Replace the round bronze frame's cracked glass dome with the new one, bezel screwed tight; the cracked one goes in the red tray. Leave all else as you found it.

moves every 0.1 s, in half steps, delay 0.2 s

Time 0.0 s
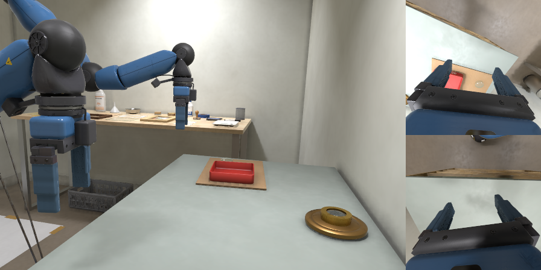C511 R445550360500600500504500600094e373516384 L483540491500600500504500600094e406500498

hold
B500499502
B501497509
B502494518
B503492527
B504489535
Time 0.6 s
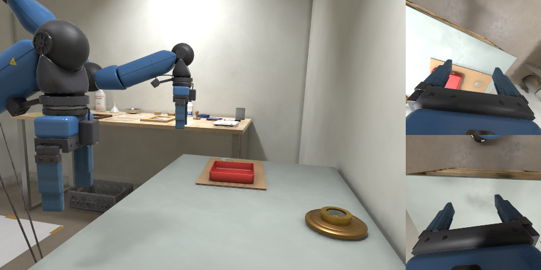C511 R447550362500600500502500600094e374516384 L482539493500600500502500600094e405500498

B506486543
R500500500 L500500500 B507484551
B507482558
B508480564
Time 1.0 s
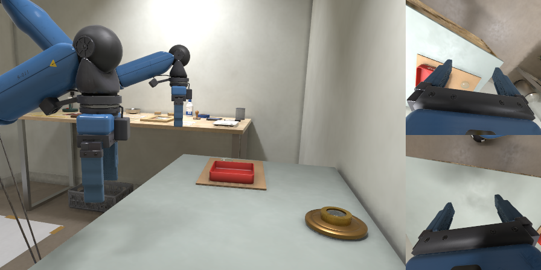C511 R459550371500600500490500600094e383516385 L478539506500600500490500600094e401500501

B509479569
B510478574
B510476577
B511475579
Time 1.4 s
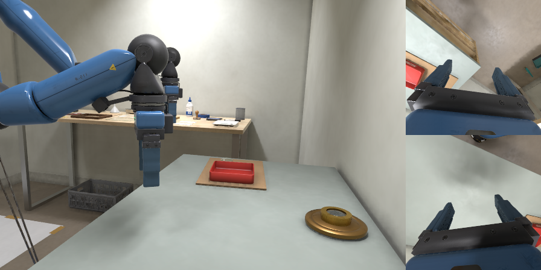C511 R475550391500600500471500596094e397516389 L467539527500600500471500596094e394500507

B511475580
B511476581
B510476580
B510476577
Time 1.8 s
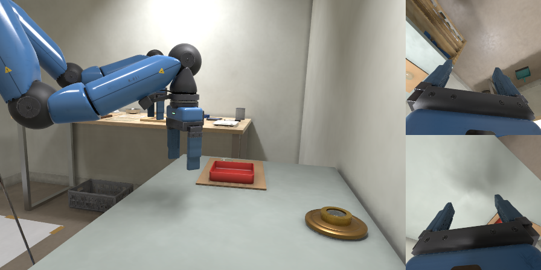C511 R490550418500600500448500586094e415516398 L449540548500600500448500586094e383500511

B510477575
B510478572
B509479567
B507481561
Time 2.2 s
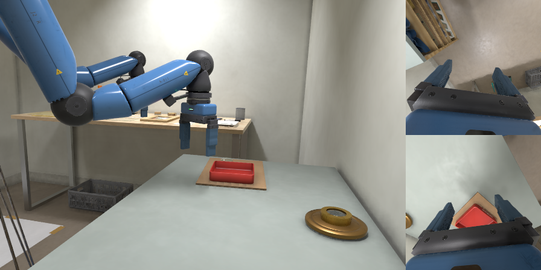C511 R497550448500600500430500571094e429516410 L427540565500600500430500571094e371500513

B506483554
B506485547
B505488540
B504491532
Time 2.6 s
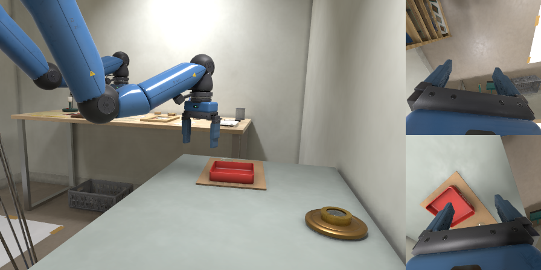C511 R498550471500600500418500557094e438516422 L409540573500600500418500557094e362500512

B503493523
B502495513
hold
hold
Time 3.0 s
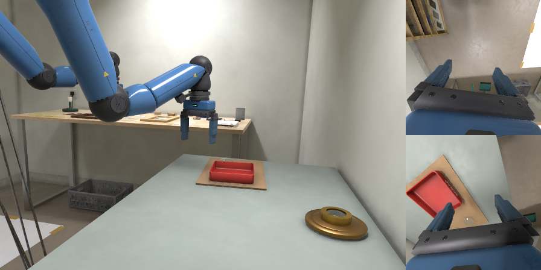C511 R497550482500600500413500550094e442516429 L399540576500600500413500550094e357500511

hold
hold
hold
hold
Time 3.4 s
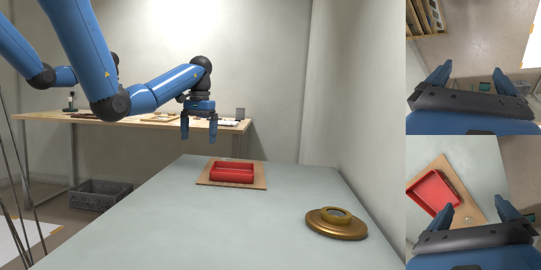C511 R497550482500600500413500550094e442516430 L398539576500600500413500550094e357500511

R508500491500504500500
R519500479500510500500
R534500462500518500500
R548502447500524500497
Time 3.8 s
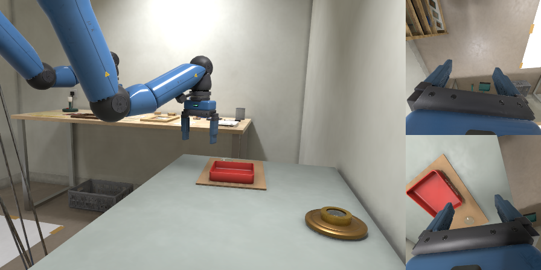C511 R498550481500600500414500552094e442516430 L398540576500600500413500550094e357500511

R558502437500530500500
R565502432500534500496
R566504428500536500500
R565504426498536500500
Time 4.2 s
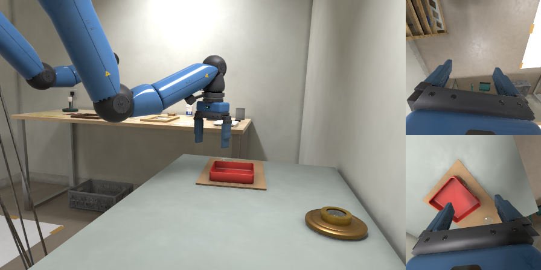C511 R509550469500600500426500568094e446516427 L398540576500600500413500550094e357500511

R564500428498534498500
R564500428500534498500
R563502425500534500500
R563500425498536500496
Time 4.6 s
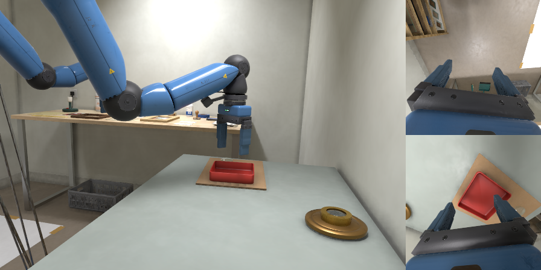C511 R524551453500600500447500585090e452514423 L398540576500600500413500550094e357500511

R560500427498536500500
R558500426500534498500
R558500426500534498500
R556500428498534500500
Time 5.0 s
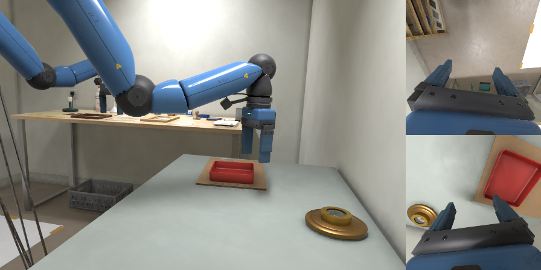C511 R537551437499600500472500596086e461511418 L398540576500600500413500550094e357500511

R554498427498534500500
R554498427500534500497
R554498427500536498500
R554498427498536498500
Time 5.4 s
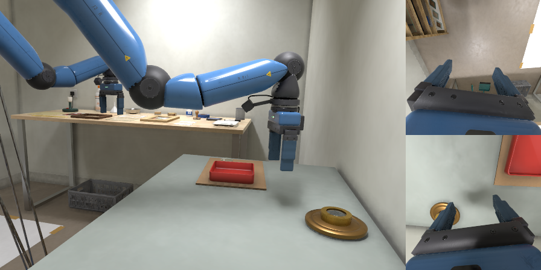C511 R550552421499600500498500600086e470506413 L398540576500600500413500550094e357500511

R552498427498534500500
R552498427500534500497
R547498432500532498500
R541496439500528498500
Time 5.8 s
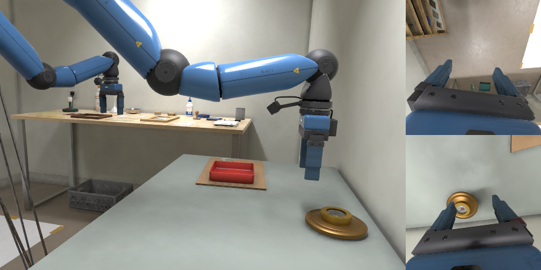C511 R561552405499600500525500597080e481498407 L398540576500600500413500550094e357500511

R529496457500520500500
R518498473498512500500
R508498489
hold
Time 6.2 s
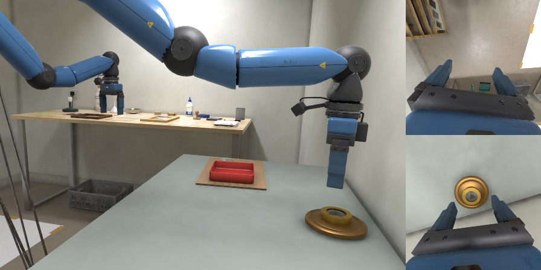C511 R569551393499600500542500591080e490487400 L398539576500600500413500550094e357500511

R500498500500500498500
hold
hold
R500502500
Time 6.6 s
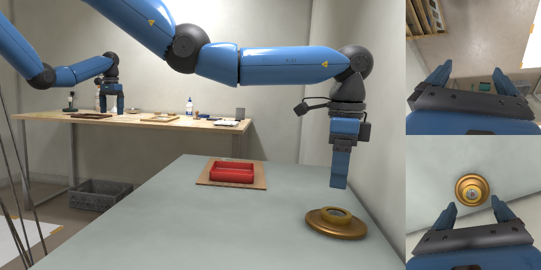C511 R570551392500600500543500590080e491486400 L398540576500600500413500550094e357500511

R498510500e500510500 L500510500e500510500
R500524500e500526500 L500526500e500526500
R500540500e500538500 L500540500e500540500
R500546500e502540500 L500546500e500544500
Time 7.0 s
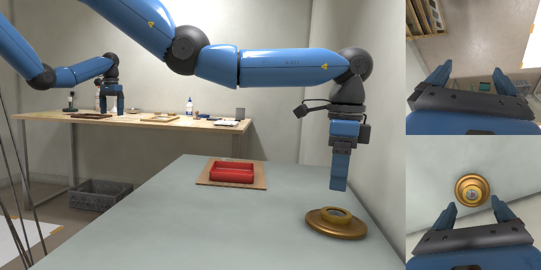C511 R570553392500600500543500590080e490487400 L398541576500600500413500550094e357501511

R500544500e500540500 L500544500e500542500
R500534500e500540500 L500534500e500540500
R498516500e500528500 L498518500e502526502
hold
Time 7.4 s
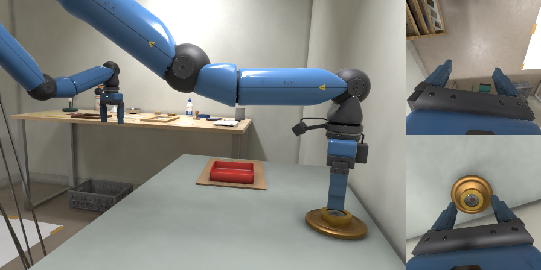C511 R570563392500600500543500590080e491496400 L399551576500600500413500550094e357510511

R500498500
hold
hold
R500500500500524500500
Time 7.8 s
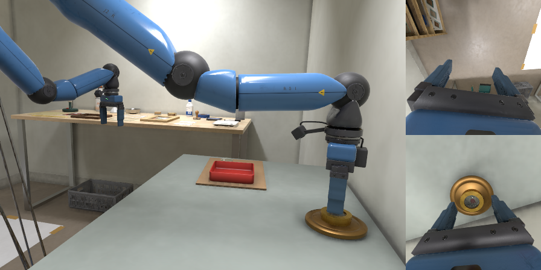C511 R570564392500600500543500590080e490499400 L398552576500600500413500550094e357513511

R500500498500550500500
R498502498500570500500
R499500496500584500500 L500498500
R501500496500590500500
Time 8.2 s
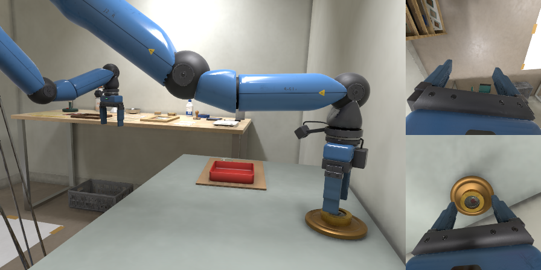C511 R570564392500600500565500576080e491499400 L398552576500600500413500550094e357513511

R500500498500592500500
R500502498500592500500
R500502498500590500500
R501500496500592500500
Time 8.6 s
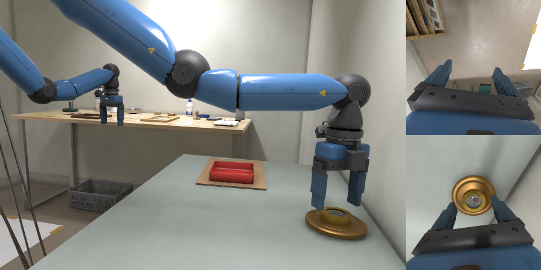C511 R570564391500600500598500518080e491499400 L398552576500600500413500550094e357513511

R501500496500590500500
R500500498500576500500
R498500498500558500500
R498498500500532500500
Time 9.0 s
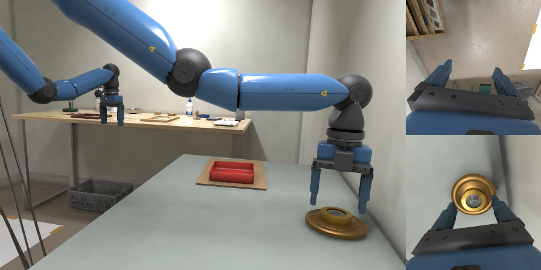C511 R570565391500600500588500453080e491498399 L398552576500600500413500550094e357513511

hold
R500500500
hold
hold
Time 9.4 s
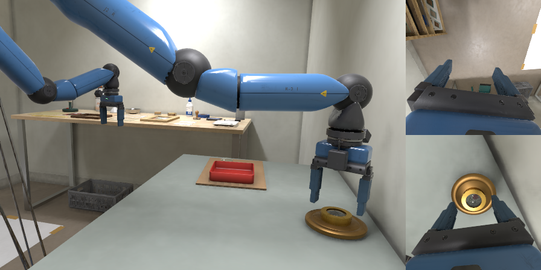C511 R570565391500600500577500436080e491498399 L398552576500600500413500550094e357513511

R500498500
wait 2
R500506500500500498491
R500516500500500500490
R500522500
R502520500
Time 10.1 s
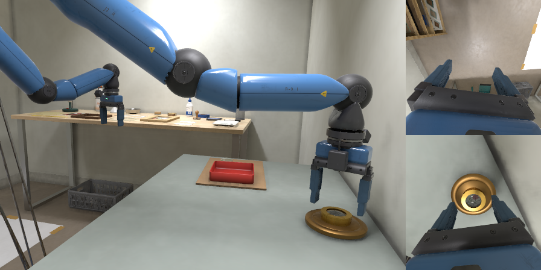C511 R570565391500600500577500436080e491498399 L398552576500600500413500550094e357513511

R500520500
R500516500
R500508500
hold
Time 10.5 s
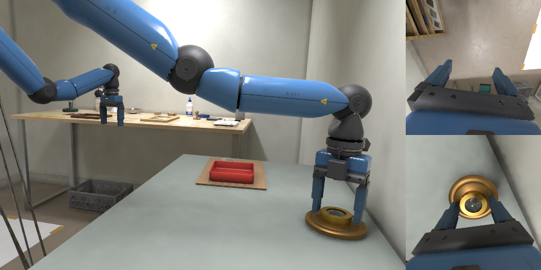C511 R570570391499600500577501436070e492496399 L398552576500600500413500550094e357513511

hold
R498500500500500498476
hold
hold
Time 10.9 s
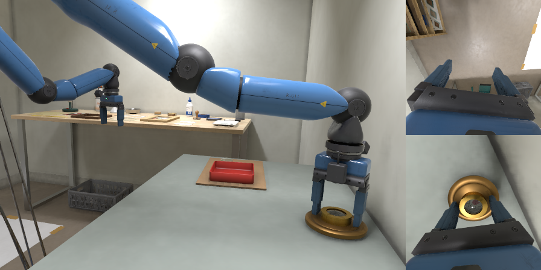C511 R570571391500600500577500436070e493496399 L398552576500600500413500550094e357513511

hold
hold
hold
hold
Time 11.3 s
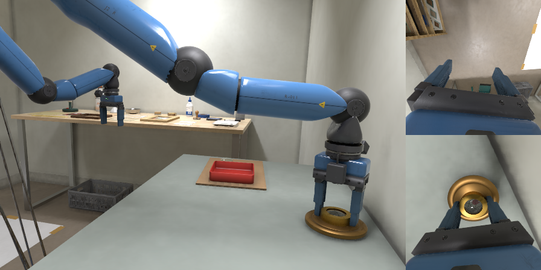C511 R570571391500600500577500436058e492497399 L398552576500600500413500550094e357513511

hold
R500500500500490500500
R500502500500478500500
R500502500500464500500
R500502500500454500500
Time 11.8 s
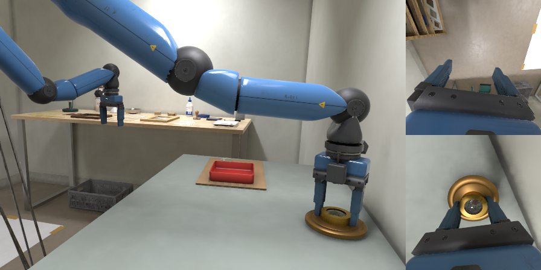C511 R570571391501600500580500440058e492497399 L398552576500600500413500550094e357513511

R500502500500452500500
R500502500500456500500
R500502500500472500500
hold
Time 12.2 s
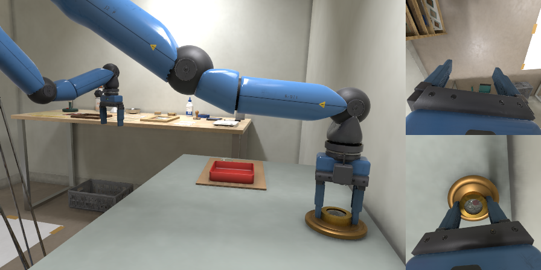C511 R570571391500600500594500467058e492497399 L398552576500600500413500550094e357513511

hold
R500502500500472500500
R500502500500444500500
R500502500500422500500
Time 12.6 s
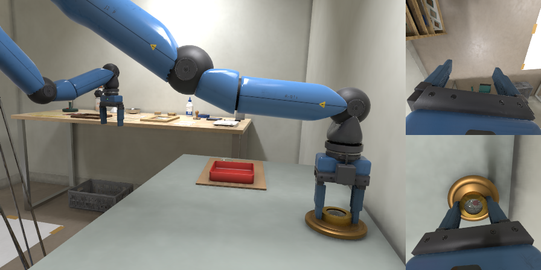C511 R570571391500600500597500478058e492497399 L398552576500600500413500550094e357513511

R500502500500408500500
R500502500500400500500
R500502500500396500500
R500502500500396500500
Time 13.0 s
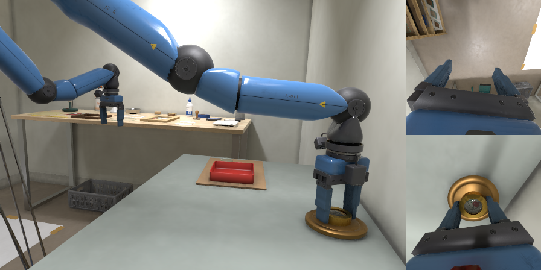C511 R570571391500600501592500538058e492497399 L398552576500600500413500550094e357513511

R500502500500398500500
R500502500500398500500
R500502500500398500500
R500500500500398500500
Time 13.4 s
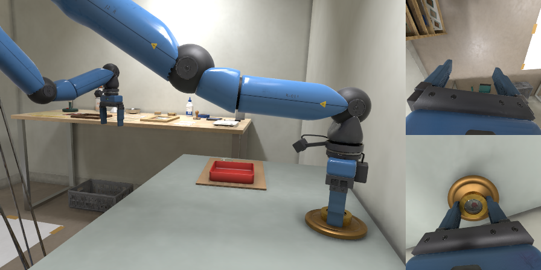C511 R570571391500600500539500592058e493496399 L398552576500600500413500550094e357513511

R500500500500398500500
R500500500500398500500
R500500500500398500500
R500500500500398500500
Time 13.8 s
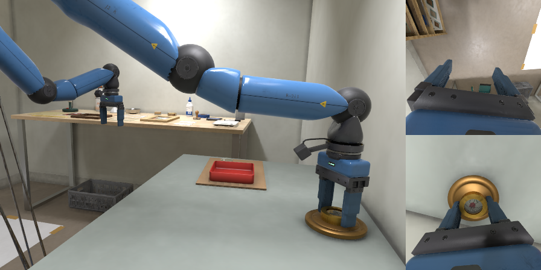C511 R570571391500600500463500593058e493496399 L398552576500600500413500550094e357513511

R500500500500398500500
R500500500500398500500
R500500500500398500500
R500500500500398500500
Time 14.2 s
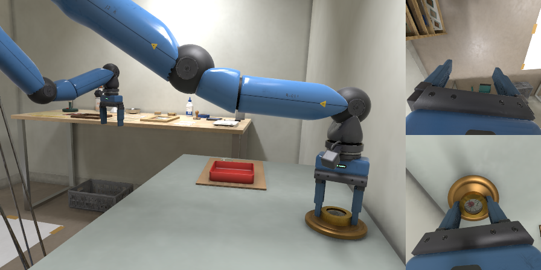C511 R570571391500600500409500540058e493496399 L398552576500600500413500550094e357513511

R500500500500402500500
R500500500500416500500
R500500500500434500510
R500500500500464500508
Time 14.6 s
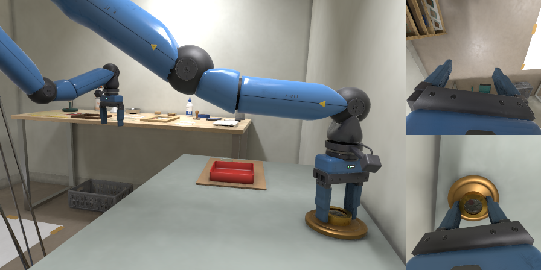C511 R570571391500600499405500468058e492497399 L398552576500600500413500550094e357513511

R500500500500488500500
hold
R500500500500504500500
R500498500500526500500
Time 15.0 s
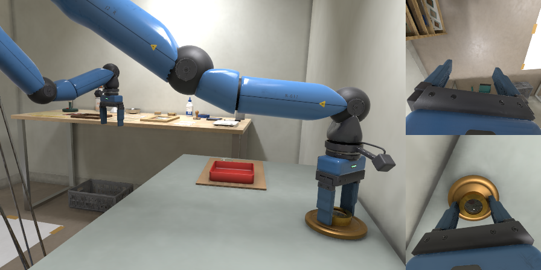C511 R570571391500600499416500446068e492497399 L398552576500600500413500550094e357513511

R498498500500552500500
R498500500500576500500
R500500498500590500500
R500498498500598500500
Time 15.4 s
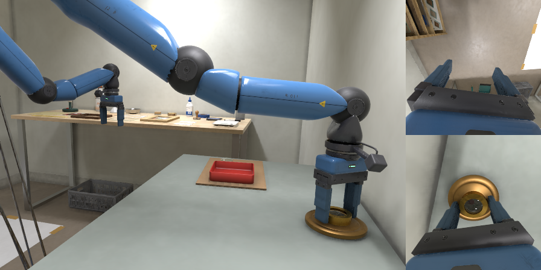C511 R570571391500600499404500471066e492497399 L398552576500600500413500550094e357513511

R500498500500600500500
R500500500500600500500
R500500500500600500500
R500498500500598500500
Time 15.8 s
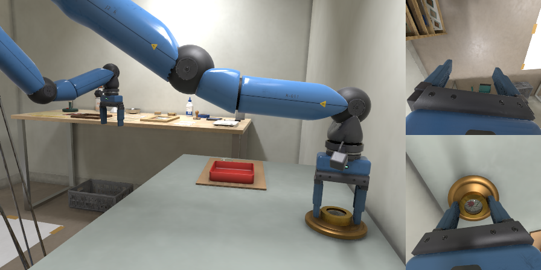C511 R570571391500600500410500544066e492496399 L398552576500600500413500550094e357513511

R500498500500600500500
R500500500500600500500
R498500500500600500500
R498498500500598500500
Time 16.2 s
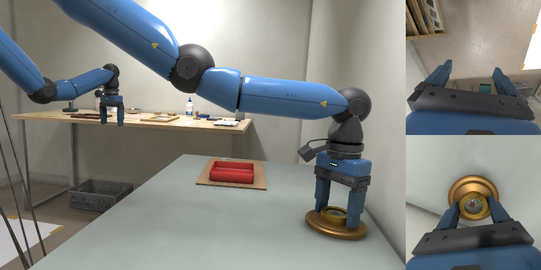C511 R570571391499600500465500594066e493496399 L398552576500600500413500550094e357513511

R500500500500598500500
R500500500500600500500
R500498500500600500500
R500500500500600500500
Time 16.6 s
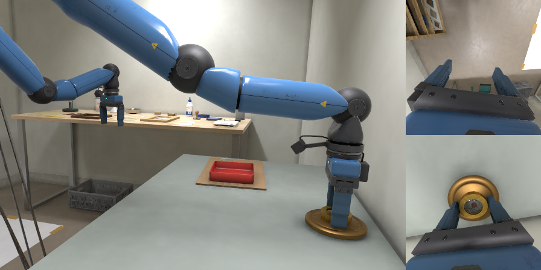C511 R570571391500600500538500592066e493496399 L398552576500600500413500550094e357513511

R500500500500598500500
R500498500500598500500
R500498500500600500500
R498500500500600500500
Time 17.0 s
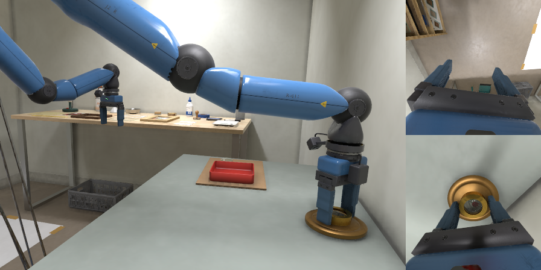C511 R570571391500600500591500541066e493496399 L398552576500600500413500550094e357513511

R498500500500596500500
R500500500498582500500
R500500500498564500500
R500498500500536500500
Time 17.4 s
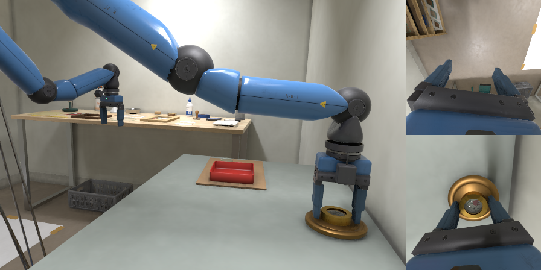C511 R570571391500600500595500469066e492497399 L398552576500600500413500550094e357513511

hold
hold
R500500500500500500480
hold
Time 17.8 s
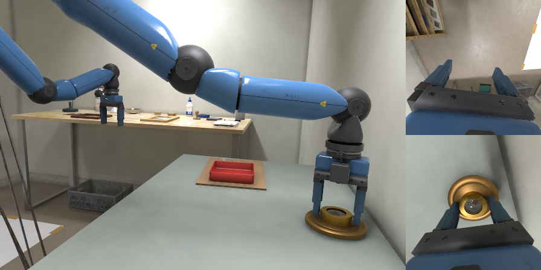C511 R570571391500600500586500449066e492497399 L398552576500600500413500550094e357513511

hold
hold
hold
hold
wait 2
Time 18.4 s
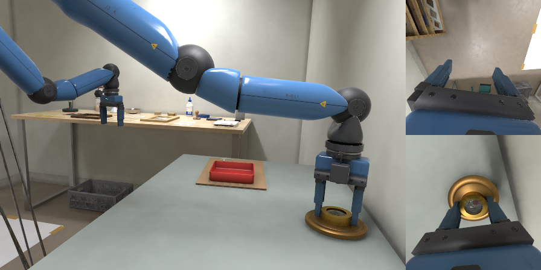C511 R570571391500600500586500449058e493496399 L398552576500600500413500550094e357513511

R500500500500474498500
R500500500500446498500
R500500500500424500500
R500500500500410500500
R500500500500402500500
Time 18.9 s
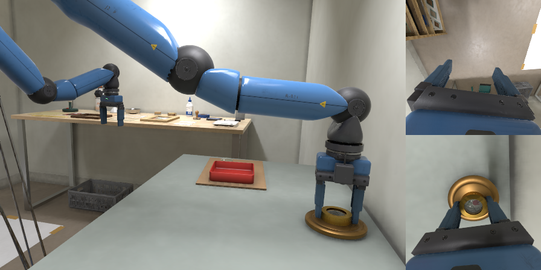C511 R570571391500600500596500474058e492497399 L398552576500600500413500550094e357513511

R500500500500400500500
R500500500500400500500
R500500500500400500500
R500500500500400500500
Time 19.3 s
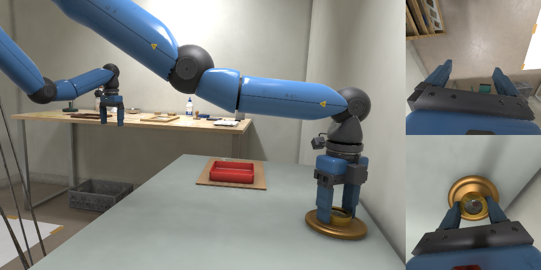C511 R570571391500600500589500546058e492496399 L398552576500600500413500550094e357513511

R500500500500400500500
R500500500500400500500
R500500500500402500500
R500500500500402500500
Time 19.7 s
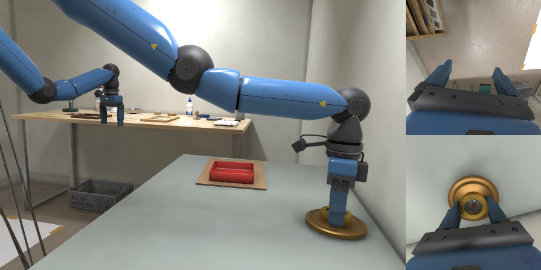C511 R570571391500600500533500594058e492497399 L398552576500600500413500550094e357513511

R500500500500400500500
R500500500500400500500
R500500500500400500500
R500500500500400500500
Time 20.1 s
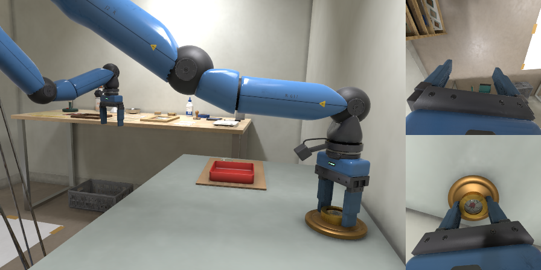C511 R570571391500600500460500591058e492497399 L398552576500600500413500550094e357513511

R500500500500400500500
R500500500500400500500
R500500500500400500500
R500500500500402502500
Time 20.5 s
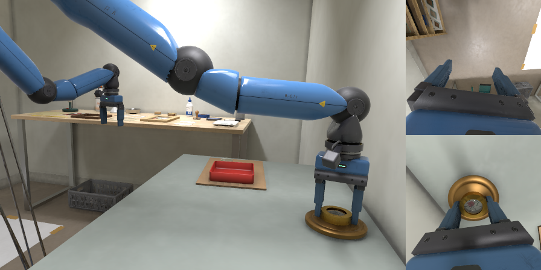C511 R570571391500600500408500538058e492497399 L398552576500600500413500550094e357513511

R500500500500404500500
R500500500500416500500
R500500500500436500510
R500500500500464500508
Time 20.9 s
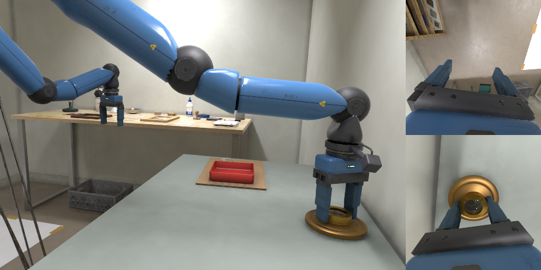C511 R570571391500600500406500467058e492497399 L398552576500600500413500550094e357513511

hold
hold
hold
hold
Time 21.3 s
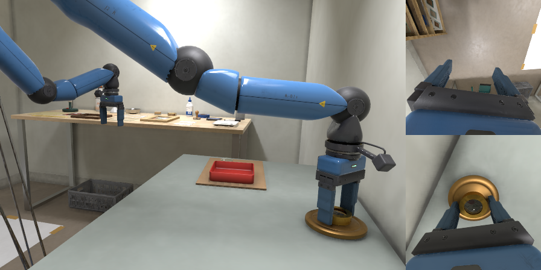C511 R570571391500600500416500447066e492497399 L398552576500600500413500550094e357513511

R500498500500504500500
R500498500500526500500
R498500500500550500500
R498500500500574500500
R500500500500592500500
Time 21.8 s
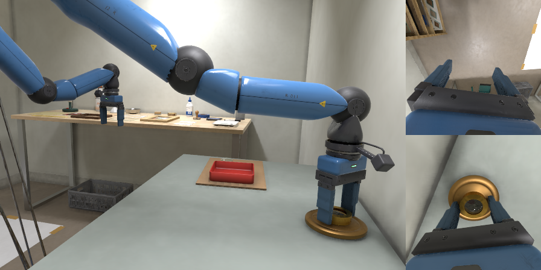C511 R570571391500600500411500454066e492497399 L398552576500600500413500550094e357513511

R500500500500598500500
R500498500500598500500
R500498500500600500500
R500498500500600500500
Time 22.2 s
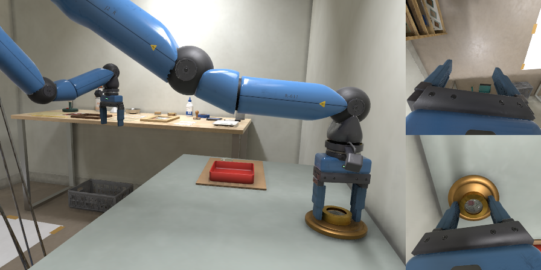C511 R570571391500600500401500516066e492497399 L398552576500600500413500550094e357513511

R498500500500600500500
R498500498500598500500
R500500500502600500500
R500498500502600500500
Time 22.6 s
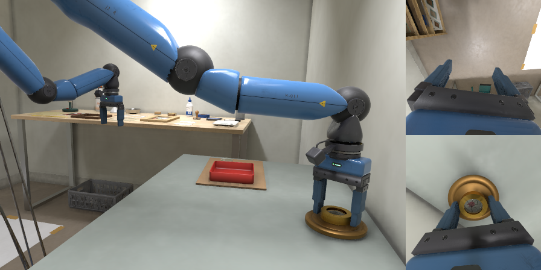C511 R570571391500600500440500580066e492497399 L398552576500600500413500550094e357513511

R500498500500600500500
R500500500500598500500
R500500500500598500500
R500498500500600500500
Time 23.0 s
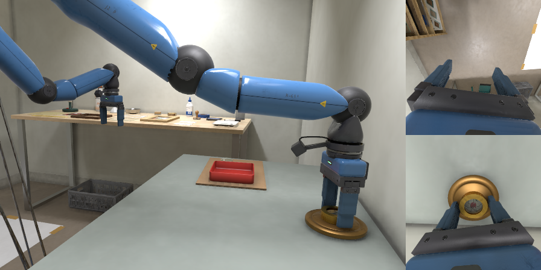C511 R570571391500600500512500599066e492497399 L398552576500600500413500550094e357513511

R500498500500600500500
R498500500500600500500
R500500500500600500500
R500500500500598500500
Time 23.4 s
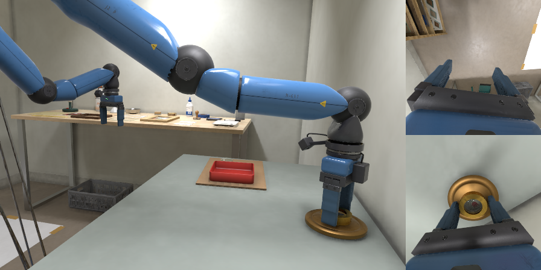C511 R570571391500600500577500564066e492497399 L398552576500600500413500550094e357513511

R500498500500598500500
R500498500500598500500
R500500500500584500500
R500500500500562500500
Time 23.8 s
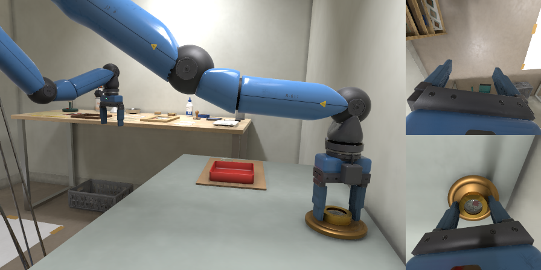C511 R570571391500600500600500494066e492497399 L398552576500600500413500550094e357513511

R500498500500534500500
R500498500500512500500
hold
R498500500500500500480
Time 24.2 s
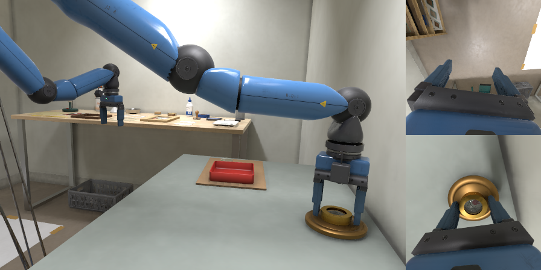C511 R570571391500600500586500449066e493496399 L398552576500600500413500550094e357513511

hold
hold
hold
hold
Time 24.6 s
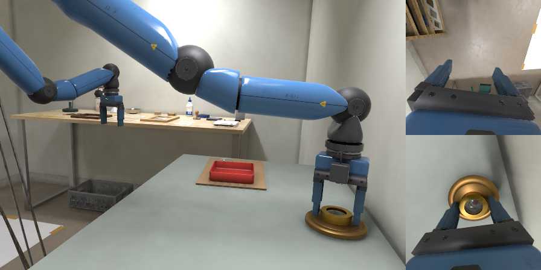C511 R570571391500600500585500448066e492497399 L398552576500600500413500550094e357513511

hold
hold
hold
R500500500500472500500
R500500500500442500500
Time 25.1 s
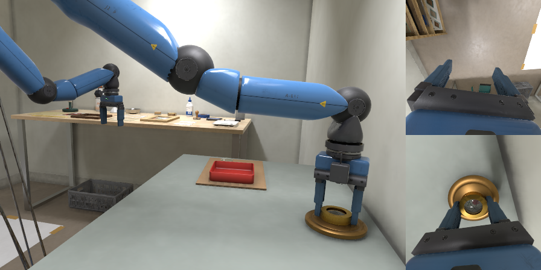C511 R570571391500600500585500448058e492497399 L398552576500600500413500550094e357513511

R500500500500418500500
R500500500500402500500
R500500500500396500500
R500500500500394500500
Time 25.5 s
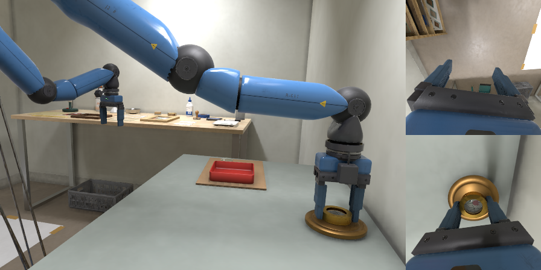C511 R570571391500600500600500494058e492496399 L398552576500600500413500550094e357513511

R500500500500392500500
R500500500500392500500
R500500500502394500500
R500500500502394500500
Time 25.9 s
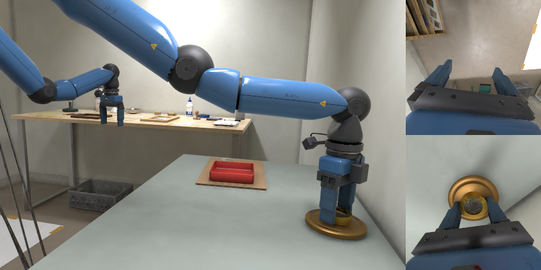C511 R570571391500600500573500568058e492496399 L398552576500600500413500550094e357513511

R500500500500392500500
R500500500500392500500
R500500500500394500500
R500500500500394500500
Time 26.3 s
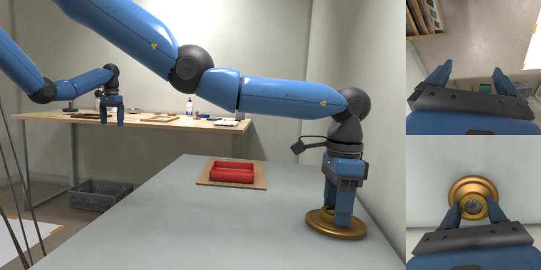C511 R570571391500600500501500600058e493496399 L398552576500600500413500550094e357513511

R500500500502392500500
R500500500502394500500
R500498500500394500500
R500498500500392500500
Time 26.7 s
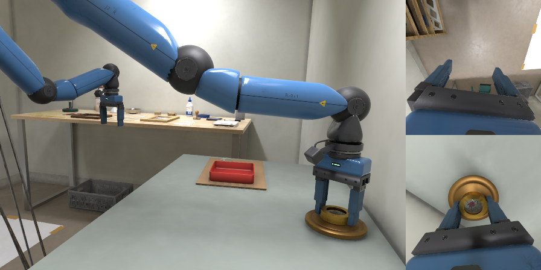C511 R570570391500600500428500570058e492497399 L398552576500600500413500550094e357513511

R500496500500392500500
R500496500500396500500
R500494500500412500500
R500494500500432502500
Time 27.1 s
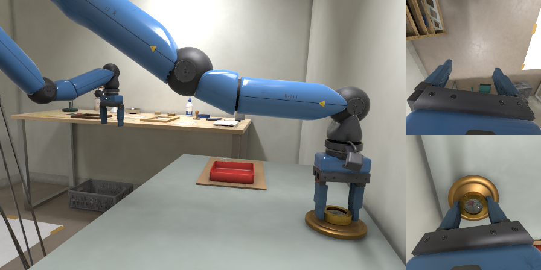C511 R570570391500600500400500496058e492498399 L398552576500600500413500550094e357513511

R500494500500462502500
R498498500500486500500
hold
hold
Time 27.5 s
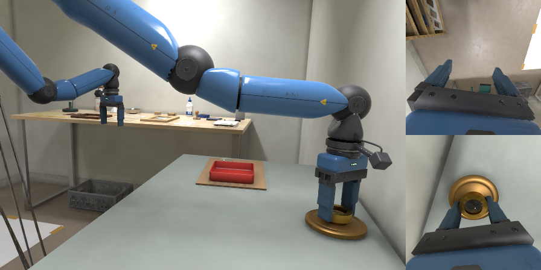C511 R570570391500600499410499455058e492497399 L398552576500600500413500550094e357513511

R500488500
R500478502
R490470510
R479468524
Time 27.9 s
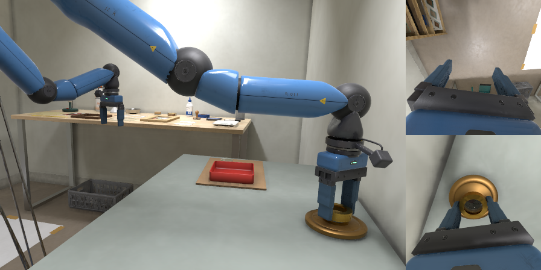C511 R570568391500600499411500455058e492498399 L398552576500600500413500550094e357513511

R462480545
R448496563
R443504570
R445508566
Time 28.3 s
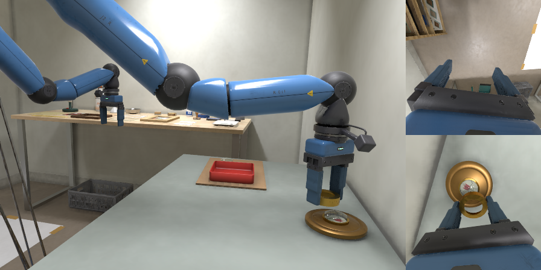C511 R564563398500600499411500455058e486505402 L398552576500600500413500550094e357513511

R459524551
R473538531
R487540514
R495538503
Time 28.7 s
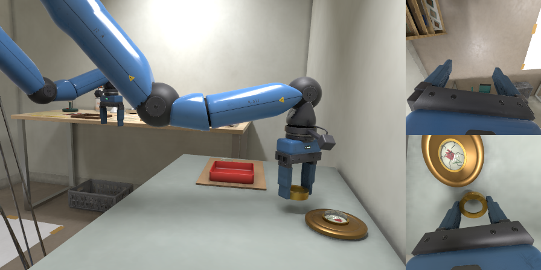C511 R554567411500600499411500455058e475515408 L398552576500600500413500550094e357513511

R500526500
R500516500500500500512
R500506500
hold
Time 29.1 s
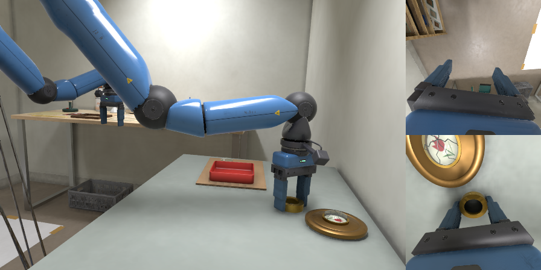C511 R553574411500600500411499455058e473517409 L399552576500600500413500550094e357513511

hold
hold
hold
hold
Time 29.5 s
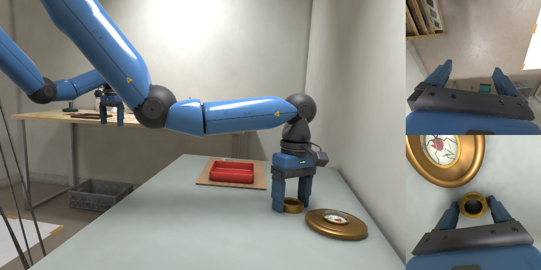C511 R553575412500600499411500455070e473517409 L398552576500600500413500550094e357513511

hold
R500486500
R502472498500500498497
R511456486
R523450470
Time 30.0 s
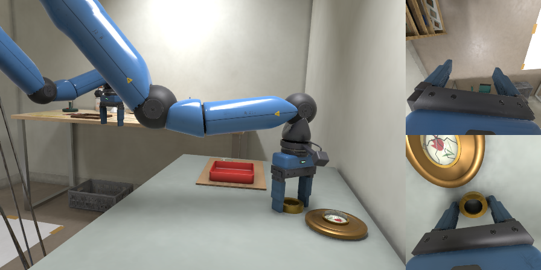C511 R553574412500600499411499455070e473517409 L398552576500600500413500550094e357513511

R539464451
R550486437500500502487
R555496432
R552496437
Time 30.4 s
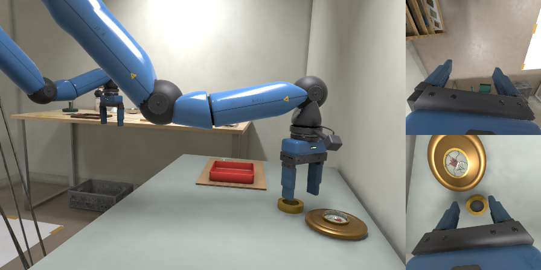C511 R558565405501600500411500455067e478513406 L398552576500600500413500550094e357513511

R538494453
R523494470
R511496488 L498500500
R503498496500502498497
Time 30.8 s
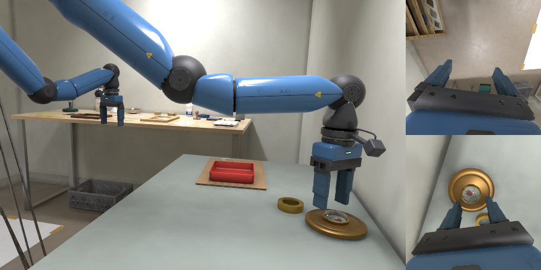C511 R569564392499600500411499455056e490500400 L399552576500600500413500550094e357513511

R500500500500500498497
R500500500500500500500
R500500500
hold
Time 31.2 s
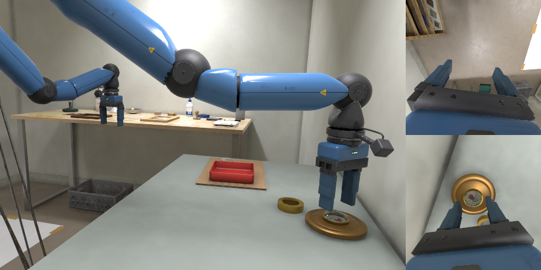C511 R570564391500600500411500455053e491499399 L398552576500600500413500550094e357513511

hold
hold
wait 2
R500508500500500500495
R500516500
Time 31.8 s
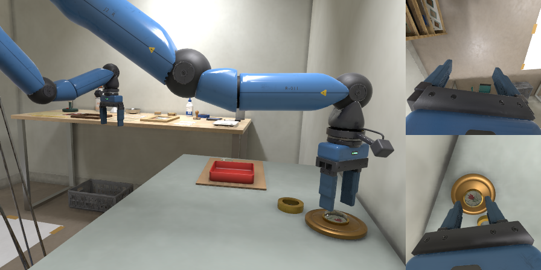C511 R570564391500600500410500455053e491498399 L398552576500600500413500550094e357513511

R500520500
R500520500
R498518500
R500514500
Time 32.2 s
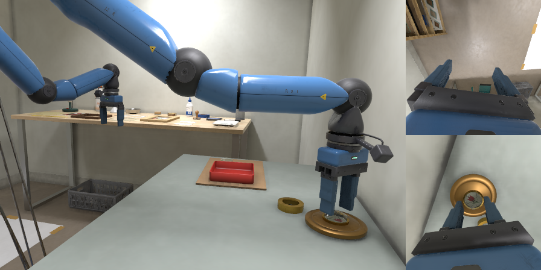C511 R570567391500600500410500455048e492498399 L398552576500600500413500550094e357513511

R500508500
R500502500
hold
R498500500500500500490
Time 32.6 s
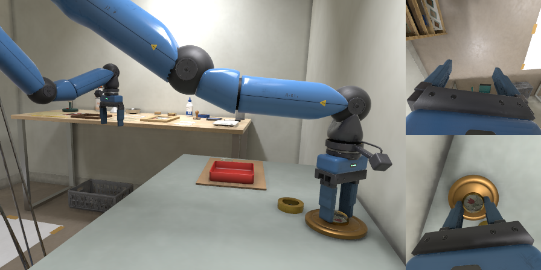C511 R570570391500600500410500455048e492497399 L398552576500600500413500550094e357513511

hold
hold
hold
hold
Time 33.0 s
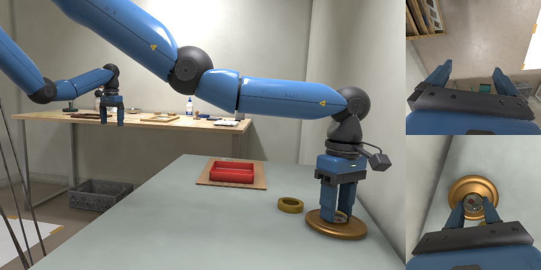C511 R570570391500600500410500455042e492497399 L398552576500600500413500550094e357513511

R500498500500500500495
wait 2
R500488500
R498474502
R488462518
R473458539
R458472565
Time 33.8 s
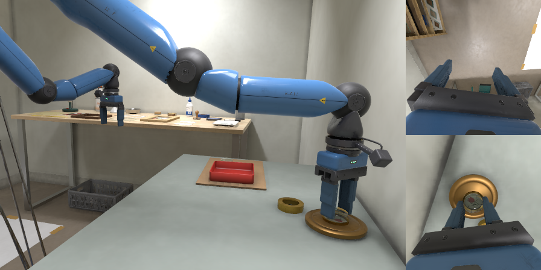C511 R570568391500600500410500455042e491498399 L398552576500600500413500550094e357513511

R448490583
R442500590
R442502590
R442502590
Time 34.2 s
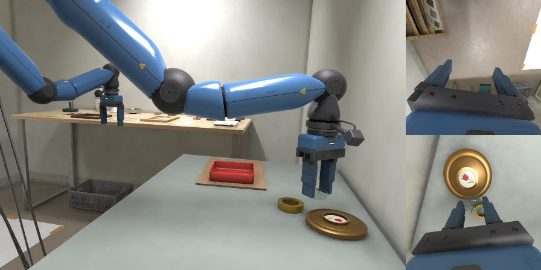C511 R562562404501600500410500455042e482509406 L398552576500600500413500550094e357513511

R442500590
R440500590
R443500588
R443500588
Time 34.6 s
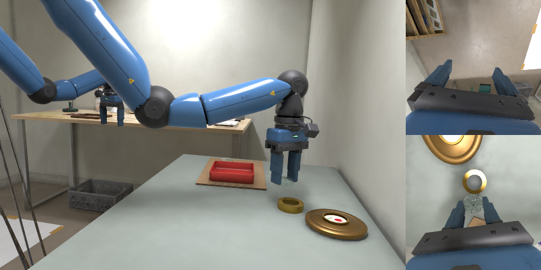C511 R550562423500600499410500456042e471518414 L398552576500600500413500550094e357513511

R443500588
R443500588
R445500587
R448498581
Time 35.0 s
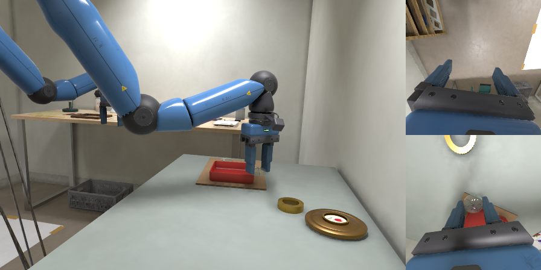C511 R537562443500600499410500456042e463523421 L398552576500600500413500550094e357513511

R452500572
R467500552
R481500533
R491498514
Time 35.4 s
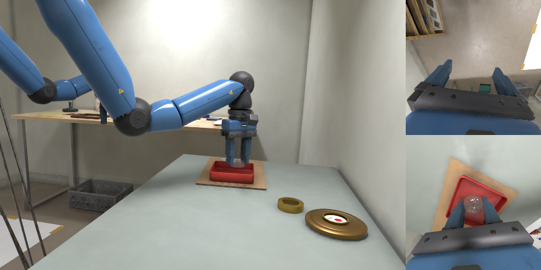C511 R526562461500600499410500456042e457524426 L398552576500600500413500550094e357513511

hold
hold
R500512500
R500524500
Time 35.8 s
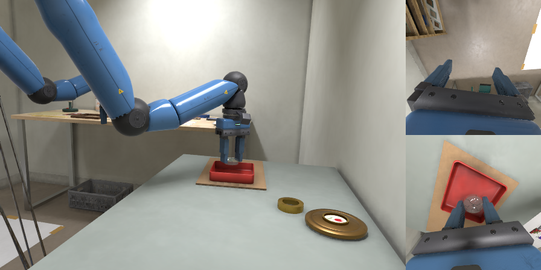C511 R523562465500600500410500456042e456525428 L398552576500600500413500550094e357513511

R500534500
R500538500
R498532500
R498520500500500498514
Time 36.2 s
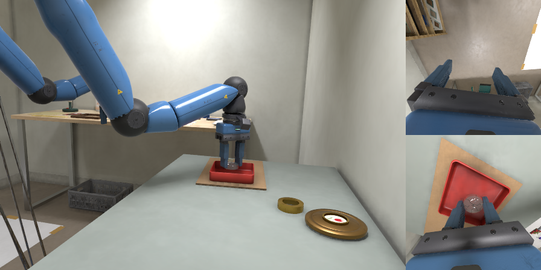C511 R523566465500600500410500455042e455525427 L398552576500600500413500550094e357513511

R500508498
R500502500500500500500
hold
hold
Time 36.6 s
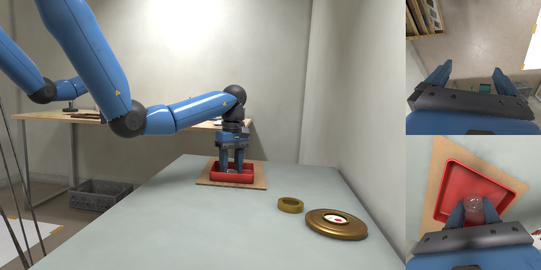C511 R523571465500600500410500455042e454526427 L398552576500600500413500550094e357513511

hold
hold
hold
hold
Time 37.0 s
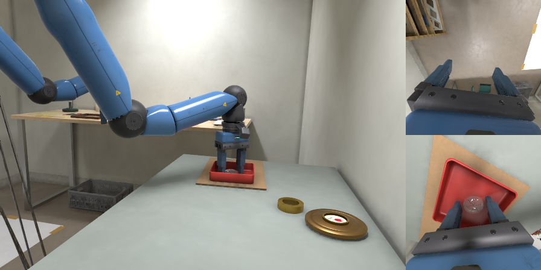C511 R523572465500600500410500455056e454526427 L398552576500600500413500550094e357513511

R500486498
R502472502
R502460521
R499454545500500500504
R499470571
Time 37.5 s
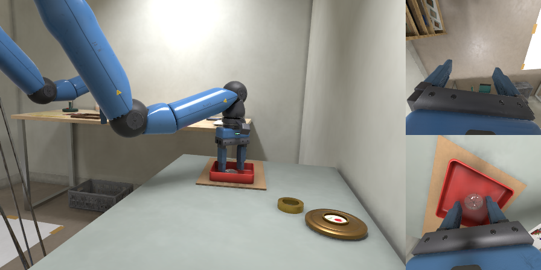C511 R523568466500600500410500456056e454525427 L398552576500600500413500550094e357513511

R501492594500500500507
R501502602
R501504602500500500504
R500508590
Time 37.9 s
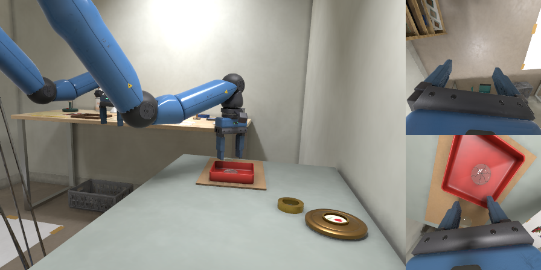C511 R523563483500600500410500455063e459520436 L398552576500600500413500550094e357513511

R499510575
R499512553
R501510533
R501506515
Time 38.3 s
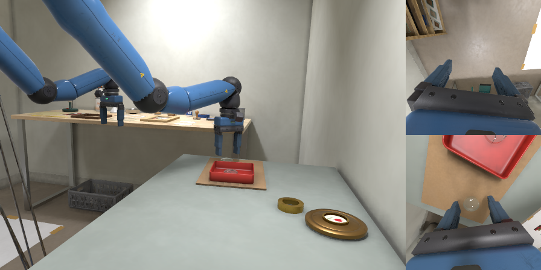C511 R523565502500600499410500455064e464512447 L398552576500600500413500550094e357513511

hold
hold
hold
hold
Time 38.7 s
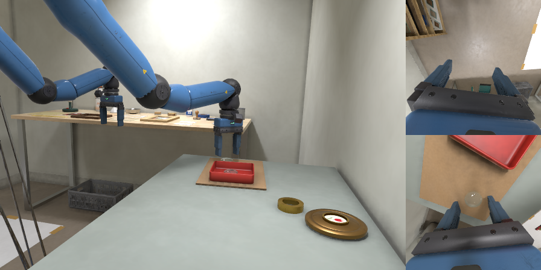C511 R523566505500600499410500455064e465509450 L398552576500600500413500550094e357513511

R500506500500500500491
R500514500500500500490
R500518500
R500520500
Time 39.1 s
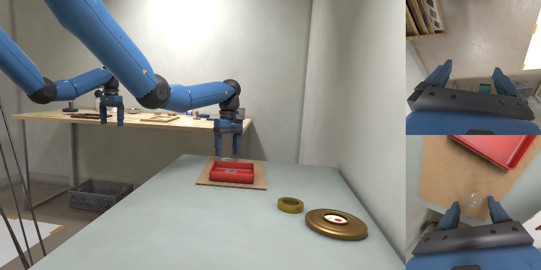C511 R523567505500600499410500455064e465509450 L398552576500600500413500550094e357513511

R500518500
R500514500
R500508498
hold
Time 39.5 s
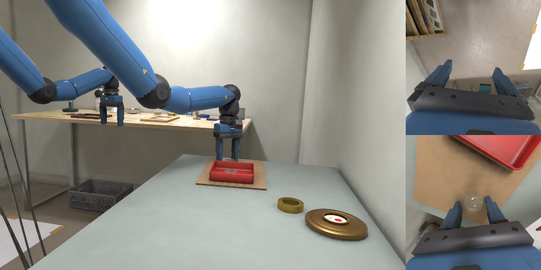C511 R523571505500600499410500455054e465509450 L398552576500600500413500550094e357513511

hold
R500498500500500500484
hold
hold
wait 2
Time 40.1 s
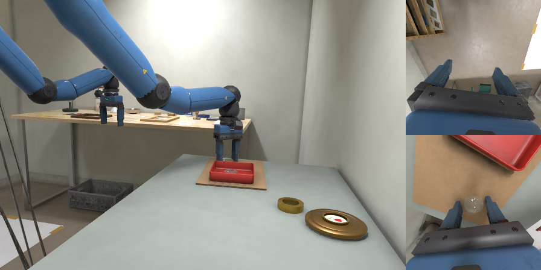C511 R524572505500600500410500455054e465509450 L398552576500600500413500550094e357513511

hold
hold
R498500500500500500495
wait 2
R500500500
R500498500
R500488500
R500474498
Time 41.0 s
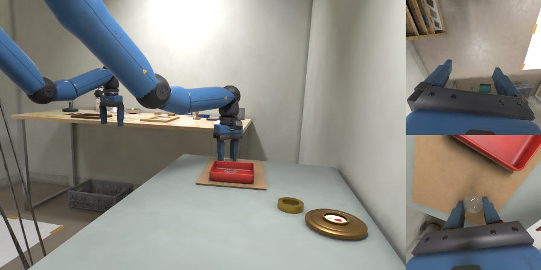C511 R523572505500600499410500455042e465509450 L398552576500600500413500550094e357513511

R505454487
R512442470
R522458441
R534486417
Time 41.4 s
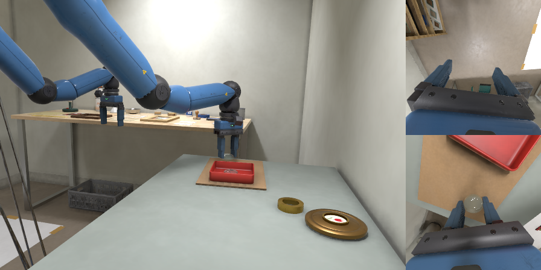C511 R524566504500600500410500455042e465510450 L398552576500600500413500550094e357513511

R540500406
R538502406
R538500406500500500500
R538500404
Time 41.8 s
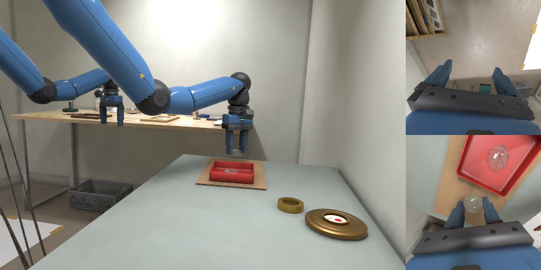C511 R531561487500600500410500455042e466514441 L398552576500600500413500550094e357513511

R538500406
R538502406
R540502406
R540500404
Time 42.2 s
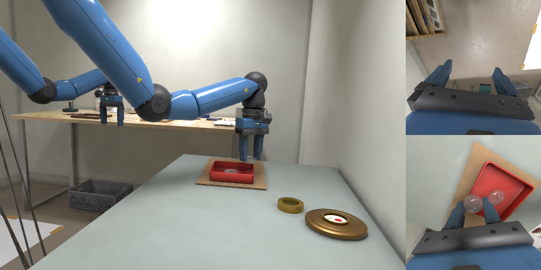C511 R539561467500600500410500455042e468516432 L398552576500600500413500550094e357513511

R538500406
R538500406
R538500406
R538500406
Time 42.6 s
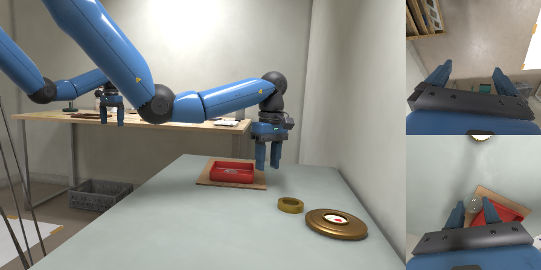C511 R548562446500600500410500455042e472516423 L398552576500600500413500550094e357513511

R540500406
R540500406
R538500406
R538500406
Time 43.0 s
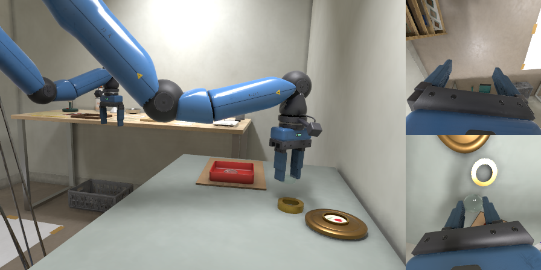C511 R556562425500600500410500455042e478513415 L398552576500600500413500550094e357513511

R537502410
R534504415
R529508428
R522512445
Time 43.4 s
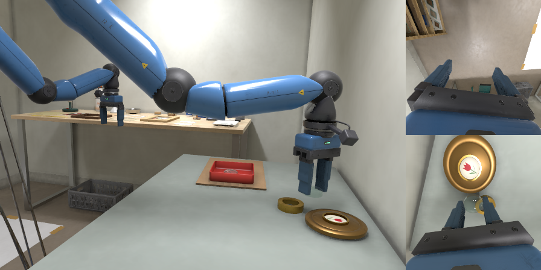C511 R565563404500600500410500455042e485506406 L398552576500600500413500550094e357513511

R516516464
R510516480
R504508489
hold
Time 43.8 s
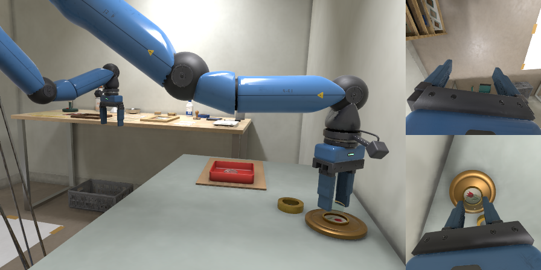C511 R570566392500600500410500455042e491499400 L398552576500600500413500550094e357513511

hold
hold
hold
R500506502
R500512502
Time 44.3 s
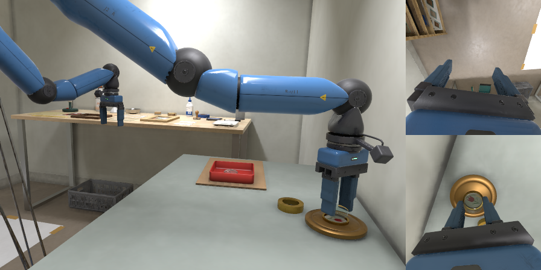C511 R570567390500600500410500455042e491498399 L398552576500600500413500550094e357513511

R500512500
R500510500
R498508500
R498508500
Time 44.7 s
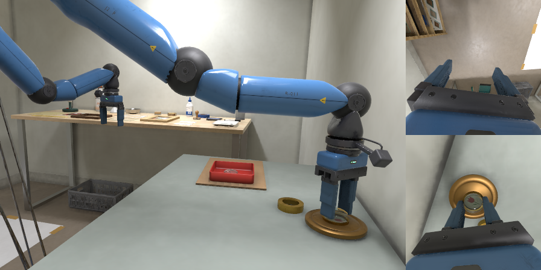C511 R570569391500600500410500455042e492497399 L398552576500600500413500550094e357513511

hold
R500502500
hold
hold
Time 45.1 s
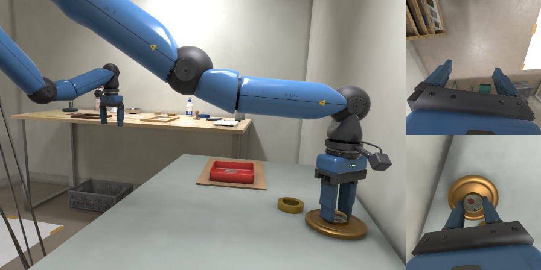C511 R570570391500600500410500455042e492497399 L398552576500600500413500550094e357513511

R500502500500500500514
hold
hold
hold
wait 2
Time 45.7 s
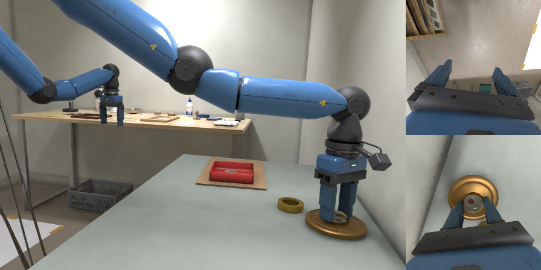C511 R570570391500600500410500455054e492497399 L398552576500600500413500550094e357513511

hold
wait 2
R500490500
R498478502500500500505
R486472518
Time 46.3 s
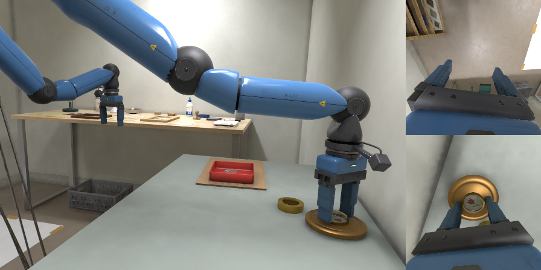C511 R570570391500600500410500455056e492497399 L398552576500600500413500550094e357513511

R470472537500500500516
R454484556
R443498570502498500508
R443510568
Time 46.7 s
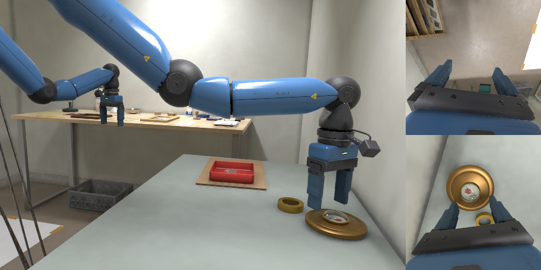C511 R566565396500600500410500456072e487503401 L398552576500600500413500550094e357513511

R451514557
R467516540
R481514523
R492508511
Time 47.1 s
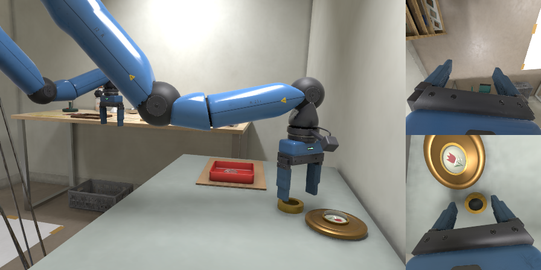C511 R555567410500600500411500455078e476515407 L398552576500600500413500550094e357513511

hold
hold
hold
hold
R500506500500500500493
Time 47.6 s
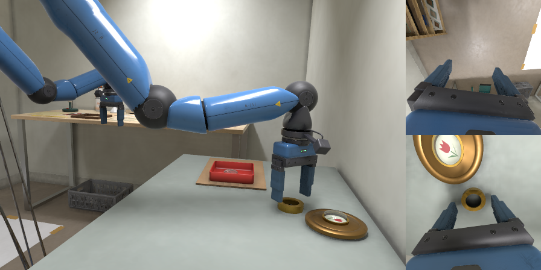C511 R553568412500600500411500455078e474517409 L398552576500600500413500550094e357513511

R500516500500500500492
R498522500
R498522500
R500520500
R500516498
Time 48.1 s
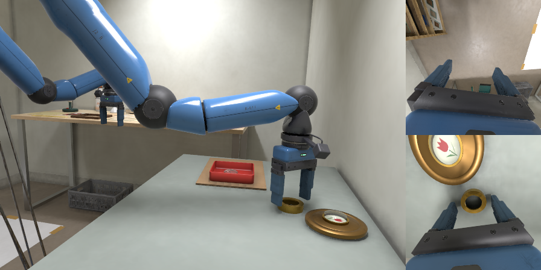C511 R553571412500600501411500455076e473517409 L398552576500600500413500550094e357513511

R500508498
R500502500
hold
R500500500500500500476
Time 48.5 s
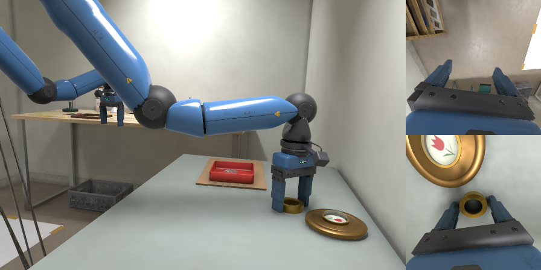C511 R553575411500600500411500455070e473517409 L398552576500600500413500550094e357513511

hold
hold
R500498500
hold
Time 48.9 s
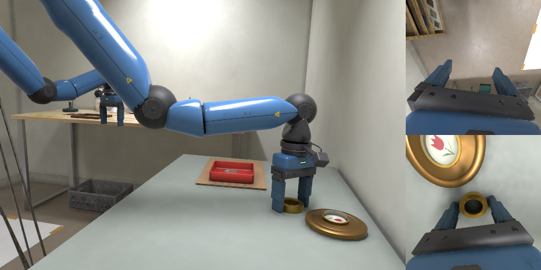C511 R553575412500600500411500455063e473517409 L398552576500600500413500550094e357513511

hold
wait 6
R498484500
R500470498
R508452489
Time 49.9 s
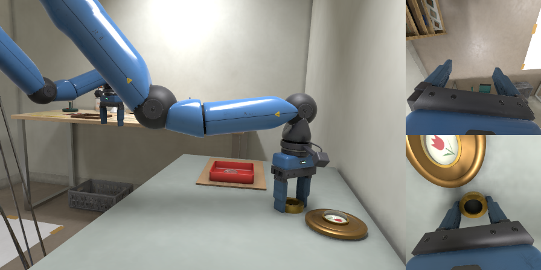C511 R553575412500600500411500455058e473517409 L398552576500600500413500550094e357513511

R519440475
R539456451
R555486432
R560500427498500500500
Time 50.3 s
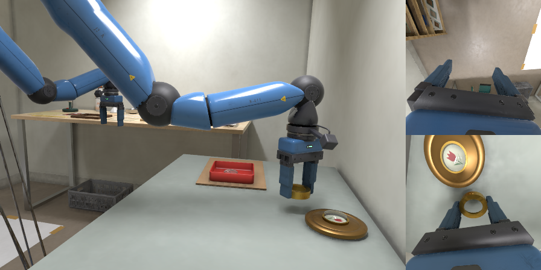C511 R556564408500600501411500455058e476515408 L398552576500600500413500550094e357513511

R555502434
R538504453
R520506473
R508504489
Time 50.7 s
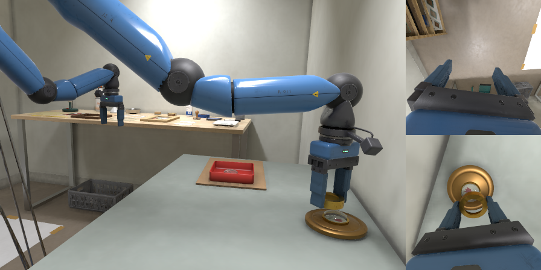C511 R569564393499600500411499455058e488503401 L399552576500600500413500550094e357513511

hold
hold
hold
hold
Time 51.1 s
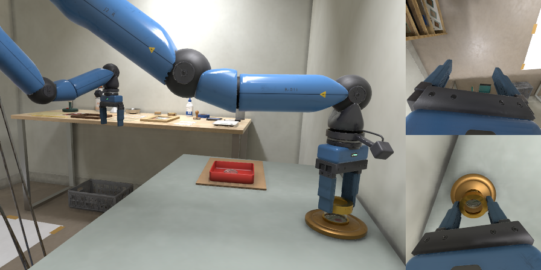C511 R570565391500600500411500455058e491498399 L398552576500600500413500550094e357513511

hold
R500506500
R500514498
R500518498
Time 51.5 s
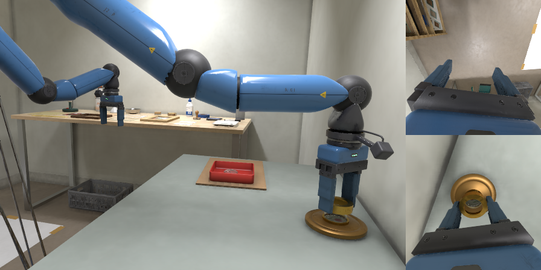C511 R570565391500600500411500455058e491498399 L398552576500600500413500550094e357513511

R498520500
R498518500
R500512500
hold
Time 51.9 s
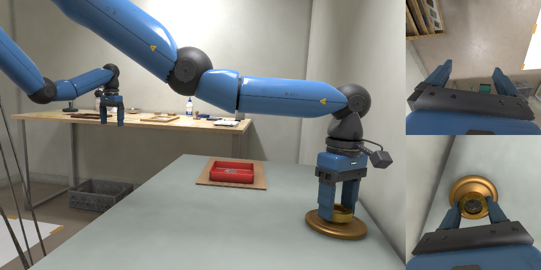C511 R570570391500600500411500455058e492497399 L398552576500600500413500550094e357513511

hold
hold
R500502500500524500500
R500502500500552500500
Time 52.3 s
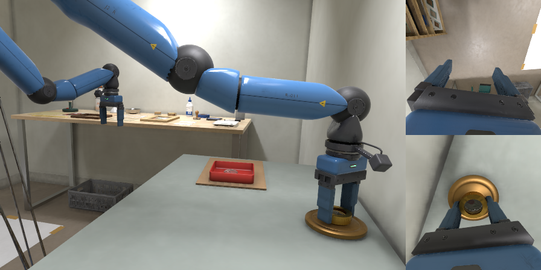C511 R570571391500600500411500455058e492497399 L398552576500600500413500550094e357513511

R500502500500578500500
R500502500500594500500
R500502500500600500500
R500502500500600500500
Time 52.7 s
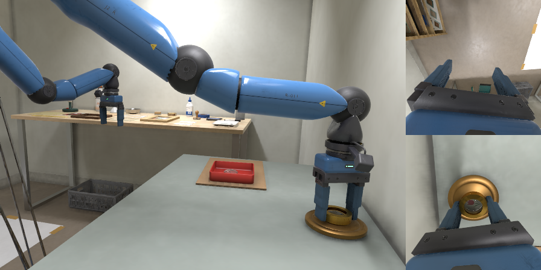C511 R570571391500600500400500498058e492497399 L398552576500600500413500550094e357513511

R500502500500602500500
R500502500500602500500
R500502500500600500500
R500502500500600500500
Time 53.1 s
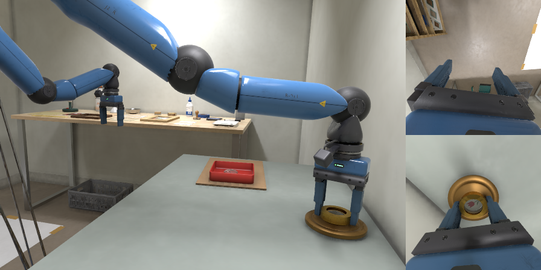C511 R570571391500600500427500568058e492497399 L398552576500600500413500550094e357513511

R500502500500602500500
R500502500500602500500
R500502500500600500500
R500502500500600500500
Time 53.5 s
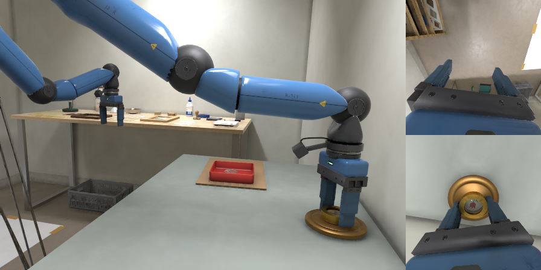C511 R570571391500600500495500600058e492497399 L398552576500600500413500550094e357513511

R500502500500602500500
R500502500500602500500
R500502500500600500500
R500502500500600500500
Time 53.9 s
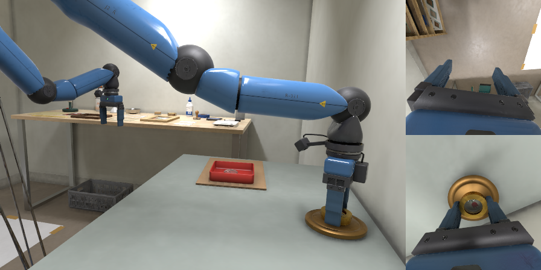C511 R570571391500600500566500576058e492497399 L398552576500600500413500550094e357513511

R500502500500602500500
R500502500500602500500
R500502500500600500500
R500502500500598500500
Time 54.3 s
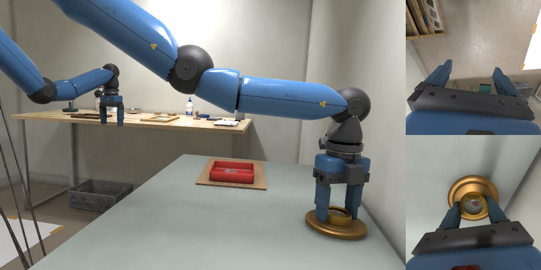C511 R570571391500600500600500509058e492497399 L398552576500600500413500550094e357513511

R500502500500584500500
R500502500500564500510
R500502500500536500508
hold
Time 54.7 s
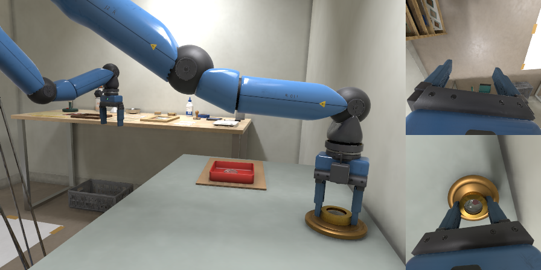C511 R570571391500600500583500445058e492497399 L398552576500600500413500550094e357513511

R500502500500502500500
hold
hold
R500498500500494500500
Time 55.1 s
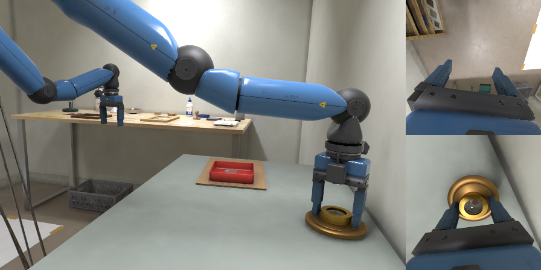C511 R570571391500600500577500436068e492497399 L398552576500600500413500550094e357513511

R500498500500474500500
R500498500500450500500
R500498500500424500500
R500498500500408500500
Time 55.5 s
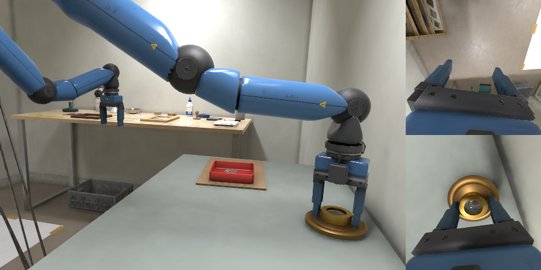C511 R570571391500600500585500447066e492496399 L398552576500600500413500550094e357513511

R498500500500402500500
R498500500500400500500
R500500498500400500500
R500498498500400500500
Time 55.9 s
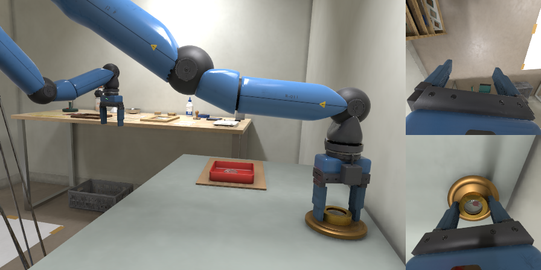C511 R570571391500600500599500514066e492497399 L398552576500600500413500550094e357513511

R500498500500400500500
R500500500500400500500
R498500500500400500500
R498498500500400500500
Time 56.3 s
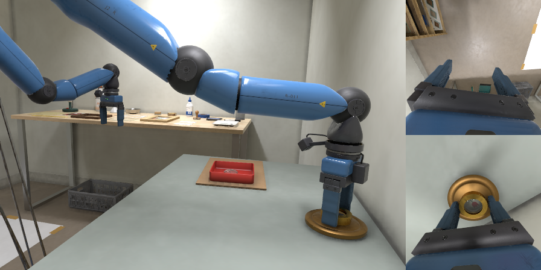C511 R570571391500600500562500578066e492497399 L398552576500600500413500550094e357513511

R500500500500398500500
R500500500500400500500
R500498500500400500500
R500498500500400500500
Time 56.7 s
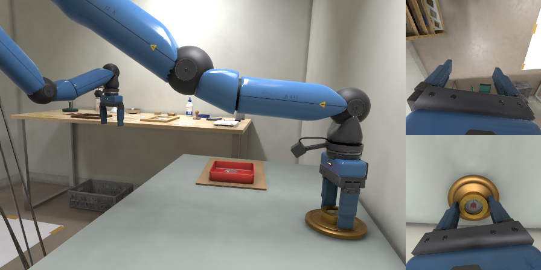C511 R570571391500600500490500600066e492497399 L398552576500600500413500550094e357513511

R498498500500400500500
R498500500500400500500
R500500500500400500500
R500498500500400500500
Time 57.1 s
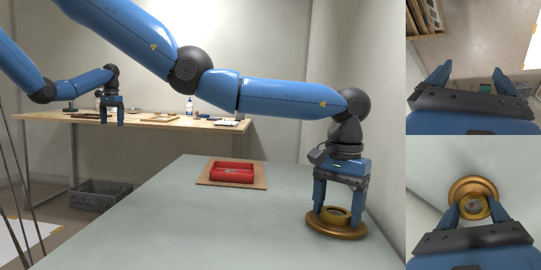C511 R570571391500600500424500565066e492497399 L398552576500600500413500550094e357513511

R500498500500400500500
R500500500500402500500
R500498500500416500500
R500498500500436500500
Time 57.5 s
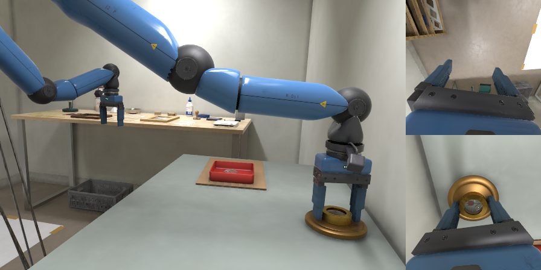C511 R570571391500600500400500495066e492496399 L398552576500600500413500550094e357513511

R500498500500464498500
hold
R498500500500498500500
R498500500500500500480
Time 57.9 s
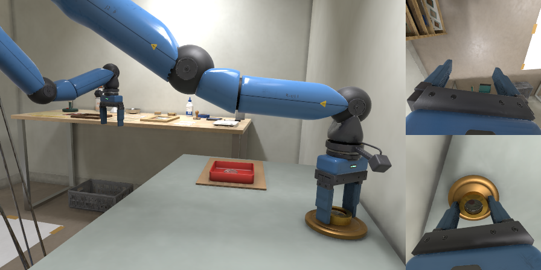C511 R570571391500600500410500457066e492497399 L398552576500600500413500550094e357513511

R500500500
hold
hold
hold
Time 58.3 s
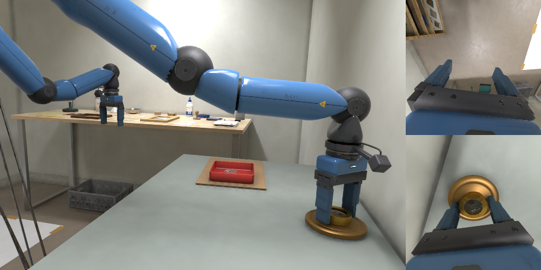C511 R570571391500600500410500457065e492497399 L398552576500600500413500550094e357513511

hold
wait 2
R500500500500526500500
R500500500500554500500
R500500500500576500500
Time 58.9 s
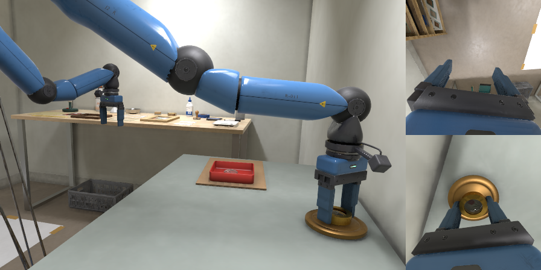C511 R570571391500600500409500459058e492497399 L398552576500600500413500550094e357513511

R500500500500592500500
R500500500500598500500
R500500500500600500500
R500500500500600500500
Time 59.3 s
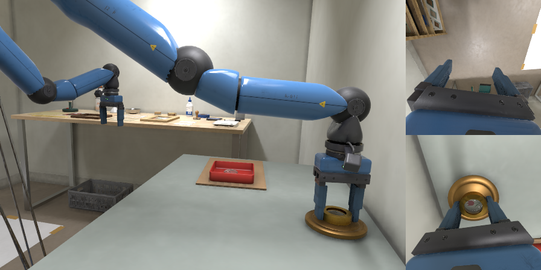C511 R570571391500600500402500519058e492497399 L398552576500600500413500550094e357513511

R500500500500600500500
R500500500500600500500
R500500500500602500500
R500500500500600500500
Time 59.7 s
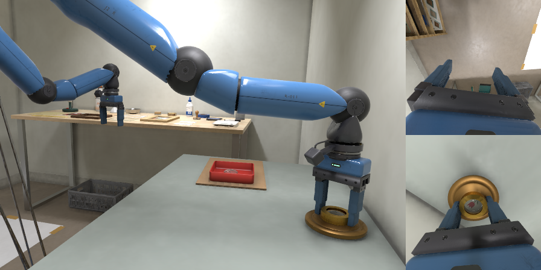C511 R570571391500600500442500582058e492497399 L398552576500600500413500550094e357513511

R500500500500600500500
R500500500500602500500
R500500500500600500500
R500500500500600500500
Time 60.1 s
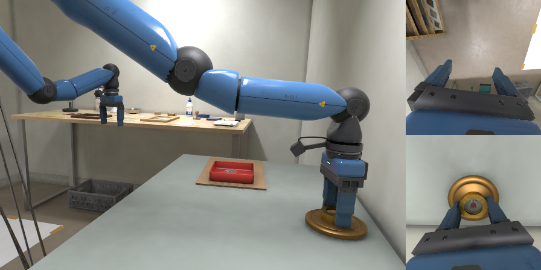C511 R570571391500600500515500599058e492497399 L398552576500600500413500550094e357513511

R500500500500600500500
R500500500500600500500
R500500500500600500500
R500500500500600500500
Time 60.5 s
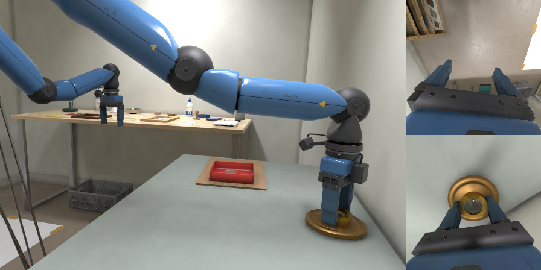C511 R570571391500600500579500561058e492497399 L398552576500600500413500550094e357513511

R500500500500600500500
R500500500500600500500
R500500500500598500500
R500500500500584500500
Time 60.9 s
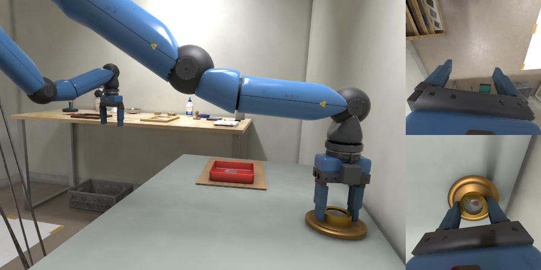C511 R570571391500600500599500490058e492497399 L398552576500600500413500550094e357513511

R500500500500564500510
R500500500500536500508
R500500500500512500500
hold
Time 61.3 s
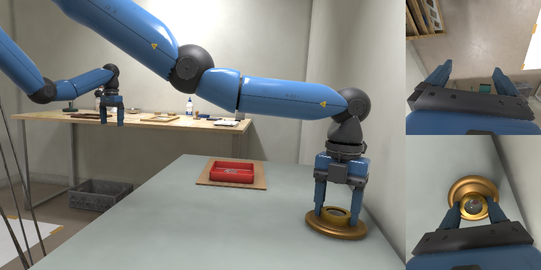C511 R570571391500600500578500438058e493496399 L398552576500600500413500550094e357513511

hold
hold
R500498498500496500500
R500498498500474500500
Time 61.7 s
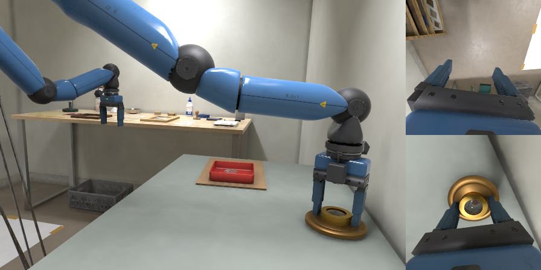C511 R570571391500600500577500436066e493496399 L398552576500600500413500550094e357513511

R500498500500448500500
R498500500500424500500
R498500500500406500500
R500500500500400500500
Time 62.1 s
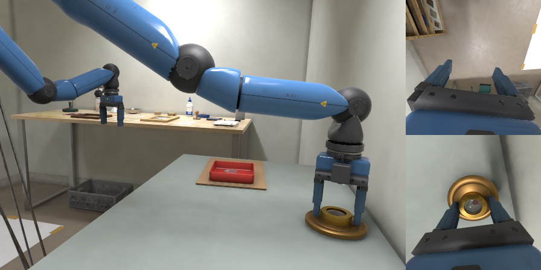C511 R570571391500600500592500460066e493496399 L398552576500600500413500550094e357513511

R500498500500400500500
R500498500500400500500
R500500500500398500500
R498500500502398500500
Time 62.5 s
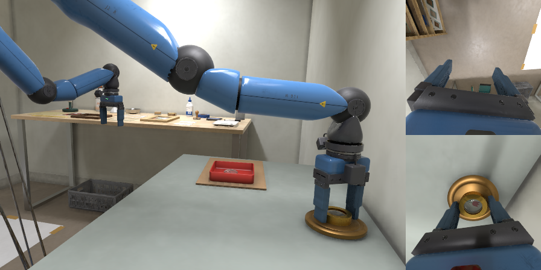C511 R570571391500600499594500533066e492497399 L398552576500600500413500550094e357513511

R498500500502398500500
R500500500500398500500
R500500500500398500500
R500498500500400500500
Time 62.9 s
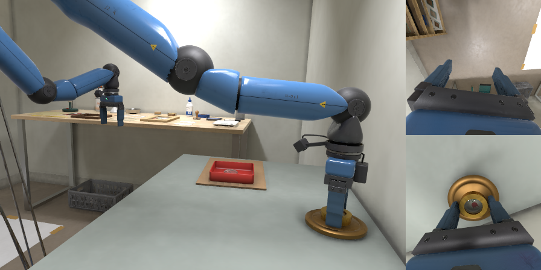C511 R570571391500600500544500590066e492497399 L398552576500600500413500550094e357513511

R500498500500400500500
R500498500500398500500
R500498500500398500500
R498500500500400500500
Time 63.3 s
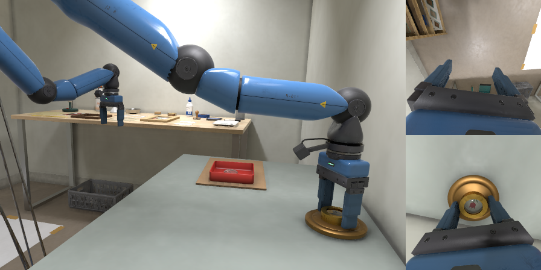C511 R570571391500600500469500595066e492496399 L398552576500600500413500550094e357513511

R498500500500398500500
R500500500500398500500
R500498500500400500500
R500498500500400500500
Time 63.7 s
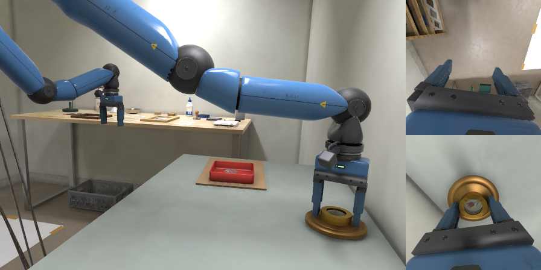C511 R570571391500600500411500546066e492496399 L398552576500600500413500550094e357513511

R500500500500402500500
R500500500500416498500
R500498500500434498500
R498498498500464500500
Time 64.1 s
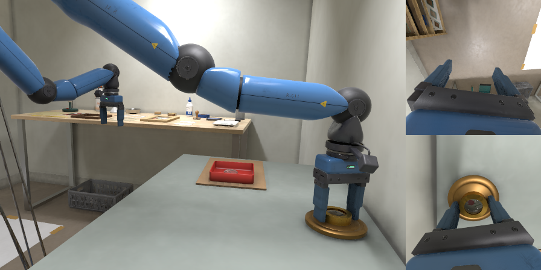C511 R570571391500600500403500474066e493496399 L398552576500600500413500550094e357513511

R498500500500488500500
hold
R500500500500500500480
hold
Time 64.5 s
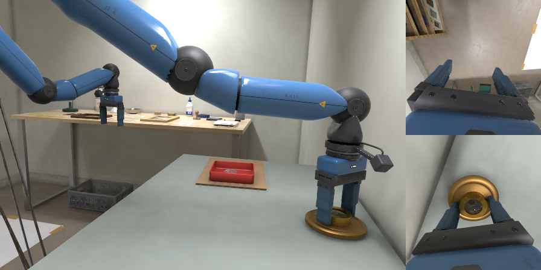C511 R570571391500600500412500452066e492497399 L398552576500600500413500550094e357513511

hold
hold
hold
hold
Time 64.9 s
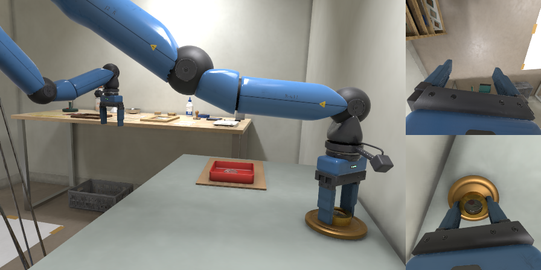C511 R570571391500600500412500452058e492497399 L398552576500600500413500550094e357513511

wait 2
R500500500500528500500
R500500500500558500500
R500500500500582500500
R500500500500600500500
R500500500500606500500
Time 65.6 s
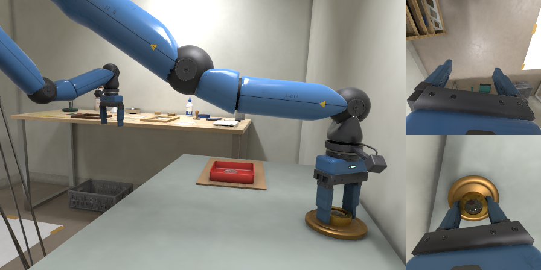C511 R570571391500600500404500472058e492497399 L398552576500600500413500550094e357513511

R500500500500608500500
R500500500500608500500
R500500500500608500500
R500500500500608500500
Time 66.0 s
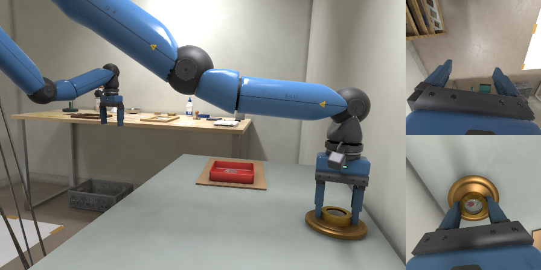C511 R570571391500600500412500548058e492497399 L398552576500600500413500550094e357513511

R500500500500608500500
R500500500500608500500
R500500500500608500500
R500500500500606500500
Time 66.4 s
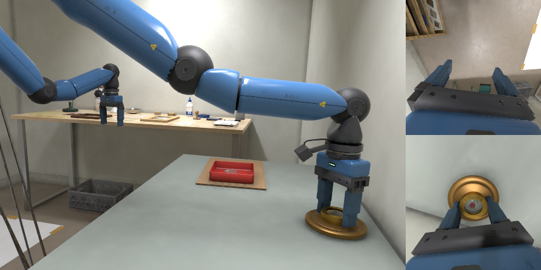C511 R570571391500600500475500597058e492497399 L398552576500600500413500550094e357513511

R500500500500608500500
R500502500500608500500
R500502500500608500500
R500502500500608500500
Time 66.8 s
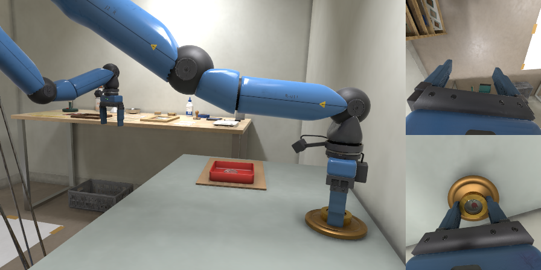C511 R570571391500600500554500584058e492497399 L398552576500600500413500550094e357513511

R500504500500606500500
R500504500500592500500
R500504498500576500500
R500504498500564500500
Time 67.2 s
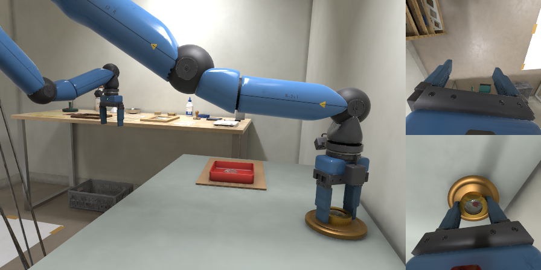C511 R570571391500600500598500519058e493496399 L398552576500600500413500550094e357513511

R500504500500556500500
R500504500500550500500
R500504500500544500500
R500504500500534500500
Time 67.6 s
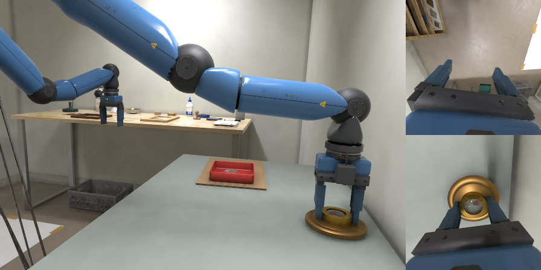C511 R570571391500600500595500470058e493496399 L398552576500600500413500550094e357513511

R500504498500526500500
hold
R498504500500508500500
hold
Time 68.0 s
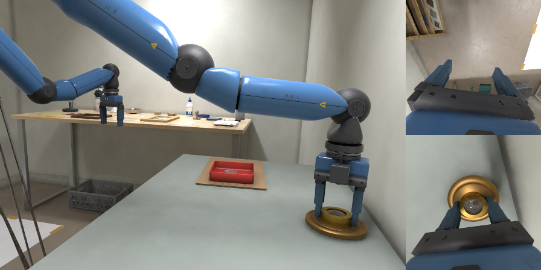C511 R570571391500600500585500447058e493496399 L398552576500600500413500550094e357513511

hold
R500500500500500500500
hold
hold
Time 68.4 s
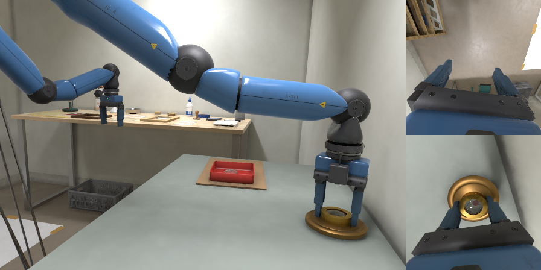C511 R570571391500600500584500445058e492496399 L398552576500600500413500550094e357513511

hold
R500500500500500500512
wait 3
R500498500500500500503
R500492500
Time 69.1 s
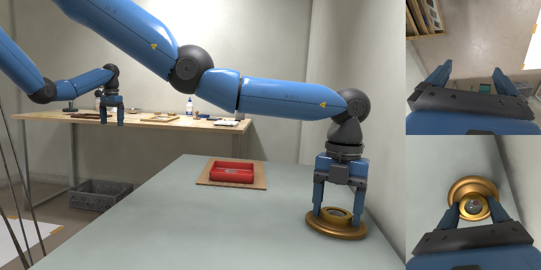C511 R570571391500600500584500445070e492496399 L398552576500600500413500550094e357513511

R498484500500502500510
R494468499
R490450500500500500506
R471444502
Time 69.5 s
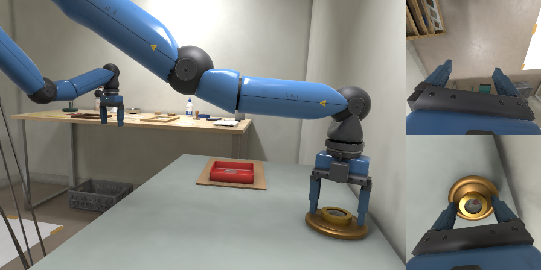C511 R570570391500600500583500445083e492497399 L398552576500600500413500550094e357513511

R445450507500500502503
R433460507
R437466507
R452478504
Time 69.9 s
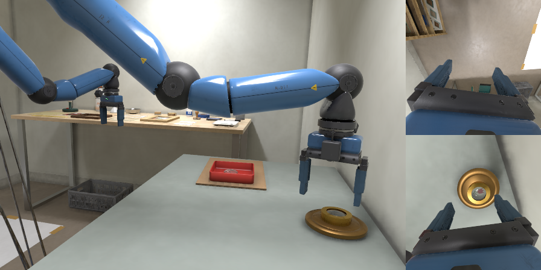C511 R564559391500600500583500444092e484506400 L398552576500600500413500550094e357513511

R471488502
R485494501
hold
R498500500500500500500
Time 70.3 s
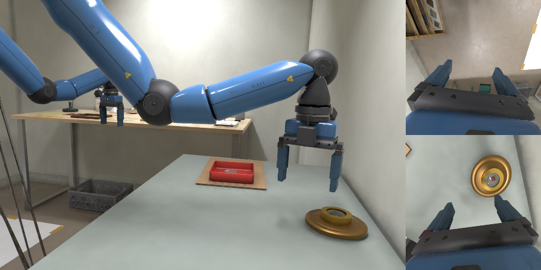C511 R554553392500600500583500444092e477514401 L398552576500600500413500550094e357513511

hold
hold
hold
hold
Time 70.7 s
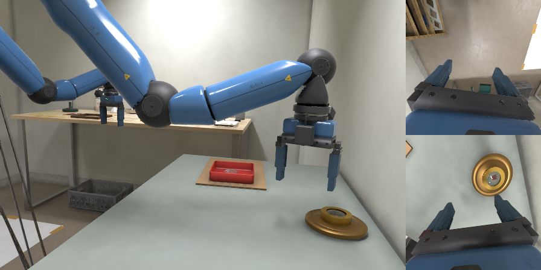C511 R553553392500600500583500444092e476514401 L398552576500600500413500550094e357513511

hold
hold
hold
hold
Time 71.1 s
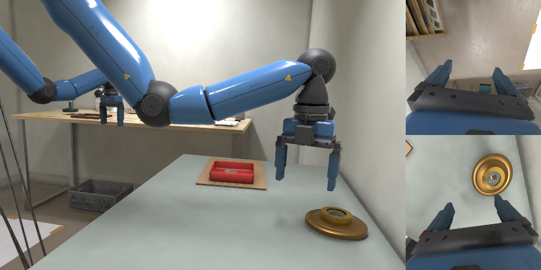C511 R553553392500600500583500444092e476514401 L398552576500600500413500550094e357513511

hold
hold
hold
hold
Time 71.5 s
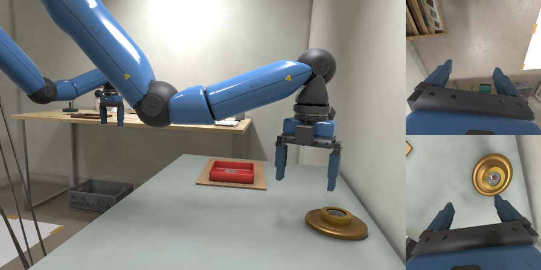C511 R553553392500600500583500444092e476514401 L398552576500600500413500550094e357513511

done
